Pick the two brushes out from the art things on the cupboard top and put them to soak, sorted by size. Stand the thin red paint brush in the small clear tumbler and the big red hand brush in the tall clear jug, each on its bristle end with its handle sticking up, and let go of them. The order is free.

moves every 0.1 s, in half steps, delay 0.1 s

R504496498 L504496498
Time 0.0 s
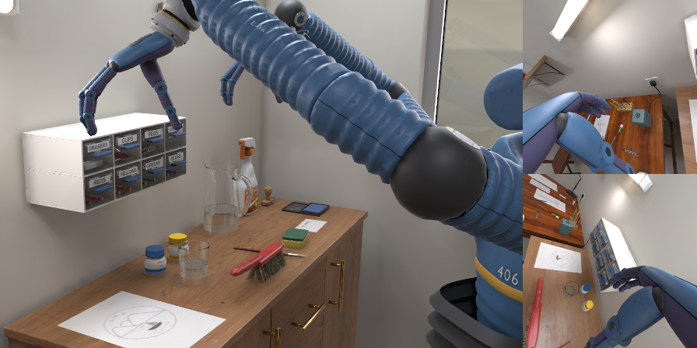C513 R497544650500600500406500466116t515473639i523611642m506611642r489611637e604549726 L450539502500600500594500534116t515527639i523389642m506389642r490388637e557542437

R502502490503504501500t500503501i500496500m500496500r500496500
R501510477505512502500t500506502i500493500m500493500r500493500
R500524462508520503500t500509502i500490500m500490500r500490500
R498536449511526503500t500510501i500490500m500489500r500490500
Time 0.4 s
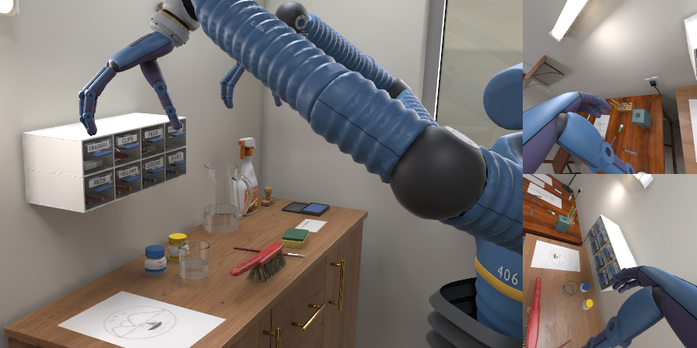C513 R497547646499600503404500474110t515479641i523603642m506604642r489604637e605544724 L450539503500600500594500534116t515527639i523389642m506389642r490388637e557542437

R495550439513530504500t500509503i500490500m500489500r500489500
R493560434515532503500t500509501i500490500m500489500r500489500
R494568431514532502500t500511500i500489500m500490500r500489500
R494576431514530502500t500512500i500489500m500490500r500490500
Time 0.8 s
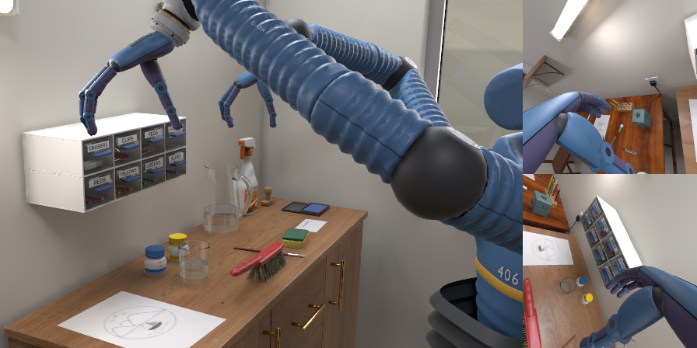C513 R495561633500599514400501497083t515492643i523590642m506590642r490590637e605525714 L450539502500600500594500534116t515527639i523389642m506389642r490388637e557542437

R493580434513530500500t500505500i500489500m500489500r500490500
R493582434512530501500t500504500i500495500m500494500r500495500
R492582437512530501500i500495500m500495500r500495500
R494582440512528498500t500506499i500496500m500496500r500496500
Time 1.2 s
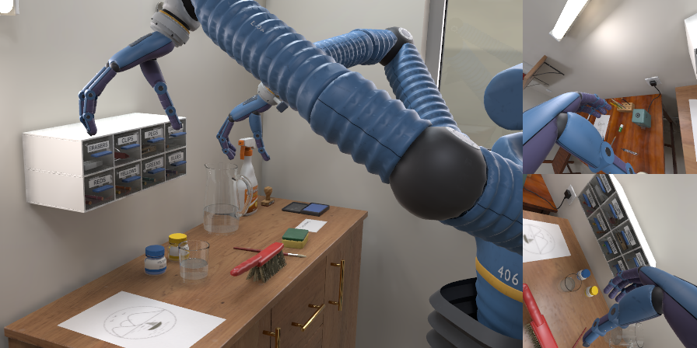C513 R493579620505597524402500520067t515498643i523580642m506580642r490581637e594504696 L450539502500600500594500534116t515527639i523389642m506389642r490388637e557542437

R495586442510526497500m500497500e398460416
R495588446508524498500t500505501e387488430
R493590452508518498500e380516447
R494590454505514497500t500504500e372550470
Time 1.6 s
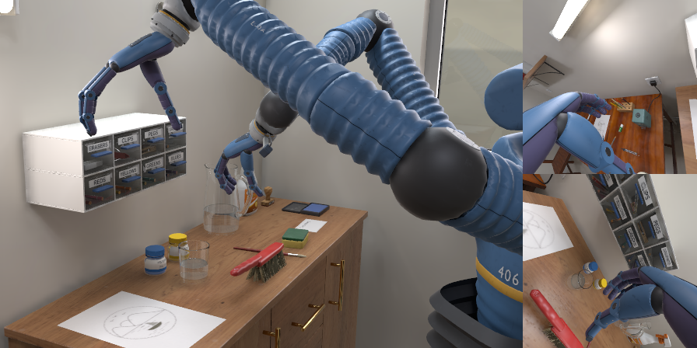C513 R492599608512595530407500537058t515504644i523577642m506577642r490578637e572499679 L450539502500600500594500534116t515527639i523389642m506389642r490388637e557541438

R496590457504510498500i500498500m500499500e379566484
R499586462502506499500t500506501i500496499m500497499e392570488
R500578470t499500500i500501500m501500500e417554482
R501566479i500502500m500501500e442530476
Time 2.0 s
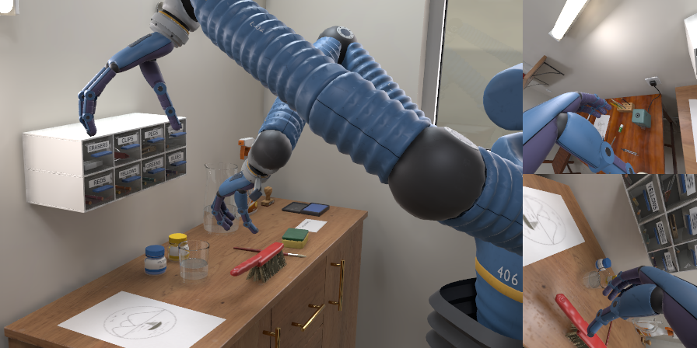C513 R491618601515594531409500542051t515508644i523574642m506575642r490578637e550512676 L450539503500600500594500534116t515527639i523389642m506389642r490388637e557541438

R503552485e457518473
R502540490t500499500e467516479
R502524495e476514488
hold
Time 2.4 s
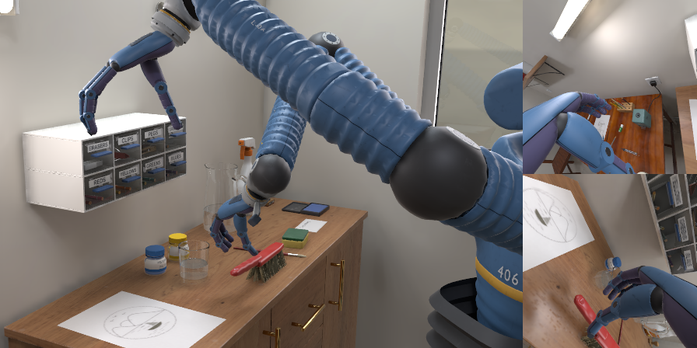C513 R491628598515594531409500542056t515506644i523577642m506577642r490578637e544514672 L450539502500600500594500534116t515527639i523389642m506389642r490388637e557541437

R502498499
hold
hold
hold
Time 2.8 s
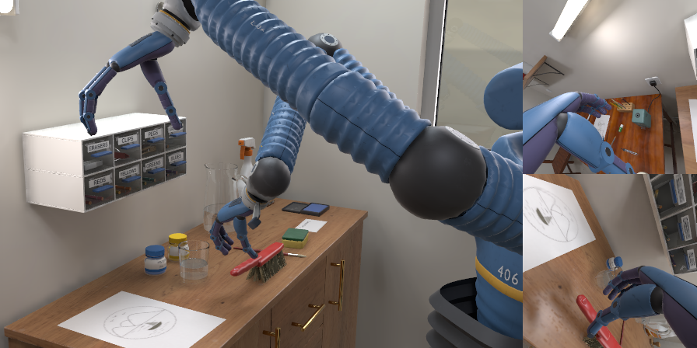C513 R491628598514594531409500541056t515506644i523577642m506577642r490578637e544514672 L450539502500600500594500534116t515527639i523389642m506389642r490388637e557541437

hold
R504492498
R505492497
hold
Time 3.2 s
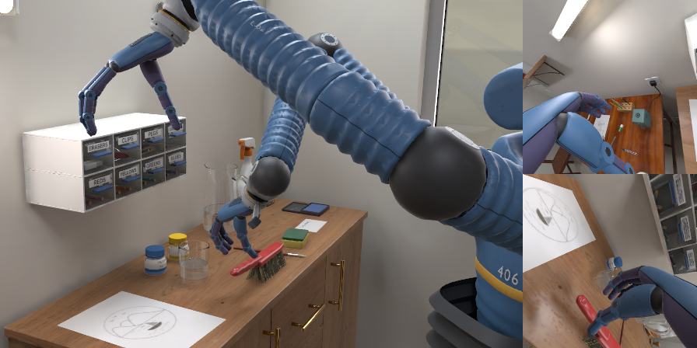C513 R491628598514594531409500541056t515506644i523577642m506577642r490578637e544514672 L450539502500600500594500534116t515527639i523389642m506389642r490388637e557541437

hold
R502496499
Ri500499500m500499500r500499500
R502510499t500504500i500496500m500496500r500495500
R501530502501502502500i500495500m500495500
R499542503t500504500i500495500m500495500r500495500e465538498
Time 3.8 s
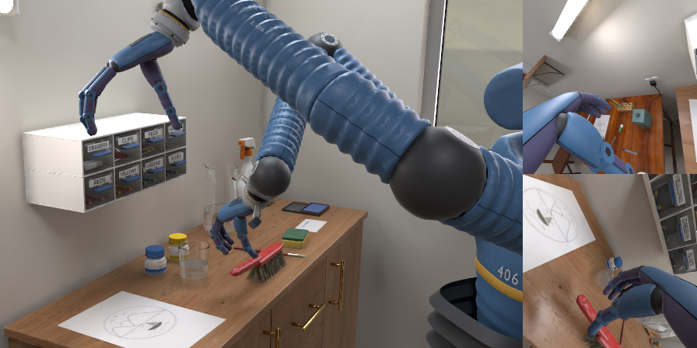C513 R491630598514594531409500542052t515508644i523574642m506574642r490575637e542515671 L450539502500600500594500534116t515527639i523389642m506389642r490388637e557541437

R500544500t500503501i500499500m500499500e461556511
R500540500t500508501i500496499m500498499e464552509
R503530501t500501500i500499500m501500500
R504516498t500504500i500497500m500499500
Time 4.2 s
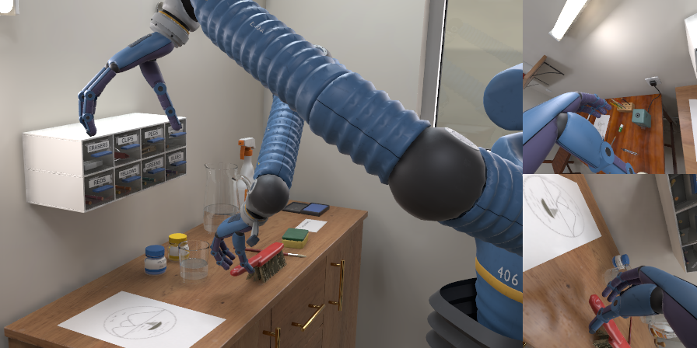C513 R490640599514594531409500542041t515515645i523570642m506571641r490571637e536524672 L450539503500600500594500534116t515527639i523389642m506389642r490388637e557541438

Rt500497500i500501501
hold
hold
R503496501
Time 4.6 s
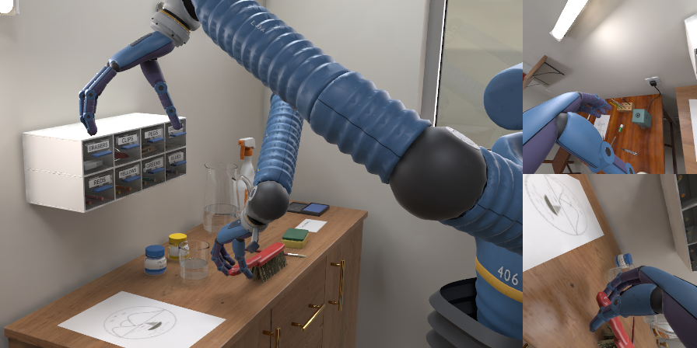C513 R490641598514594531409500542043t515513645i523570642m506571642r490571637e536524672 L450539502500600500594500534116t515527639i523389642m506389642r490388637e557541437

Ri500498500r500499500
Rt500503500i500495500m500496501r500495500
Ri500494500
Ri500494500m500495500r500495500
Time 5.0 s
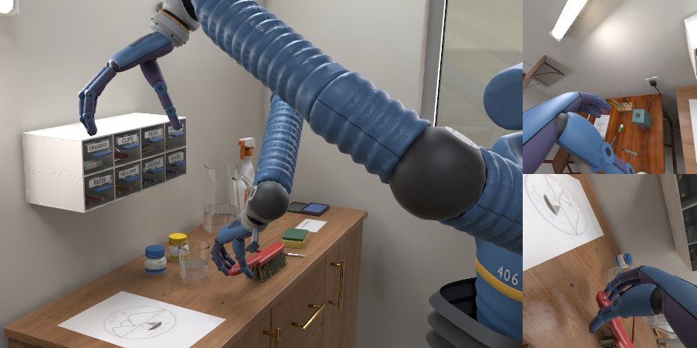C513 R490641599514594531409500542039t515513645i523567642m506569642r490568637e536524672 L450539502500600500594500534116t515527639i523389642m506389642r490388637e557541437

Rt500503500i500494500m500494500r500495500
Rt500503500i500494500m500494500r500495500
Rt500498500i500499500m500495500r500495500
Rr500495500
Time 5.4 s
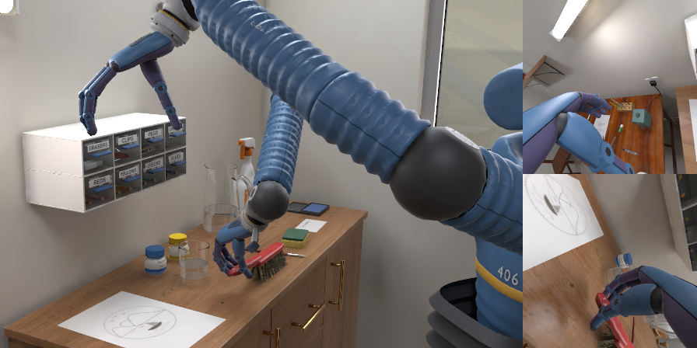C513 R490641599514594531409500542031t515515645i523561643m506562643r490563638e536524672 L450539502500600500594500534116t515527639i523389642m506389642r490388637e557541437

Rt501511500i499493497m500497498r500499499
Rt501527500i498486495m500495497r500498499
Rt502539498i498481492m500492496r500496499
Rt503533498i497481492m500490496r500494498
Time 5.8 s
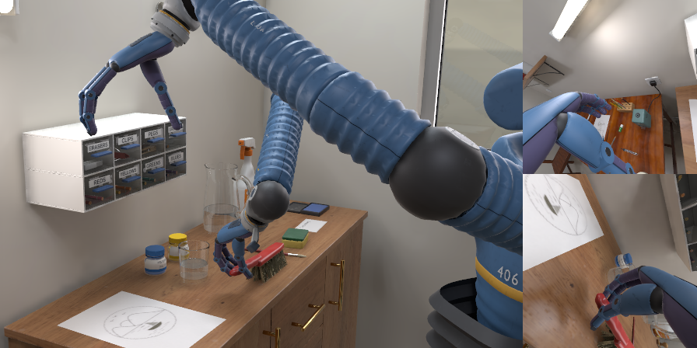C513 R490641599514594531409499542024t514522645i523560642m506561642r490563638e536524672 L450539502500600500594500534116t515527639i523389642m506389642r490388637e557541437

Rt503528497i497477491m499486495r500491497
Ri496476490
hold
hold
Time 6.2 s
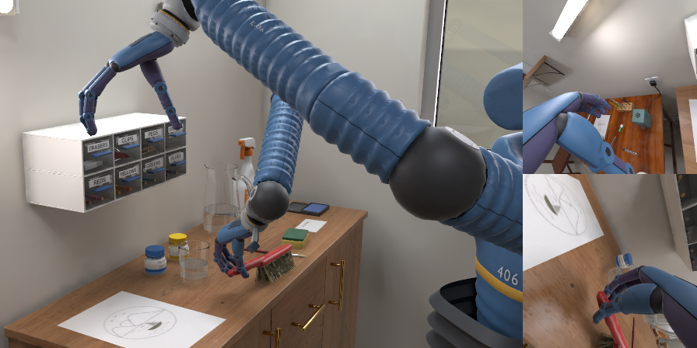C513 R490641599514594531409499542019t515526646i522560643m505560643r489561638e536524672 L450539502500600500594500534116t515527639i523389642m506389642r490388637e557541437

R504482503495500503500
R507464510487500505500
R513444520478500509500
R517432527473502514500
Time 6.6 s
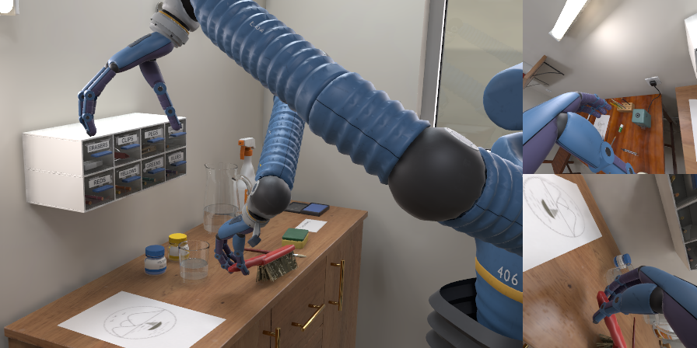C513 R491637600511596525409500542019t515526646i522560643m505560643r489561638e544527684 L450539502500600500594500534116t515527639i523389642m506389642r490388637e557541438

R518426536470502516500 L504496500
R518426540469502514500
R517430541471504513500t501527497
R512436541475506513500e565642595
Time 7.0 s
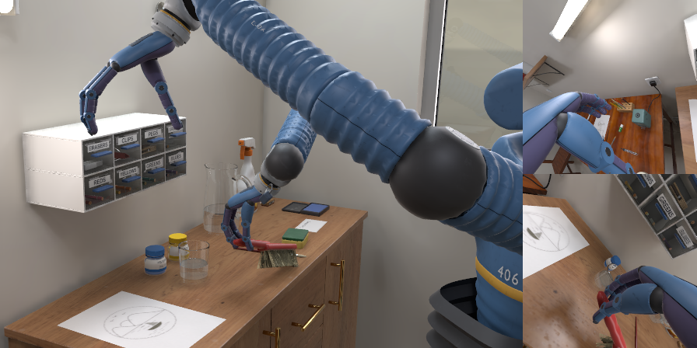C513 R494622607501600502410500543019t515526646i522560643m505560643r489560638e564547711 L450539503500600500594500534116t515527639i523389642m506389642r490388637e557541437

R509438543477508512500e550658575
R504442543480510510500e532660553
R502442542483510511500e515664533
R502442546483510511500 L504496495
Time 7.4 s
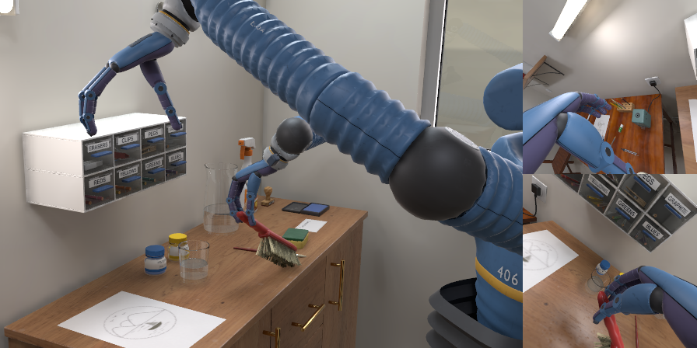C513 R494610615491598484412500548019t514526646i522560643m505560644r489559637e571583723 L450539503500600500594500534116t515527639i523389642m506389642r490388637e557542437

R498434557480514513500m500486493r501497499e505664502
R496428570478518514500
R495424577479520516500
R495424577480518517500
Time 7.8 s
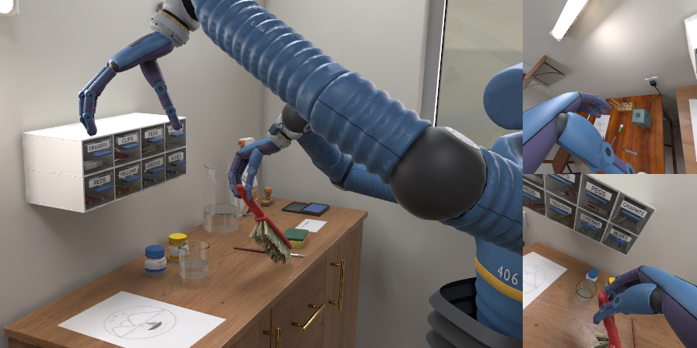C513 R492596628478592469418500557019t514526646i522560643m506560644r490558637e572616721 L450539502500600500594500534116t515527639i523389642m506389642r490388637e557542437

R496426579480518517500e517560493
R497426581481518519500e521538498
R499426580482520518500
R500428579482520521500 L504496498
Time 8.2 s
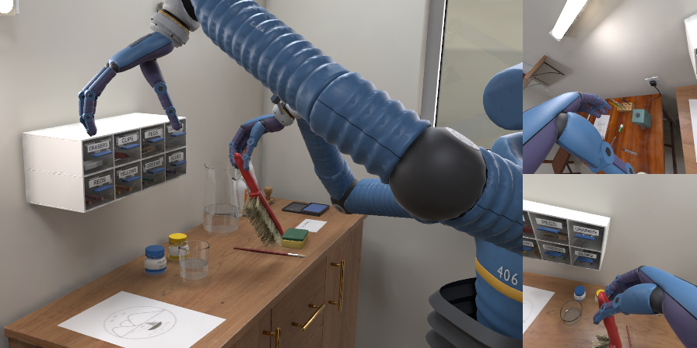C513 R490580644461582458426500568019t514526646i522559643m506560644r490558636e574627720 L450539502500600500594500534116t515527639i523389642m506389642r490388637e557542437

R503430580482520521500
R506432580482520523500r500498500
R507432579483520524500
R507436578483520524500
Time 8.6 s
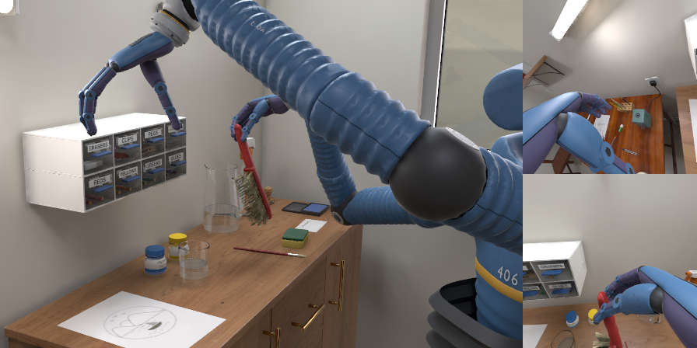C513 R489565662442568454437499578019t513526646i522559643m506560644r489559636e574636716 L450539502500600500594500534116t515527639i523389642m506389642r490388637e557542437

R505436574485522523500
R502438573488524524500e503510496
R500442574490526523500
R498442573491530522500 L500498500
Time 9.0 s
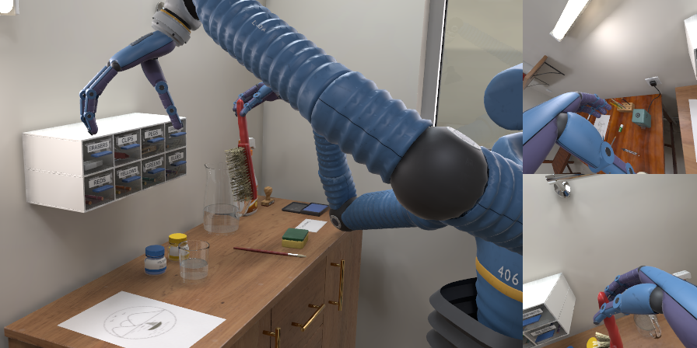C513 R488551679425551459451498587019t513526646i522559643m506560644r489558636e573638716 L450539502500600500594500534116t515527639i523389642m506389642r490388637e557542437

R497438572494532519500
R495438568498532517500
R489442571500534513500 L507494496
R483450572502536508500t504528497m500486492r500499501
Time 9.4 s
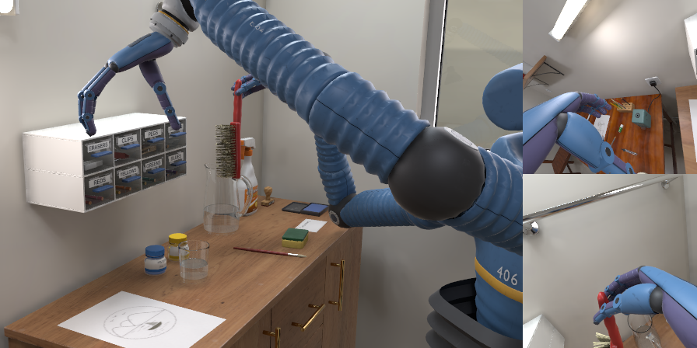C513 R485540696411539475472497596019t513526646i522559643m505560644r489558636e573632717 L450539503500600500594500534116t515527639i523389642m506389642r490388637e557542437

R481466577503536505500e512470514
R482482579502532504500e512484510
R488492572501526502500e509498504
R493494560501518502500e505504502
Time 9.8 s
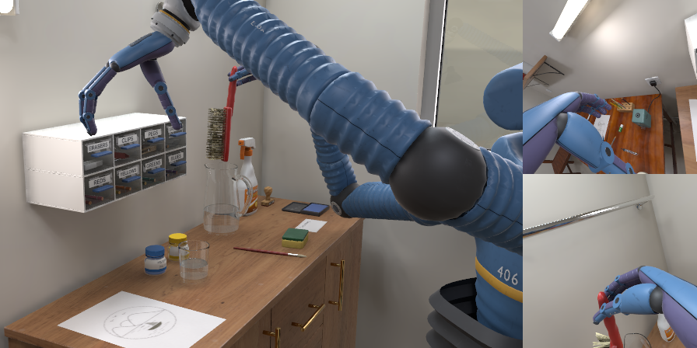C513 R480534716407537500498495600019t514526646i522559643m506560644r489558636e574627720 L450540502500600500594500534116t515527639i523389642m506389642r490388637e557542437

R497492547503512501500
R501494533
R503492514
R504494503
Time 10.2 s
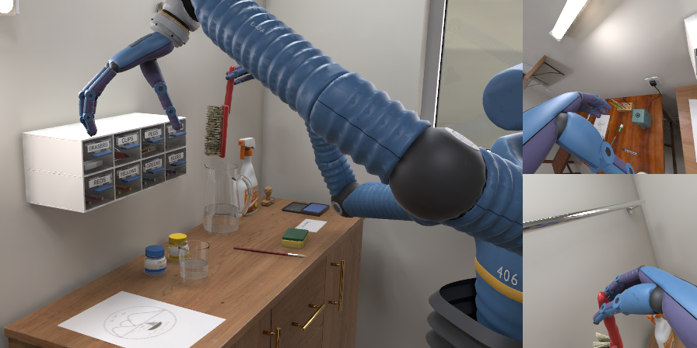C513 R479534724407537505503494600019t514526646i522559643m506560644r489558636e575627720 L450539502500600500594500534116t515527639i523389642m506389642r490388637e557542437

R504496498499502503500
hold
R504494498
hold
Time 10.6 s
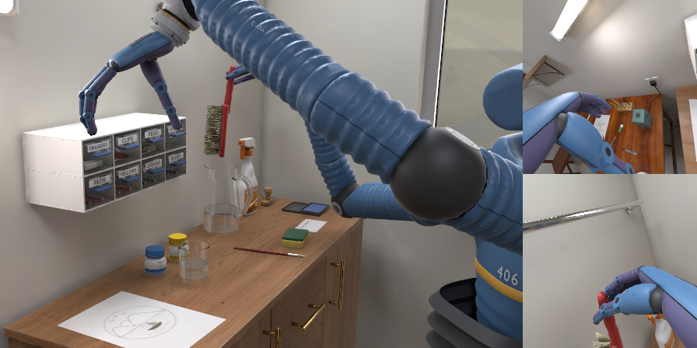C513 R479534724407536505504494600019t514526646i522559643m506560644r489558636e575628720 L450539502500600500594500534116t515527639i523389642m506389642r490388637e557542437

hold
Rt504528497r501500502
R505494497
hold
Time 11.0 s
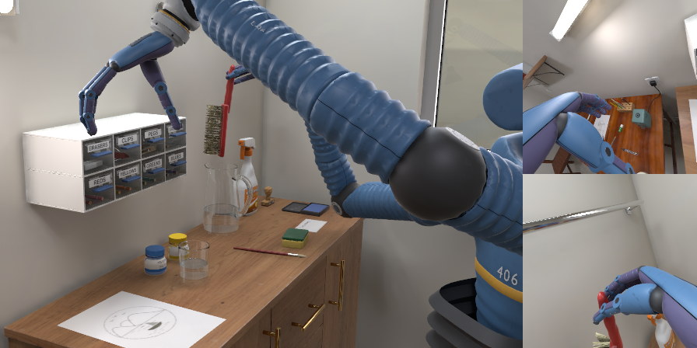C513 R479534724407536505504494600019t514526646i522559643m506560644r489558637e575627720 L450539502500600500594500534116t515527639i523389642m506389642r490388637e557542437

hold
hold
Re511500503
Rt504528497m499485491e521494510
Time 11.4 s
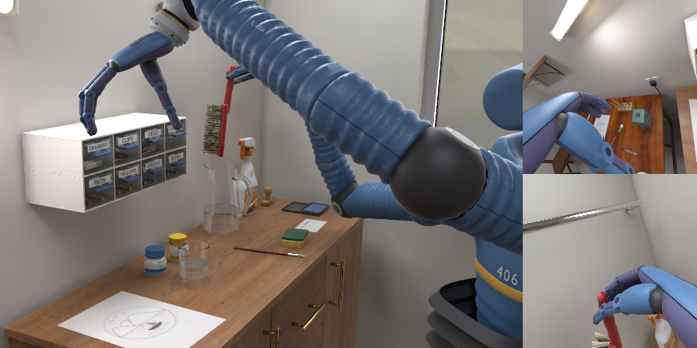C513 R479534724407536505504494600019t514525646i522559643m506560644r490558637e575627720 L450539502500600500594500534116t515527639i523389642m506389642r490388637e557542437

Re524490512
Re524492512
R504494498e523492510
R504494498500500500500e523490510
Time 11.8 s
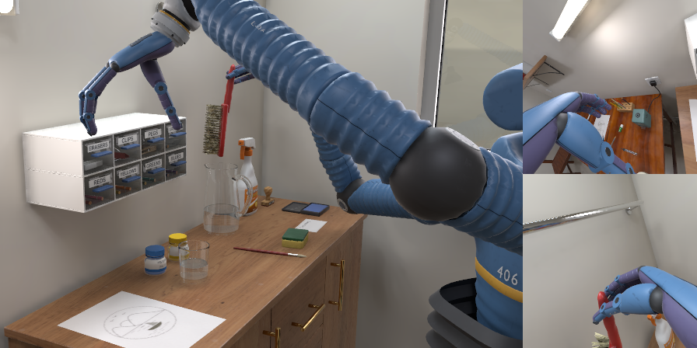C513 R479534724407536505504494600019t514525646i522559643m505560643r490558637e580624723 L450539502500600500594500534116t515527639i523389642m506389642r490388637e557542437

R504494498e523490510
Re523490510
Re523490510
Re523490510
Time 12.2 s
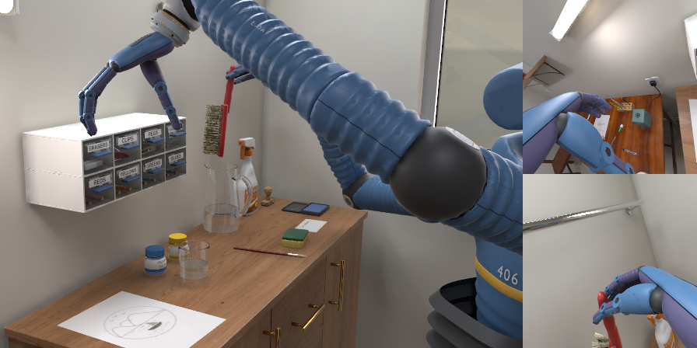C513 R479534724407536505504494600019t514525646i522559643m505560643r490558637e585621725 L450539502500600500594500534116t515527639i523389642m506389642r490388637e557542437

Re520490508
Re522490509
Re522490509
Re522492509
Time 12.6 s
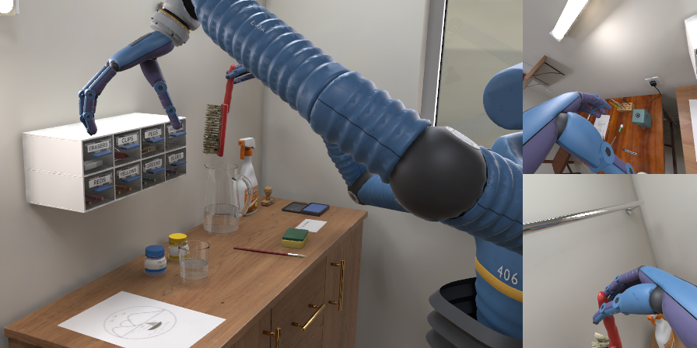C513 R479534724407536505504494600019t514525646i522559643m505560643r490558637e589618727 L450539502500600500594500534116t515527639i523389642m506389642r490388637e557542437

Re522490509
Re519490506
hold
Rr500501502
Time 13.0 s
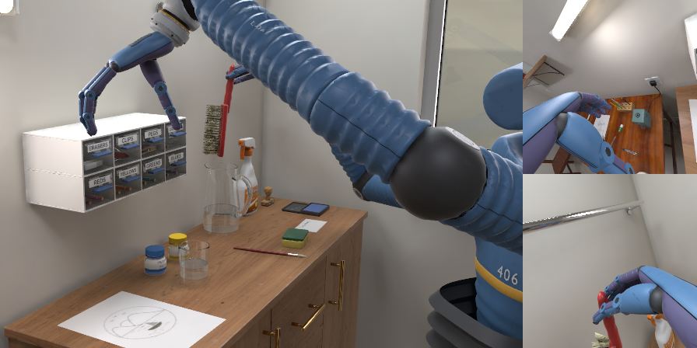C513 R479534724407536505504494600019t514525646i522559643m505560643r490558637e592616728 L450539502500600500594500534116t515527639i523389642m506389642r490388637e557541437

hold
hold
hold
hold
R509490500507500496500
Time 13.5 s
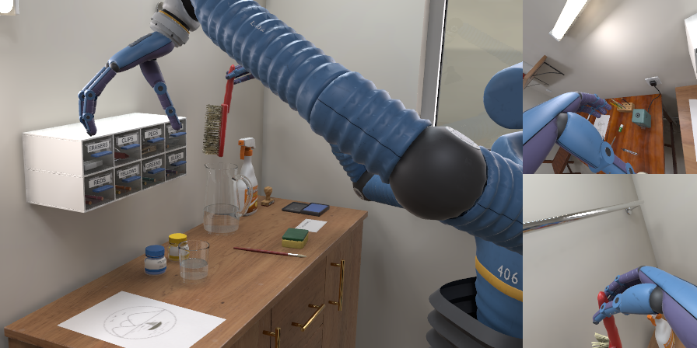C513 R479534724407536505504494600019t514525646i522559643m505560643r489558637e593616728 L450539502500600500594500534116t515527639i523389642m506389642r490388637e557542437

R513492502512500492500e508496503
R512516501512500492500e522510504
R509542500510500493500
R506562499
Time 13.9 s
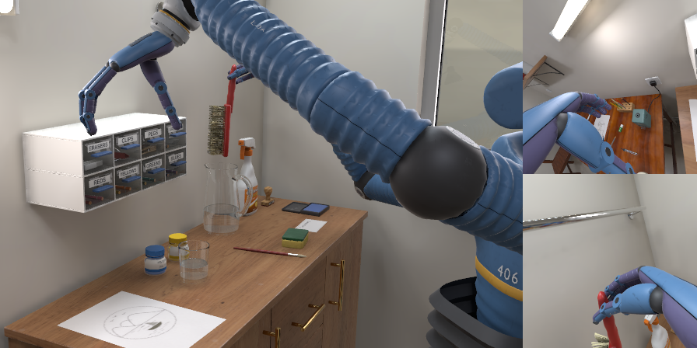C513 R481537725409541508503487599019t514525646i522559643m505560643r489558637e596618729 L450539502500600500594500534116t515527639i523389642m506389642r490388637e557542437

R504564498
R504570500
R504568500e545546495
R505568497e544544493
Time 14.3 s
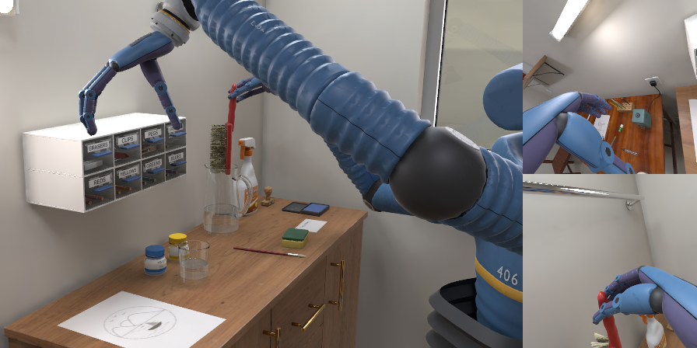C513 R481553725409541509503485599019t514525646i522559643m505560643r489558637e604628728 L450539503500600500594500534116t515527639i523389642m506389642r490388637e557542437

R503568496t503528497m500485491r500502503e541542492
R503570496e540542490
R502568499e540540490
R504566500e542540490
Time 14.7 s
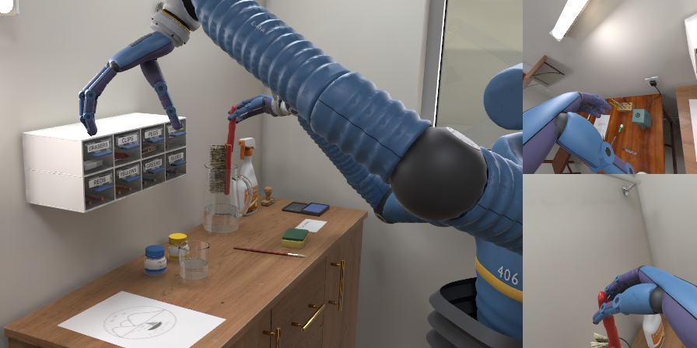C513 R481569725409541509503485599019t514525646i522559643m506560643r489558638e613637726 L450539502500600500594500534116t515527639i523389642m506389642r490388637e557542437

R504568500e538540487
R504564500r500501502e536538486
R504560498e532528488
R503546496
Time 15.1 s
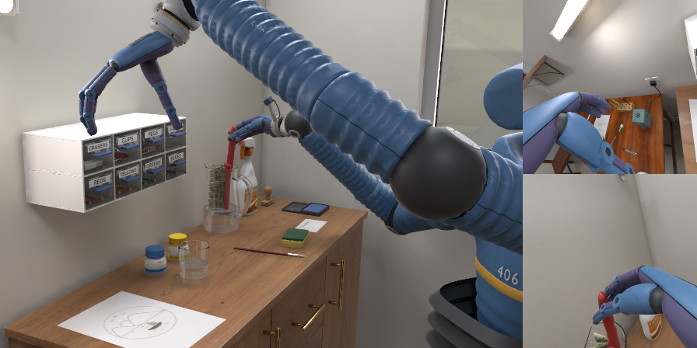C513 R481584725409541509503485599019t514525646i522559643m506560643r489557638e620644724 L450539502500600500594500534116t515527639i523389642m506389642r490388637e557542437

R504534498
R502516499
hold
R504494498
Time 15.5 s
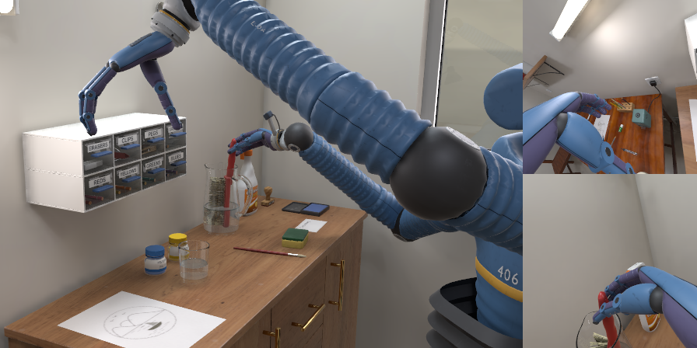C513 R481591725409541509503485599019t514525646i522559643m506560643r489557638e623647722 L450539502500600500594500534116t515527639i523389642m506389642r490388637e557542437

hold
hold
R502498499
R502500499
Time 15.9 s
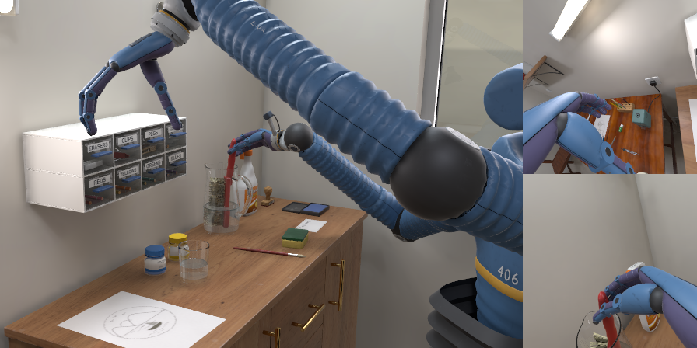C513 R481591725409542509503485599019t514525646i522559643m506560643r489557638e623647722 L450539502500600500594500534116t515527639i523389642m506389642r490388637e557542437

R504502500
R504502500
R504502498
R504502498
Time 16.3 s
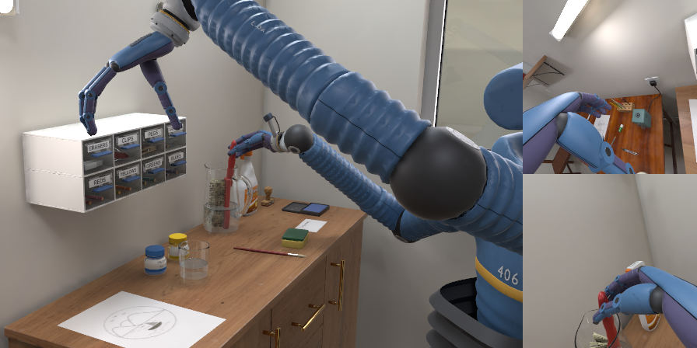C513 R481593725409542509503485599019t514525646i522559643m506560643r489557638e624648722 L450539502500600500594500534116t515527639i523389642m506389642r490388637e557542437

R502502499
R502494499
R502494499t501528497r500500502
hold
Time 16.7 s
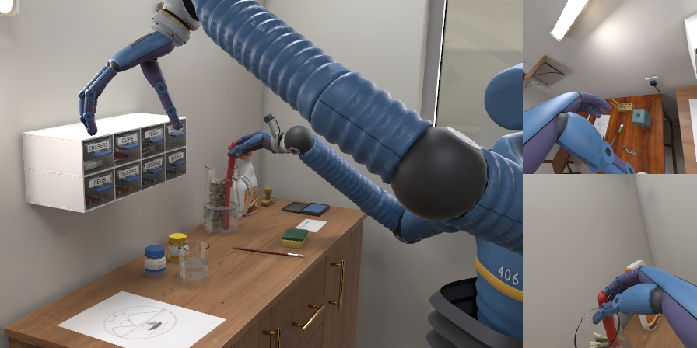C513 R481593725409541509503485599019t515525646i522559643m506560643r489557638e623649722 L450539502500600500594500534116t515527639i523389642m506389642r490388637e557542437

hold
hold
hold
Rt501523498i498482493m500489494r501499501
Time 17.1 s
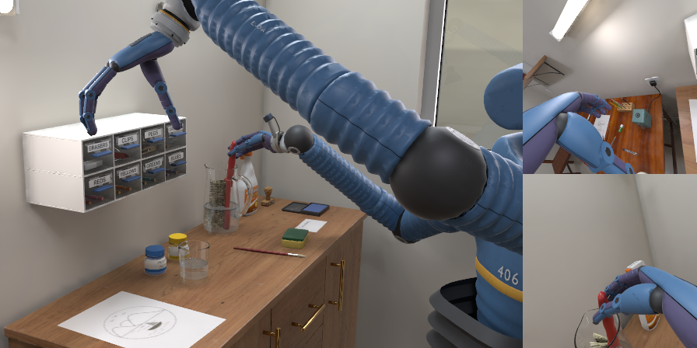C513 R481593725410542509503485599019t514525646i522559643m506559643r489557639e623648722 L450539502500600500594500534116t515527639i523389642m506389642r490388637e557542437

R502496499t500509500i499493498m500495498r500500501
Rt500499500i500501500m500501500r500501500
hold
Ri500501499r500502500
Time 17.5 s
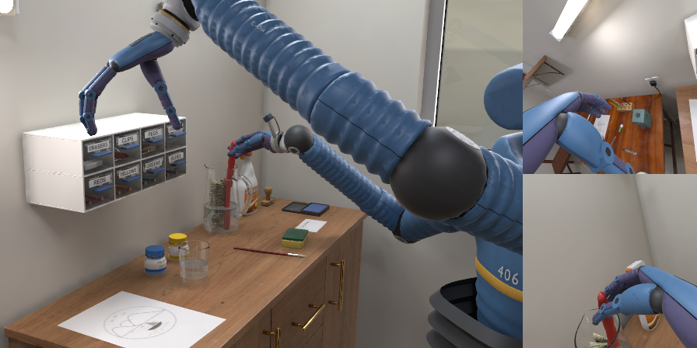C513 R481593725410542509503485599023t514523646i523561644m506561644r489557639e623648722 L450539502500600500594500534116t515527639i523389642m506389642r490388637e557542437

Rt500499500m500500499r500502500
Rt500498500i499502499m500502499r500503500
Rt500492500i499507500m500508499r500507500
Rt501486498i500513499m500512499r500511499
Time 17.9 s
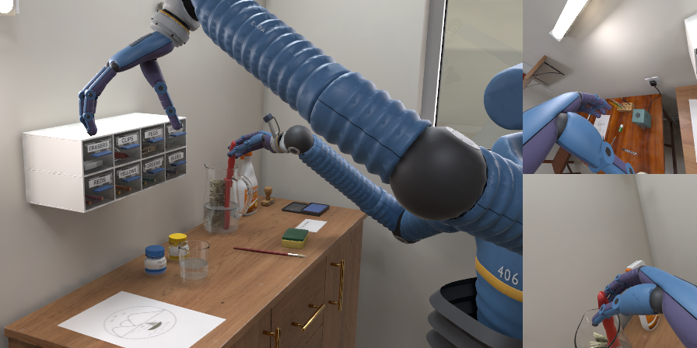C513 R481593725409542509503485599026t514521646i522563643m506563643r489560638e623648722 L450539502500600500594500534116t515527639i523389642m506389642r490388637e557542437

Rt501484498i501512500m500512500r501515499
Rt500486498i501510500m500510500r501514499
R504494498502500499500i500507500m500507500r500510500
Rt500496499i500504500r500505500
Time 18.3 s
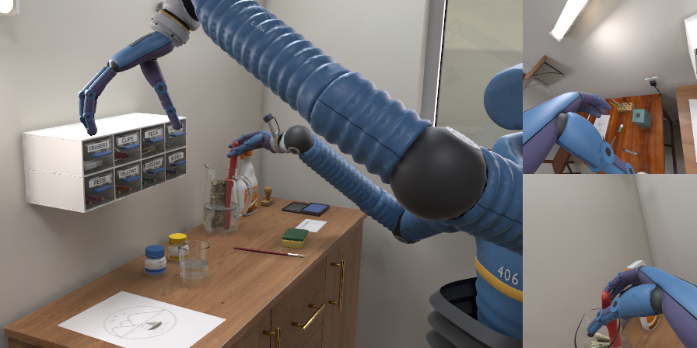C513 R481593725409542509503485599059t515504644i523577643m506577643r490577637e623648722 L450539502500600500594500534116t515527639i523389642m506389642r490388637e557542437

Rt500500499
R502496499t500501500
hold
hold
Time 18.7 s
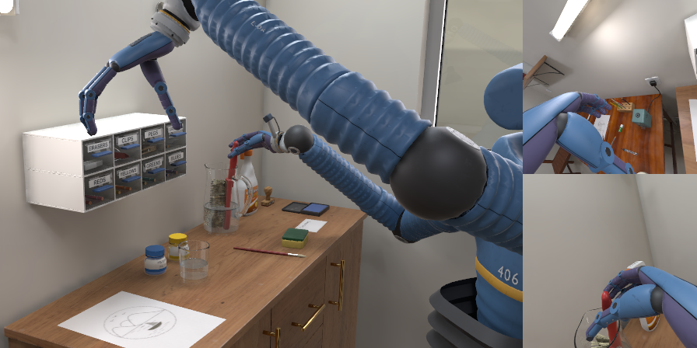C513 R481593725410542509503485599063t515502643i523580642m506580642r489580638e623648722 L450539502500600500594500534116t515527639i523389642m506389642r490388637e557542437

hold
R504492498
R508476498
R514454497
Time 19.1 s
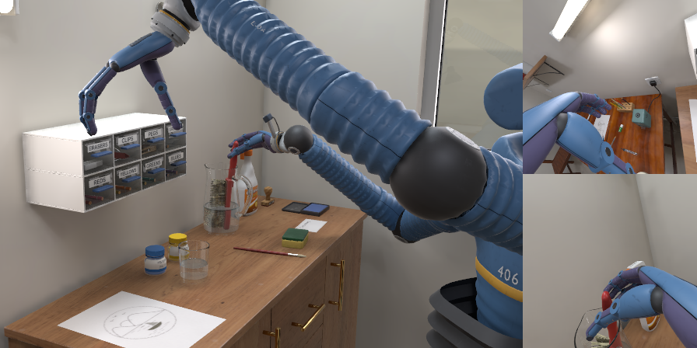C513 R481592725410542509503485599063t515502643i523580642m506580642r489580638e623648722 L450539502500600500594500534116t515527639i523389642m506389642r490388637e557542437

R522434495e482480509
R527424495e481474512
R529426496e480476510
R527434495e482478509
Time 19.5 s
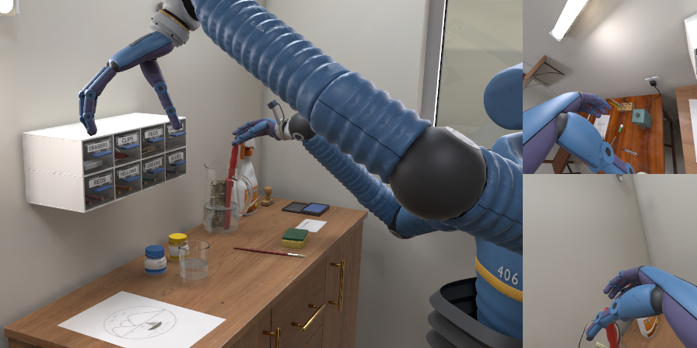C513 R486579724410542509503485599063t515502643i523580642m506580642r489580638e619643724 L450539502500600500594500534116t515527639i523389642m506389642r490388637e557542437

R523446497
R519460497
R512476498
hold
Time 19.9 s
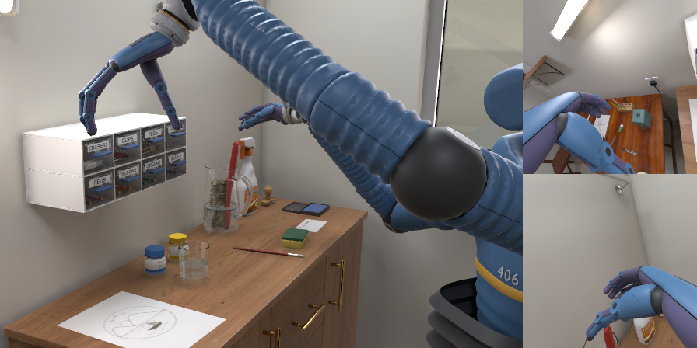C513 R490569724410542509503485599063t515502643i523580642m506580642r489580638e616641725 L450539502500600500594500534116t515527639i523389642m506389642r490388637e557542437

R504494498
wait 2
Rt500497500i500504500m500501500r500499500
Rt500489500i501513501m500508501r500487497
Rt501482499i501522501m500519501r500462476
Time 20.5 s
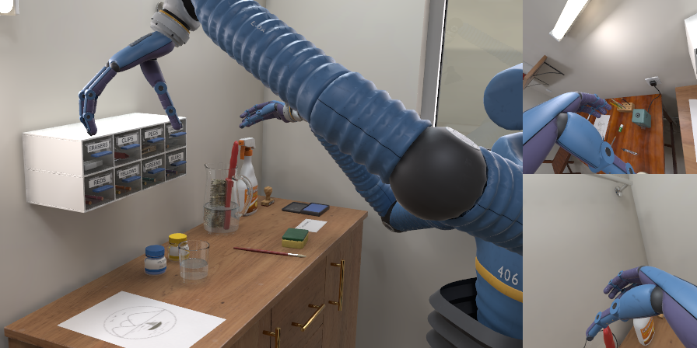C513 R490569724410542509503485599066t515501643i523582643m506581642r489580637e616641725 L450539502500600500594500534116t515527639i523389642m506389642r490388637e557542437

Rt501475496i501525500m500526500r501453447
Rt500480495i500518498m500522498r502469443
Rr502490460
hold
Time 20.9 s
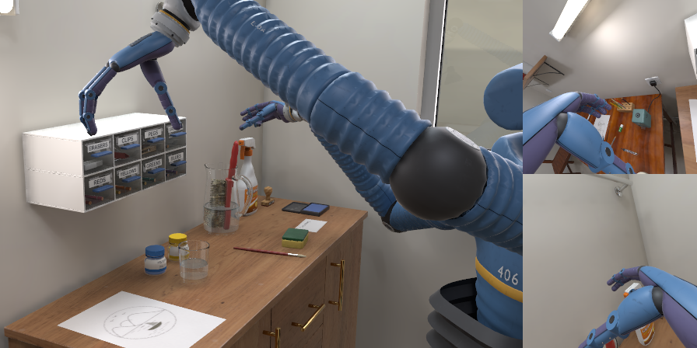C513 R490569724410542509503485599116t515476640i524610642m506609642r491531580e616641725 L450539502500600500594500534116t515527639i523389642m506389642r490388637e557542437

Rm500501500
R504496498500498500500t500502501i500497501m500498501
R504494495498488496500t500505502i500494501m500494501
R507494492498478492500t500508502i500491500m500491500
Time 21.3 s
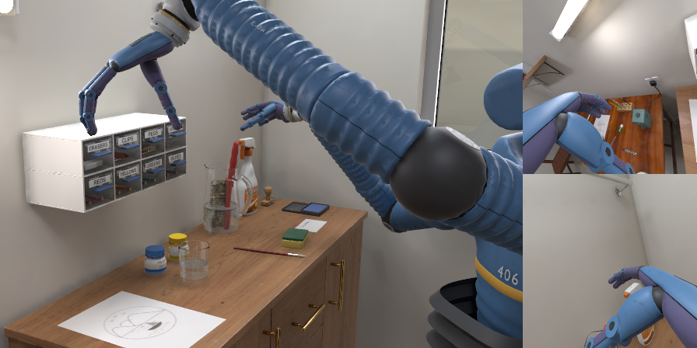C513 R490569724410542507501485599116t515474639i524610642m506610642r492531571e616641725 L450539502500600500594500534116t515527639i523389642m506389642r490388637e557542437

R511496490500466487500t500510502i500490500m500489500e512504498
R511496487500458482500t500510502i500490500m500489500e512498501
R510496484502452481500t500507502i500489500m500489500e507498501
R510496479503448480500t500510500i500489500m500490500
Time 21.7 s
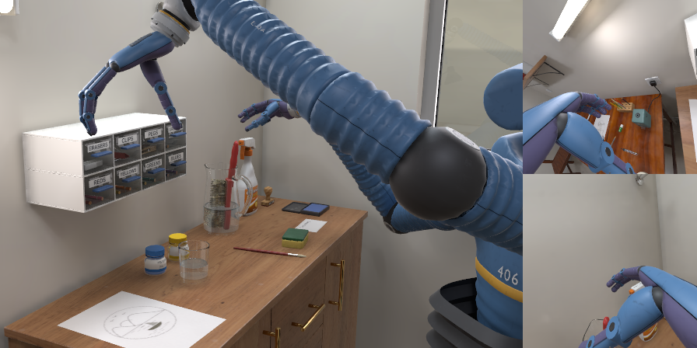C513 R492570720416552484473487596095t515486642i524597642m506596642r492531571e617641725 L450539502500600500594500534116t515527639i523389642m506389642r490388637e557542437

R511498478506448481500i500489500m500490500
R511500478509448482500i500490500m500489500
R509502478510448481500t500504500i500489500m500489500
R508504476511448483500t500507499i500489500m500489500e488476508
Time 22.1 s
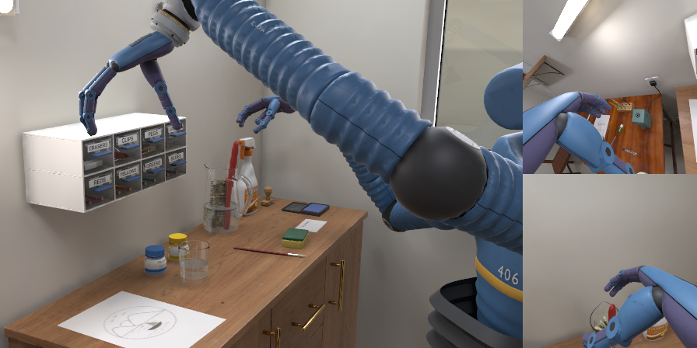C513 R494571714436565458438488577076t515491645i524583642m506582642r492531571e615638726 L450539502500600500594500534116t515527639i523389642m506389642r490388637e557542437

R509506475511448483500t500509500i500489500m500489500
R510508472514448484500t500507501i500489500m500489500
R508510471516448487500t500508501i500489500m500489500
R508510471517448489500t500510501i500495500m500495500
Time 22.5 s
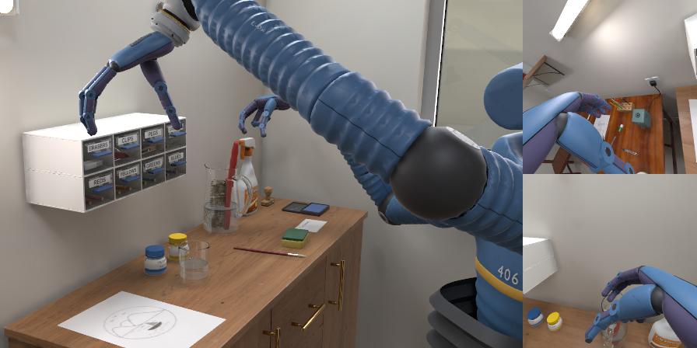C513 R497574708464576446412491547052t515502643i524568642m506568642r492531571e611633727 L450539502500600500594500534116t515527639i523389642m506389642r490388637e557542437

R509512470517448489500t500511501i500495500m500495500
R510514468518448491500t500511501e483472507
R510518468520448494500t500511500
R510518468521448496500t500502500i500497499m500497499r500500499
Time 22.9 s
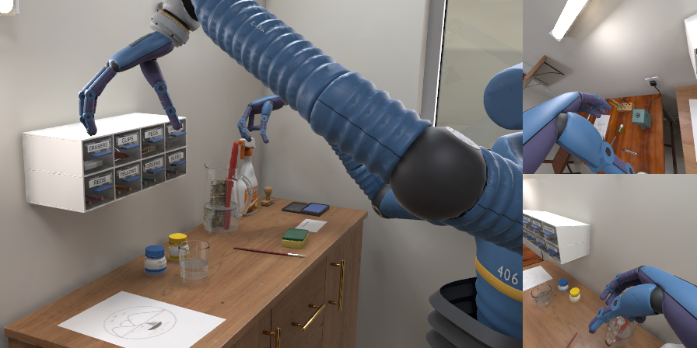C513 R500579702491585448401494508032t515515645i524562642m506562642r492531571e607628728 L450539502500600500594500534116t515527639i523389642m506389642r490388637e557542437

R509518466521450496500t500510501i499494498m500494498r500501497
R509522466521450498500t500501500i500501500m501500500r500501500
R512524467521448501500t500502500i500501500m500501500r500500501
R514526466520448503500t500499499i501503501m500504501e490484503
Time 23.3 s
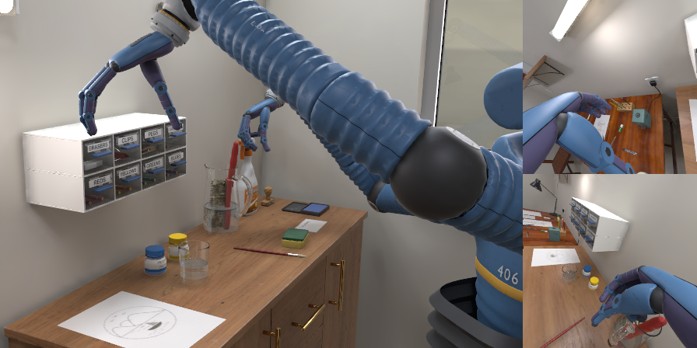C513 R503585695510592463405498469023t515522645i523559642m506559642r492532570e603624729 L450539502500600500594500534116t515527639i523389642m506389642r490388637e557542437

R514526466519448506500
R514528466520450508500
R515532463518450509500
R516540462516448510500
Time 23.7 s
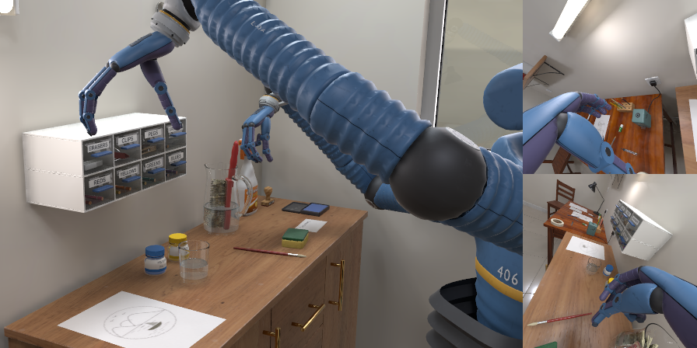C513 R505592689515597482423500436025t515522644i524561642m506562642r492531571e601623729 L450539502500600500594500534116t515527639i523389642m506389642r490388637e557542437

R518548461515448512500e509508500
R520556460515450515500
R524570458512452514500
R525582458509456513500
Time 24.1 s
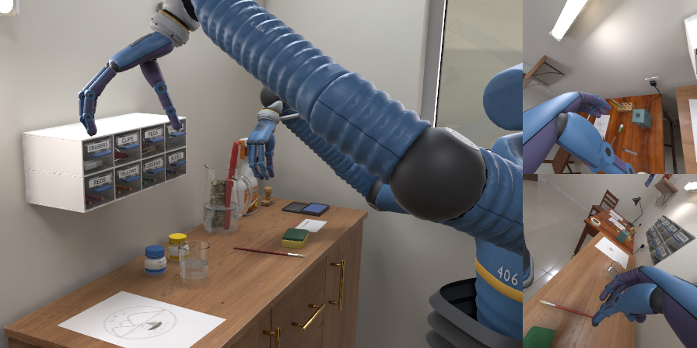C513 R509604682509600499453503412025t515522644i524561642m506562642r492531571e604627728 L450539502500600500594500534116t515527639i523389642m506389642r490388637e557542437

R523592461507468510500e539538493
R518594466504480507500e544536493
R515594472502490504500e543538491
R511592478e543536491
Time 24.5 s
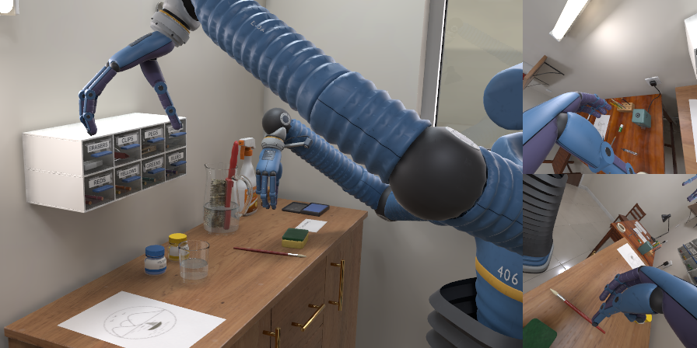C513 R512625674502600505473506404025t515522644i524561642m506562642r492531571e613635727 L450539502500600500594500534116t515527639i523389642m506389642r490388637e557542437

R508580485
R506568490
R505552493
R504538495
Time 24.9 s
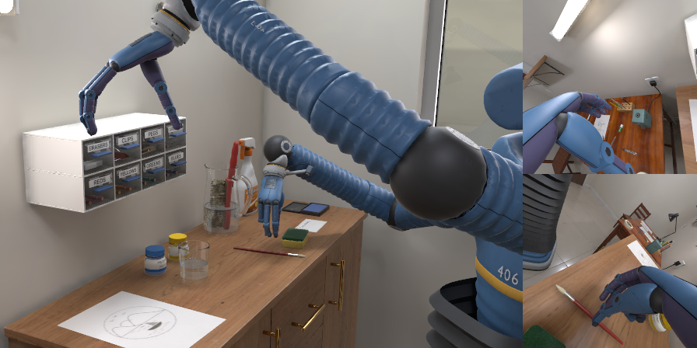C513 R513643671502600505473506404025t515522644i524561642m506562642r492531571e620641725 L450539502500600500594500534116t515527639i523389642m506389642r490388637e557542437

R504520498
hold
hold
hold
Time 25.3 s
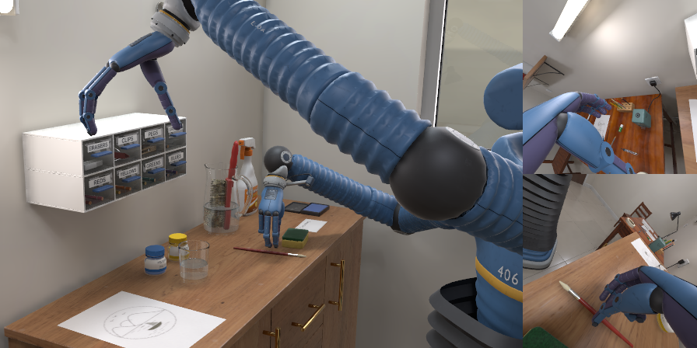C513 R514647671502600505473506404025t515522644i524561642m506562642r492531571e621642725 L450539502500600500594500534116t515527639i523389642m506389642r490388637e557542437

hold
hold
R502496499
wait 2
R500510500
R501524502499500503500
R501528502
R503522501
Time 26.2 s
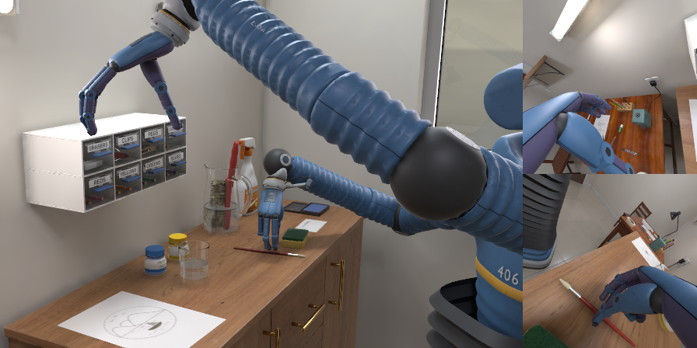C513 R513651672501600505473505404025t515522644i524561642m506562642r492531571e623644724 L450539502500600500594500534116t515527639i523389642m506389642r490388637e557542437

R502510499
hold
hold
hold
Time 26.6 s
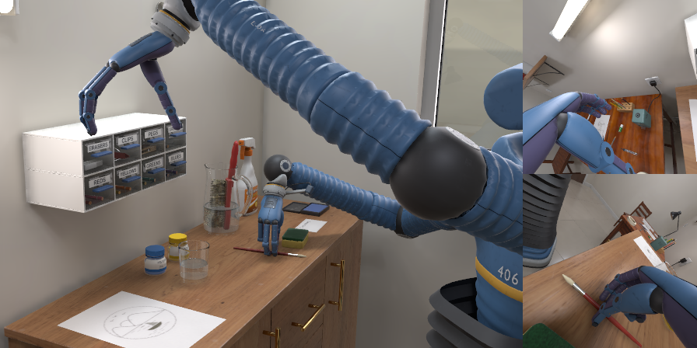C513 R513653672501600505473505404025t515522644i524561642m506562642r492531571e623645723 L450539502500600500594500534116t515527639i523389642m506389642r490388637e557542437

hold
R502498499
R502500499
R502502499
R502496499
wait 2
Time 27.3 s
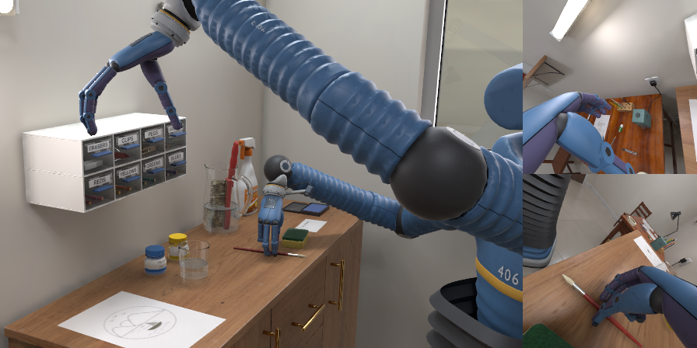C513 R513654672501600505473505404025t515522644i524561642m506562642r492531571e623645723 L450539502500600500594500534116t515527639i523389642m506389642r490388637e557542437

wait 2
Ri499501500
Ri499500500
Rt500504500i500496500m500496500
Rt500505500m500495500
Rt500505500i500495500m500495500
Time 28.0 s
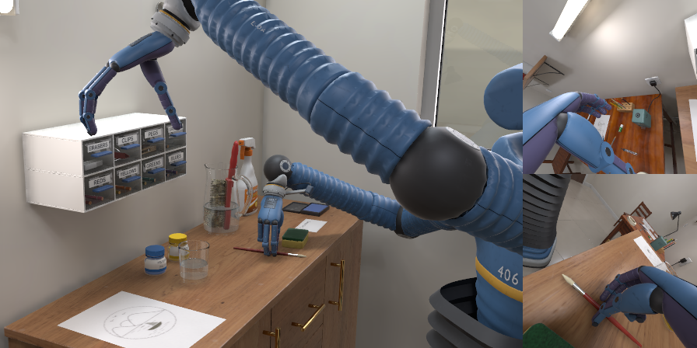C513 R513654672501600505473505404021t515523644i524559642m506560642r492531571e623645723 L450539502500600500594500534116t515527639i523389642m506389642r490388637e557542437

Rt500505500i500495500m500495500
Rt500505500i500495500m500495500
Ri500495500m500495500
Rt500504499i500495500m500495500
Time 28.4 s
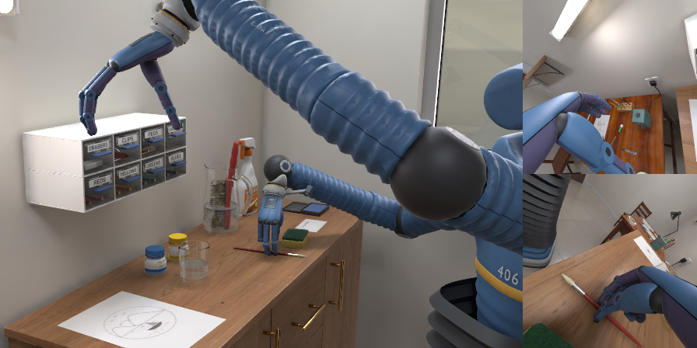C513 R513654672501600505473505404009t515529644i524553642m506553642r492531571e623645723 L450539502500600500594500534116t515527639i523389642m506389642r490388637e557542437

Rt500504499i500495500m500495500
Rt500504499i500498500m500495500
Rt500502500m500499499r500500499
Rt500503500i499498499m500498498r500501497
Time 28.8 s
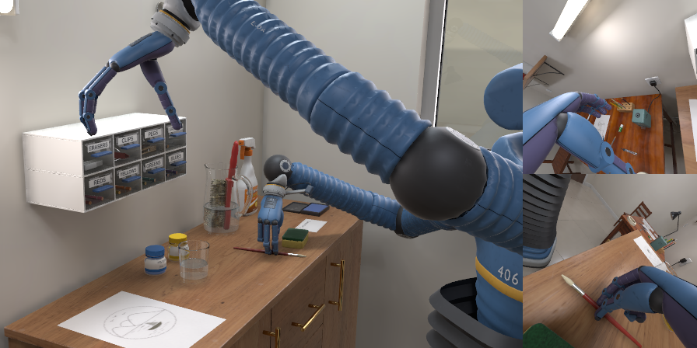C513 R513654672501600505473505404003t515531644i524550643m506549643r492531571e623645723 L450539502500600500594500534116t515527639i523389642m506389642r490388637e557542437

Rr500500496
Rt500504500m500498499r500500496
Rm500499499r500501497
hold
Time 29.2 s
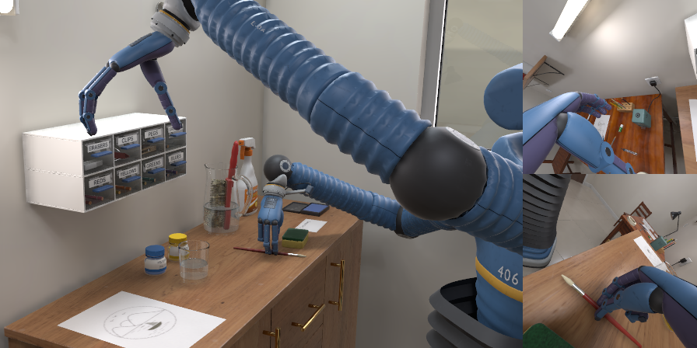C513 R513654672501600505473505404003t515531644i524550642m506549642r492532566e623645723 L450539502500600500594500534116t515527639i523389642m506389642r490388637e557542437

hold
R502496487500492500500r500500499
R501496477500482500500
R499496471500468500500
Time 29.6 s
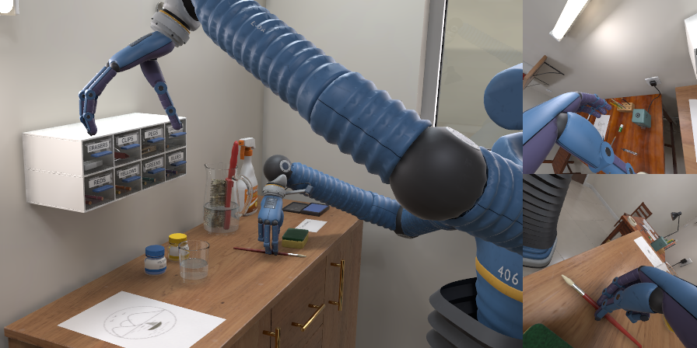C513 R513654670501600505477505403003t515531644i524549642m506549642r492533565e621644724 L450539502500600500594500534116t515527639i523389642m506389642r490388637e557542437

R498496470500456500500
R497496468500450500500
R495496469500446500500
R492496468500446500500e441450513
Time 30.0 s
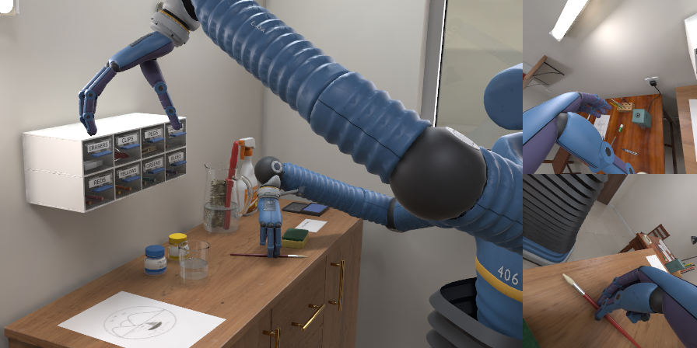C513 R512654664499600505510505401003t515531644i524549642m506549641r492533564e611638726 L450539502500600500594500534116t515527639i523389642m506389642r490388637e557542437

R491496466500446500500e441444513
R493496465499446498500e437444508
R493496465499446498500e436440506
R491496464500446500500e435434505
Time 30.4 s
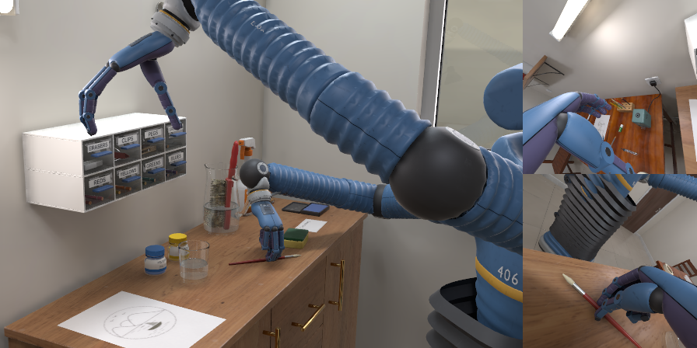C513 R510654656498600504549505413003t515531644i524550642m506549641r492533564e599626728 L450539502500600500594500534116t515527639i523389642m506389642r490388637e557542437

R488496464500448500500e434428503
R490496463500448500500m500500501r500500499
R491498464500446500500
R490496463500446500500
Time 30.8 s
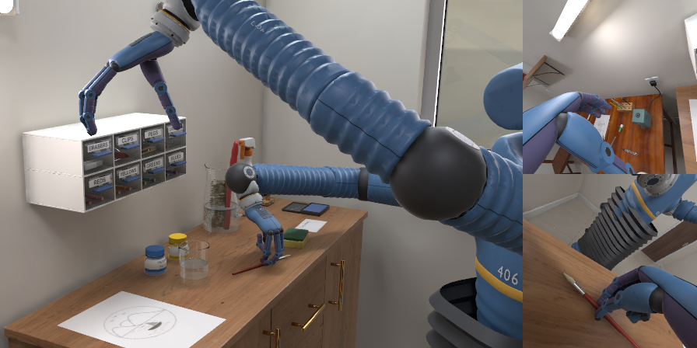C513 R507654649496600503579505439003t515531644i524550642m506549642r492533564e584610727 L450539502500600500594500534116t515527639i523389642m506389642r490388637e557542437

R490496463500446500500
R491496462500446500500
R493498461500446500500i499497499m500498499
R493498461500446500500
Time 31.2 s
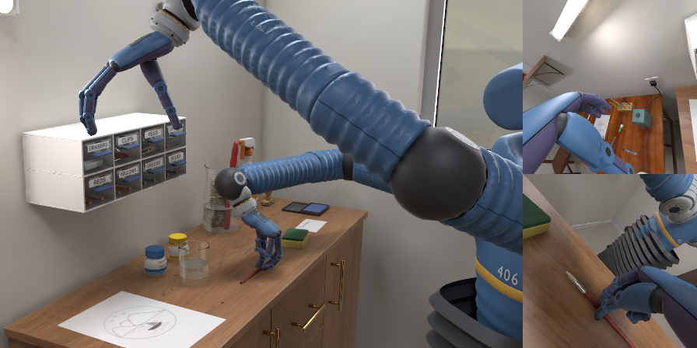C513 R505654641495600501597505476003t515531644i524550643m506549642r492533563e570591723 L450539502500600500594500534116t515527639i523389642m506389642r490388637e557542437

R492496459500446500500
R494496458500448500500e433426458
R495498455500448500500
R497498450498446501500
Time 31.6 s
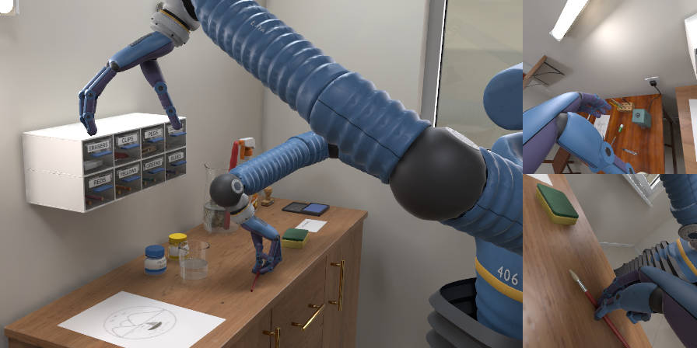C513 R503654632495600499599505515003t516531644i523550643m506547641r492533563e556575714 L450539502500600500594500534116t515527639i523389642m506389642r490388637e557542437

R498496445498446501500
R503498436500448500500
R507498427500454500500
R512496428500466500500
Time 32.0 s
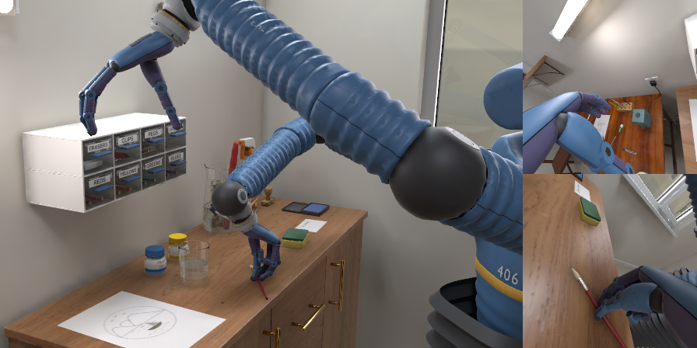C513 R503654619496600498585504552003t516531644i523550643m506547641r492533563e543561701 L450539502500600500594500534116t515527639i523389642m506389642r490388637e557542437

R516498435498478501500e453472448
R517498451498488501500e465488462
R517498464
R511496478
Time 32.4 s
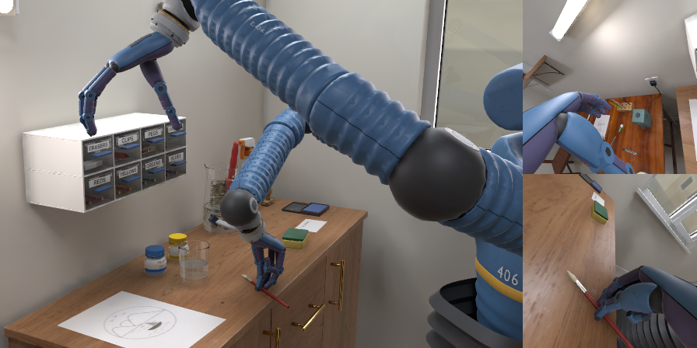C513 R506654607497600497576504564003t516531644i523550643m506548641r492533563e535556693 L450539502500600500594500534116t515527639i523389642m506389642r490388637e557541437

hold
hold
hold
Rt499503500i500499499
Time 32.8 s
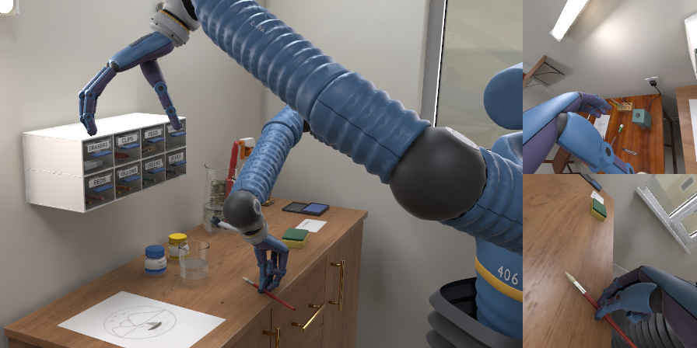C513 R506653605497600497576505564003t515531644i523549642m506548642r492533563e535555692 L450539502500600500594500534116t515527639i523389642m506389642r490388637e557541437

R502496499t500501500
R502494499t500499500i500501500m500501500
R504494498501500502500
R507494492506502503500t500499500i500501500m500501500
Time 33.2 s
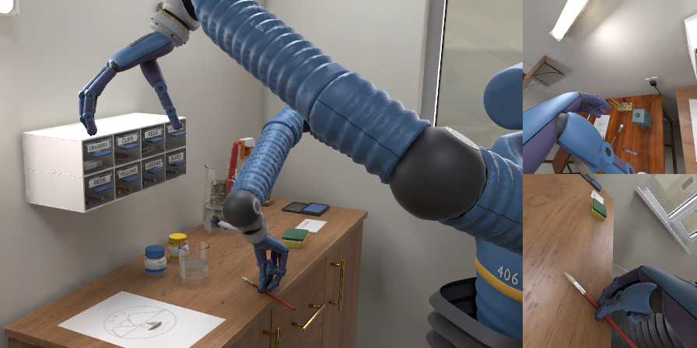C513 R506653605496600497577505564004t515530644i523550642m506549642r492533563e535555692 L450539502500600500594500534116t515527639i523389642m506389642r490388637e557541437

R512494485511506508500t500498500i500502500m500502500
R515492477518510513500t500496500i500504500m500504500r500500501
R519490472522514516500t500493500i500508500m500509500r500499504
R520488469524514517500t500493500i500508500m500509500r500499505
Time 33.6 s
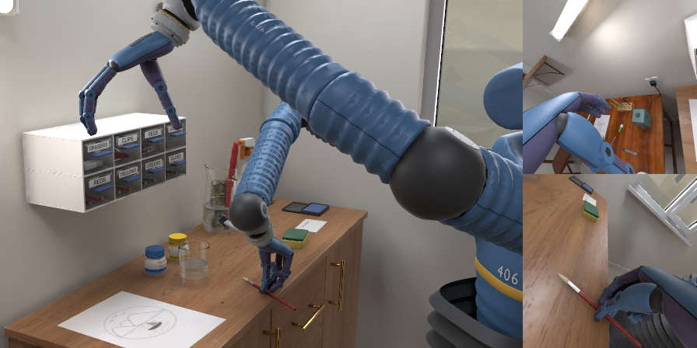C513 R509652601488599510581504559012t515527644i523555642m506553641r492532565e530549684 L450539502500600500594500534116t515527639i523389642m506389642r490388637e557541437

R522488468526516516500t500496500r500499505
R521490467526516516500m500503501
R521494467524516517500r500500502
R522498468525516518500
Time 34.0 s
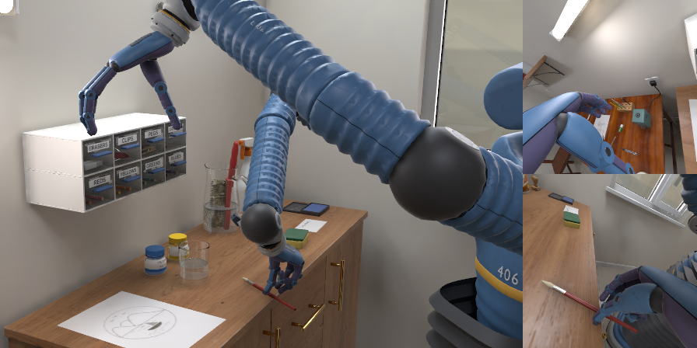C513 R512651596478593530586504550021t515524644i523560642m506560642r492531570e522540667 L450539502500600500594500534116t515527639i523389642m506389642r490388637e557541437

R520500469525516518500
R517500473524516517500
R513504477523514513500e468498424
R510510484520512512500e468522447
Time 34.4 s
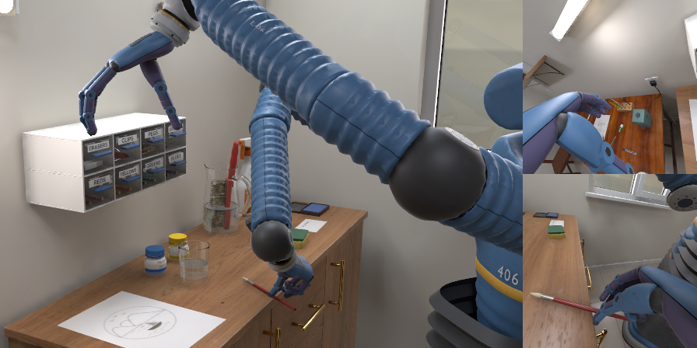C513 R515651591472582550591507541022t515524644i523560642m506560642r492532570e515536649 L450539502500600500594500534116t515527639i523389642m506389642r490388637e557541438

R508514489517510511500e467542467
R505518493511508508500e474538475
R503518496507506505500e481522476
R504512498505502504500e487514480
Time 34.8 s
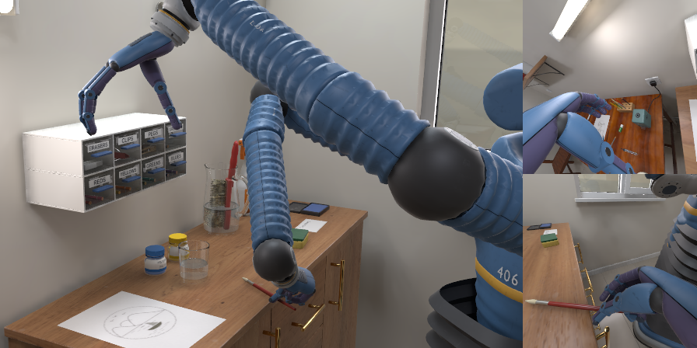C513 R516655590470575559593509536022t515524644i523560642m506560642r492532570e510541643 L450539503500600500594500534116t515527639i523389642m506389642r490388637e557541438

hold
R502496499500500500500
hold
Rt500502500i500498500m500498500
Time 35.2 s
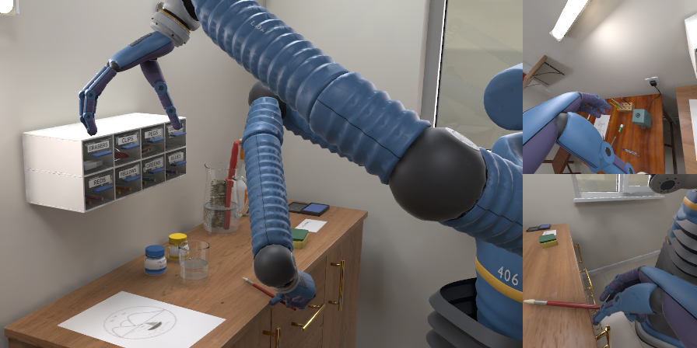C513 R516656590470574560593509536022t515524644i523560642m506560642r492532570e510542642 L450539502500600500594500534116t515527639i523389642m506389642r490388637e557541438

Rt500505500i500495500m500494500
R504496498
Rt500505500i500495500m500494500
Rt500504500i500495500m500494500
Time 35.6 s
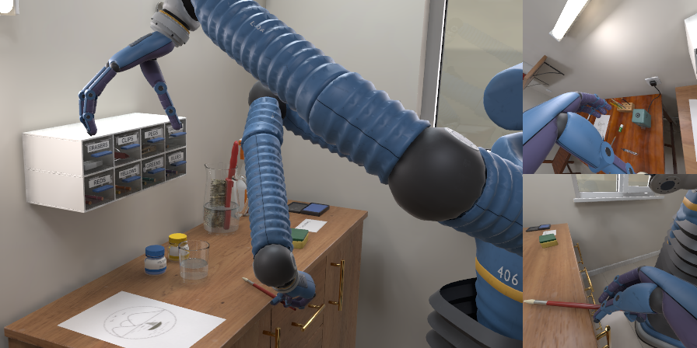C513 R516656590470574560593509536011t515528644i523555642m506554642r492532570e510542642 L450539502500600500594500534116t515527639i523389642m506389642r490388637e557541438

Rt500504500i500495500m500494500
Ri500495500m500494500
Rt500498500i500495500m500500499
Rt500500499i500499499m500498498
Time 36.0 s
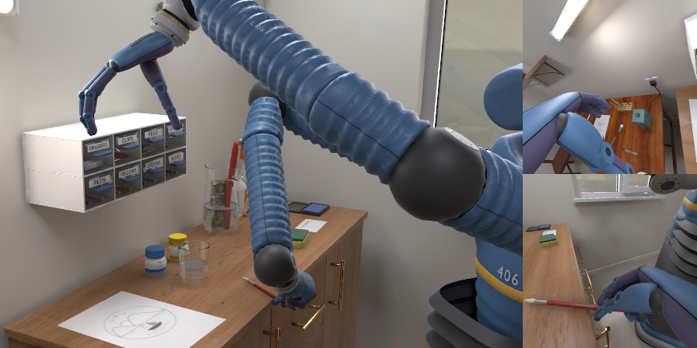C513 R516656590470574560593509536005t515529644i524550643m506549643r492532570e510542642 L450539502500600500594500534116t515527639i523389642m506389642r490388637e557541438

Rt500504500i500499499m500497498r500500498
Ri500501499r500500496
Rt500505500i500499499
Rr500501497
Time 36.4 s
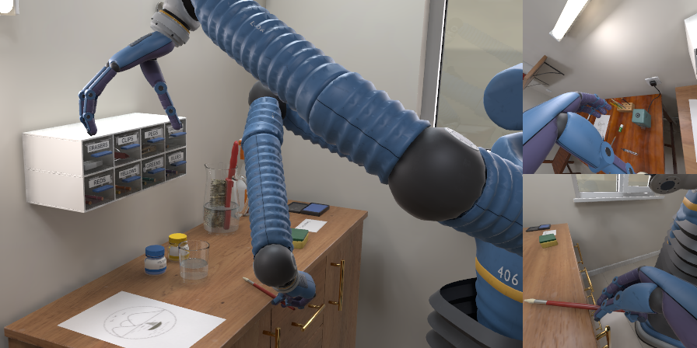C513 R516656590470574560593509536005t515530644i524550642m507549643r492532567e510542642 L450539502500600500594500534116t515527639i523389642m506389642r490388637e557541438

Rr500501497
Rt500503500i499498500
R502494499
R498484501495506503500
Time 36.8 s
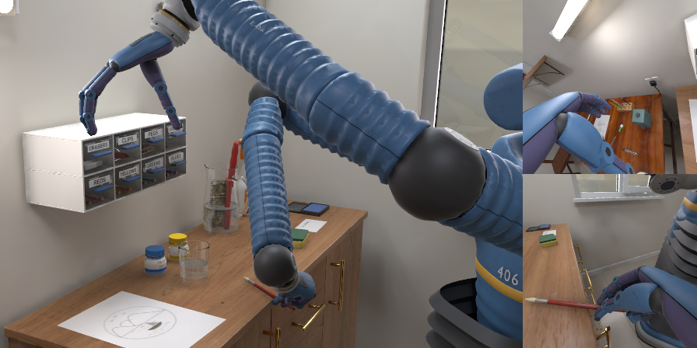C513 R516656590470574560593509536004t515530644i524550642m507549643r492533564e510542642 L450539502500600500594500534116t515527639i523389642m506389642r490388637e557541438

R496470502489512506500
R494458505483518507500
R492448506480522508500
R488444508479524511500
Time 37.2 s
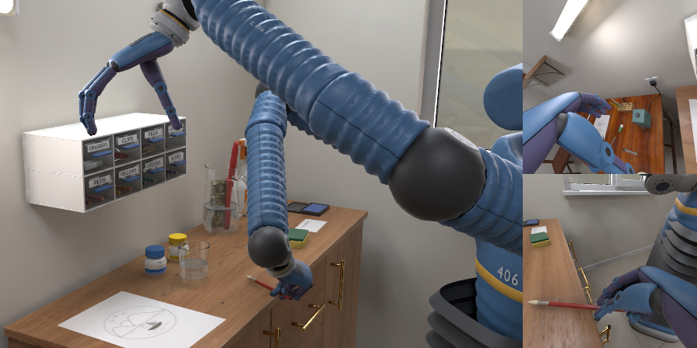C513 R514648591473580554596517522004t515530644i524550642m507549643r492533564e516539655 L450539502500600500594500534116t515527639i523389642m506389642r490388637e557541438

R486442507479524511500
R484442508476524510500
R482442509476526510500
R481442512478526509500
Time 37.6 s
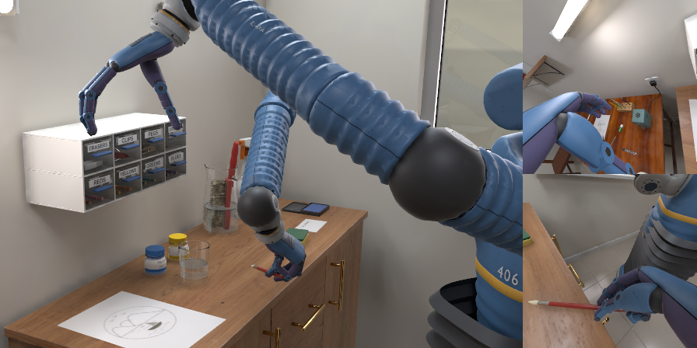C513 R511637592476586544596527500004t515530644i524550642m507549643r492533564e527538673 L450539502500600500594500534116t515527639i523389642m506389642r490388637e557542438

R481444512479526511500
R480446513477526512500
R477446512477524512500e543532566
R477448512476524510500
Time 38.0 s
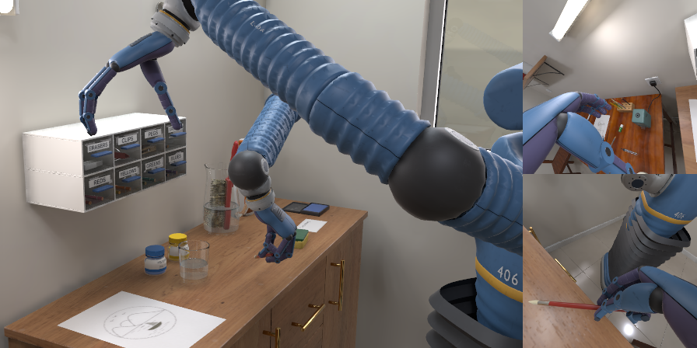C513 R506625594476591533592532477004t515530644i524550642m507549643r492533564e538542688 L450539502500600500594500534116t515527639i523389642m506389642r490388637e557542437

R478450514478524509500
R478448514479526511500
R476450515477526512500
R476454515476526510500
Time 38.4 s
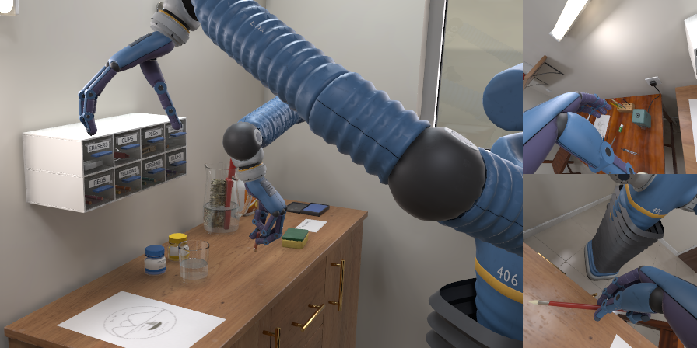C513 R500615597475594521583532454004t515530644i524550642m507549643r492533564e547549700 L450539502500600500594500534116t515527639i523389642m506389642r490388637e557542437

R473456514476524510500
R473456514477524512500t500504500m500499500
R473456514477526512500
R474458516477526512500
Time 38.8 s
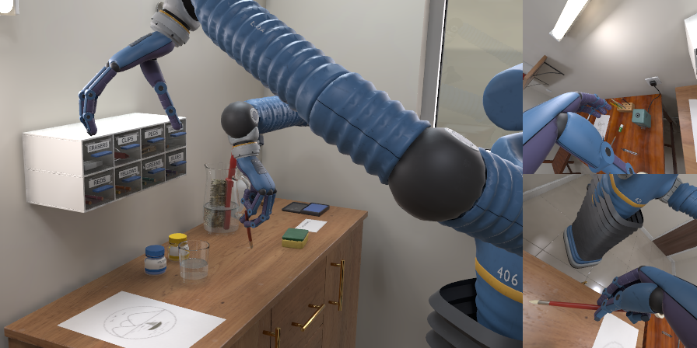C513 R493607600471595509570528434004t515530644i524550643m507549643r492533564e555557709 L450539502500600500594500534116t515527639i523389642m506389642r490388637e557542437

R474460516479524511500
R474462516477524512500
R472464515476526510500
R472466515476526510500
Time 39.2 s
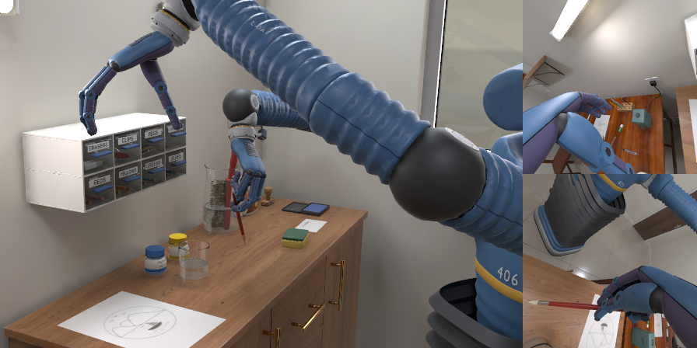C513 R487599603464593499553519418004t515530644i524550643m507549643r492533564e561567715 L450539502500600500594500534116t515527639i523389642m506389642r490388637e557542437

R472466515477524512500
R473466517477524512500
R471466517477526512500
R464468518477526512500
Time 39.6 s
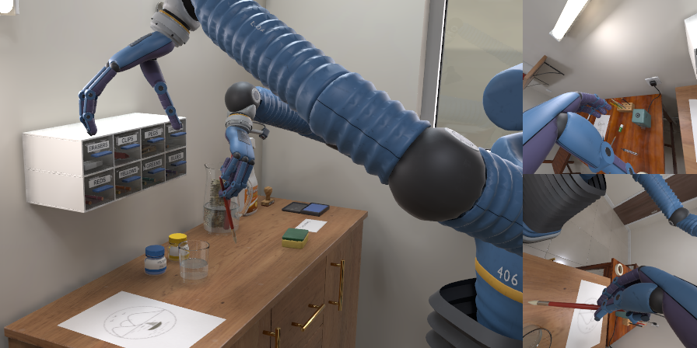C513 R479592606456589490536507407004t515530644i524550643m507549643r492533564e566576720 L450539502500600500594500534116t515527639i523389642m506389642r490388637e557542437

R460468518477526512500
R455470521479524511500
R451474523479522511500
R449480524482518509500
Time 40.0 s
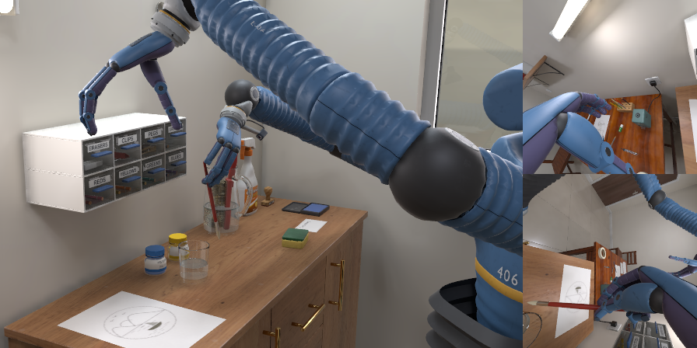C513 R468586610448584485518493402004t515530644i524550643m507549643r492533564e569582722 L450539502500600500594500534116t515527639i523389642m506389642r490388637e557542437

R449488524488514506500
R457494518
R468500512
R483500507
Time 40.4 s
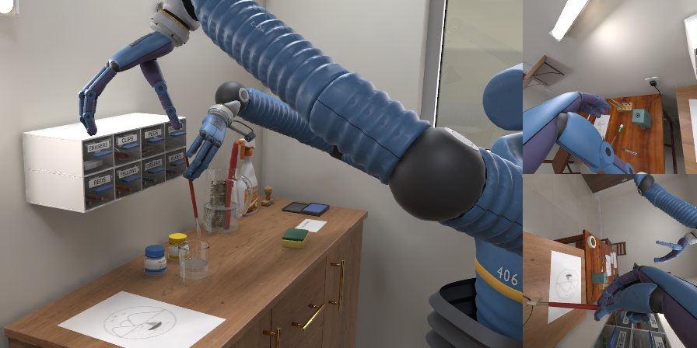C513 R458586615445582483512488401004t515530644i524550643m507549643r492533564e568582722 L450539502500600500594500534116t515527639i523389642m506389642r490388637e557542437

hold
R504496500499500503500
hold
hold
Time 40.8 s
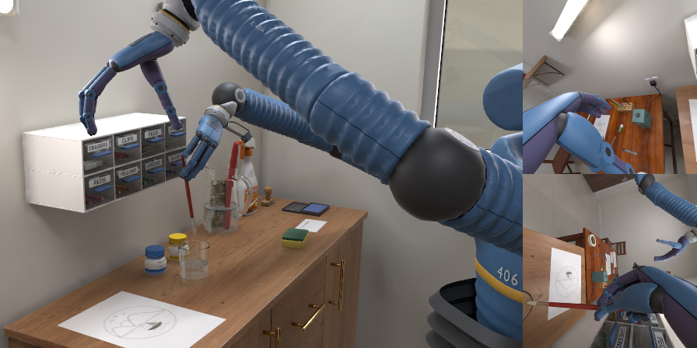C513 R457586615444581483512488402004t515530644i524550643m507549643r492533564e569582722 L450539502500600500594500534116t515527639i523389642m506389642r490388637e557542437

R495510507
R489528514
R490546512
R497554504
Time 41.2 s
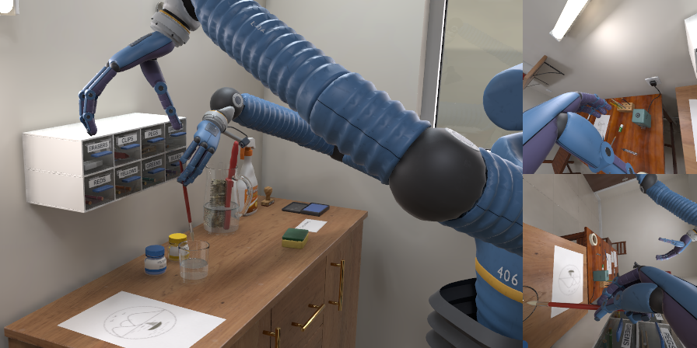C513 R455592617444581483512488402004t515530644i524550643m507549643r492533564e569585722 L450539502500600500594500534116t515527639i523389642m506389642r490388637e557542437

R503558501
R504560498
R504556498
R504548498
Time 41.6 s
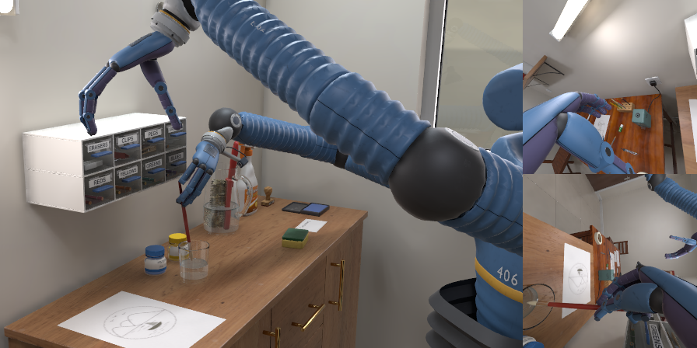C513 R455606617444581483512488402004t515530644i524550643m507549643r492533564e571590723 L450539502500600500594500534116t515527639i523389642m506389642r490388637e557542437

R504538498
R504528498
R504514498
hold
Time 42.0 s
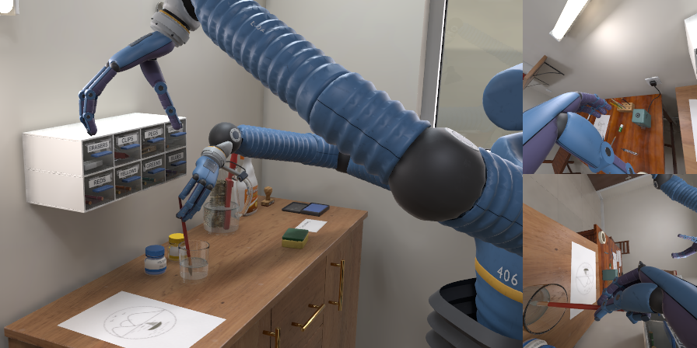C513 R455613617444581483512488402004t515531644i524550643m507549643r492533564e572593724 L450539502500600500594500534116t515527639i523389642m506389642r490388637e557542437

hold
Rt501502500i500499499
R502496499t501500500i500499500m500499500
Rt500499500i500501500m500501500
hold
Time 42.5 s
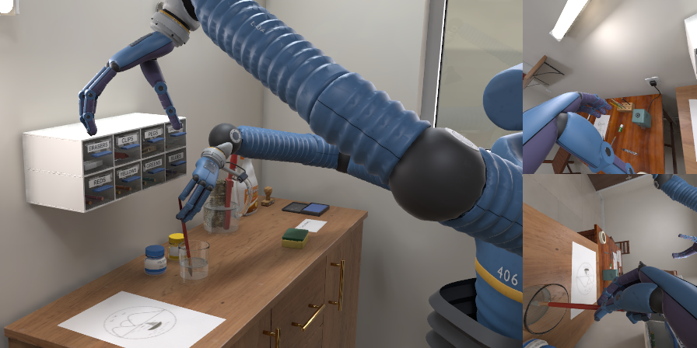C513 R455613617444581483512488402005t515530644i524550643m507549643r492533564e572593724 L450539502500600500594500534116t515527639i523389642m506389642r490388637e557542437

Rt500499500i500502500m500502500
Rt500498500i500502500m500502500
Rt500495500i500505500m500506499
Rt500491500i500509500m500511499r500499503
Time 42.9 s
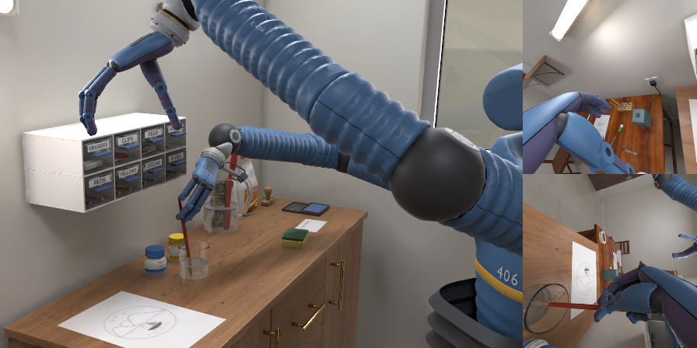C513 R455613617444581483512488402011t515527644i524553642m507553643r492533564e572593724 L450539502500600500594500534116t515527639i523389642m506389642r490388637e557542437

Rt500489500i500511500m500512499r500499505
Rt500488500i500511500m500511500r500499505
Rt500492500r500500503
Rt500497500r500500502
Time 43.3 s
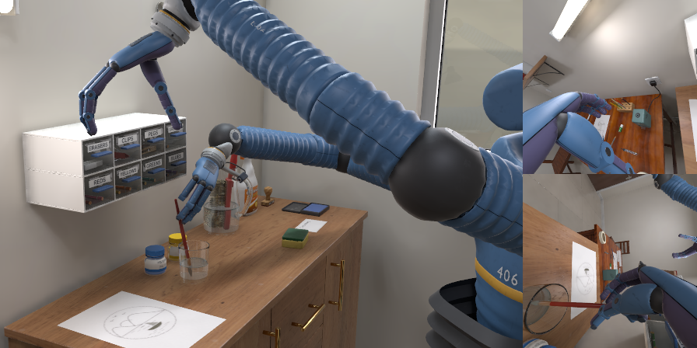C513 R455613617444581483512488402037t515514644i524566642m507567642r492531569e572593724 L450539502500600500594500534116t515527639i523389642m506389642r490388637e557542437

Rt500501500
hold
hold
hold
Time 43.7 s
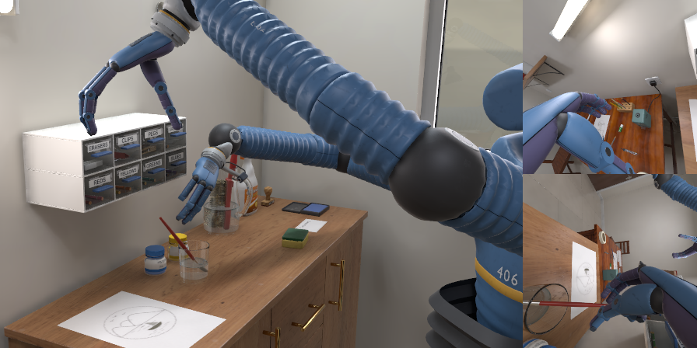C513 R455613617444581483512488402037t515515644i524567642m507567643r492532570e572593724 L450539502500600500594500534116t515527639i523389642m506389642r490388637e557542437

hold
hold
R509484500
R520464503
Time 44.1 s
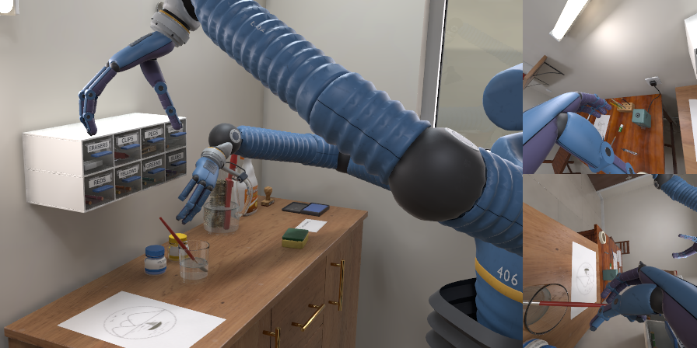C513 R455612618444581483512488402037t515515644i524567642m507567643r492532570e572593724 L450539502500600500594500534116t515527639i523389642m506389642r490388637e557542437

R531442507
R536422508
R536410508
R535406507
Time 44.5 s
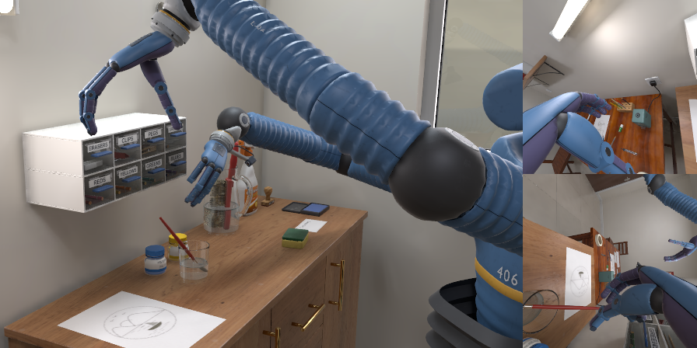C513 R462597620444581483512488402037t515515644i524567642m507567643r492532570e574595725 L450539502500600500594500534116t515527639i523389642m506389642r490388637e557542437

R531412507
R523422506
R517436502
R514450502
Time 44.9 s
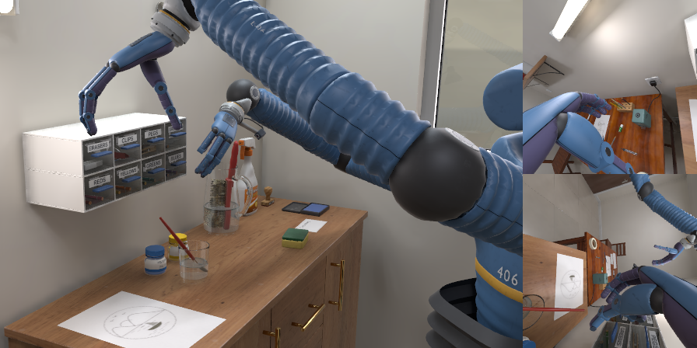C513 R467581621444581483512488402037t515515644i524567642m507567643r492532570e573591724 L450539502500600500594500534116t515527639i523389642m506389642r490388637e557542437

R510466502
hold
hold
hold
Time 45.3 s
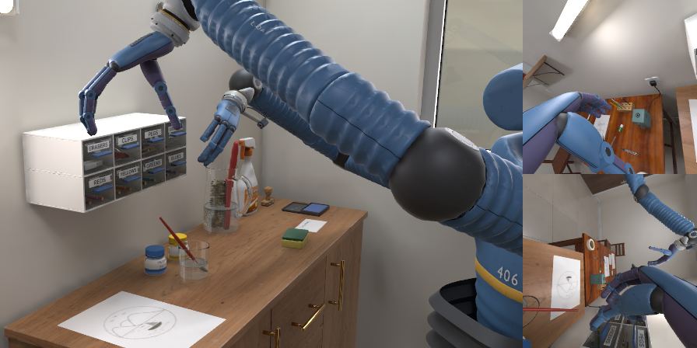C513 R468577621444581483512488402037t515515644i524567642m507567643r492532570e573590724 L450539502500600500594500534116t515527639i523389642m506389642r490388637e557542437

hold
hold
hold
hold
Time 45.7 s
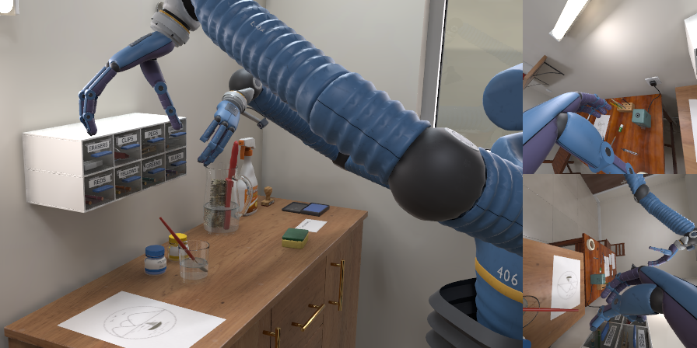C513 R468577621444581483512488402037t515515644i524567642m507567643r492532570e573590724 L450539502500600500594500534116t515527639i523389642m506389642r490388637e557542437

hold
hold
hold
hold
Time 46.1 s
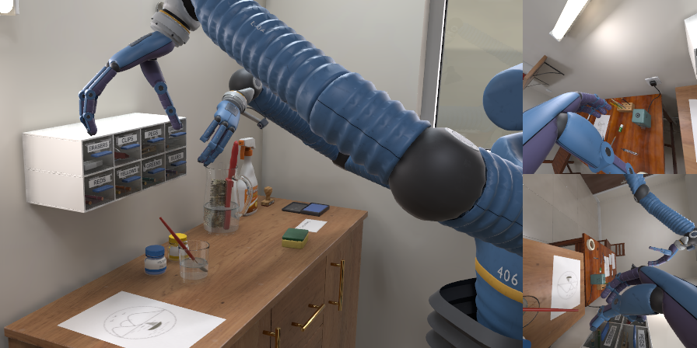C513 R468577621444581483512488402037t515515644i524567642m507567643r492532570e573590724 L450539502500600500594500534116t515527639i523389642m506389642r490388637e557542437

done
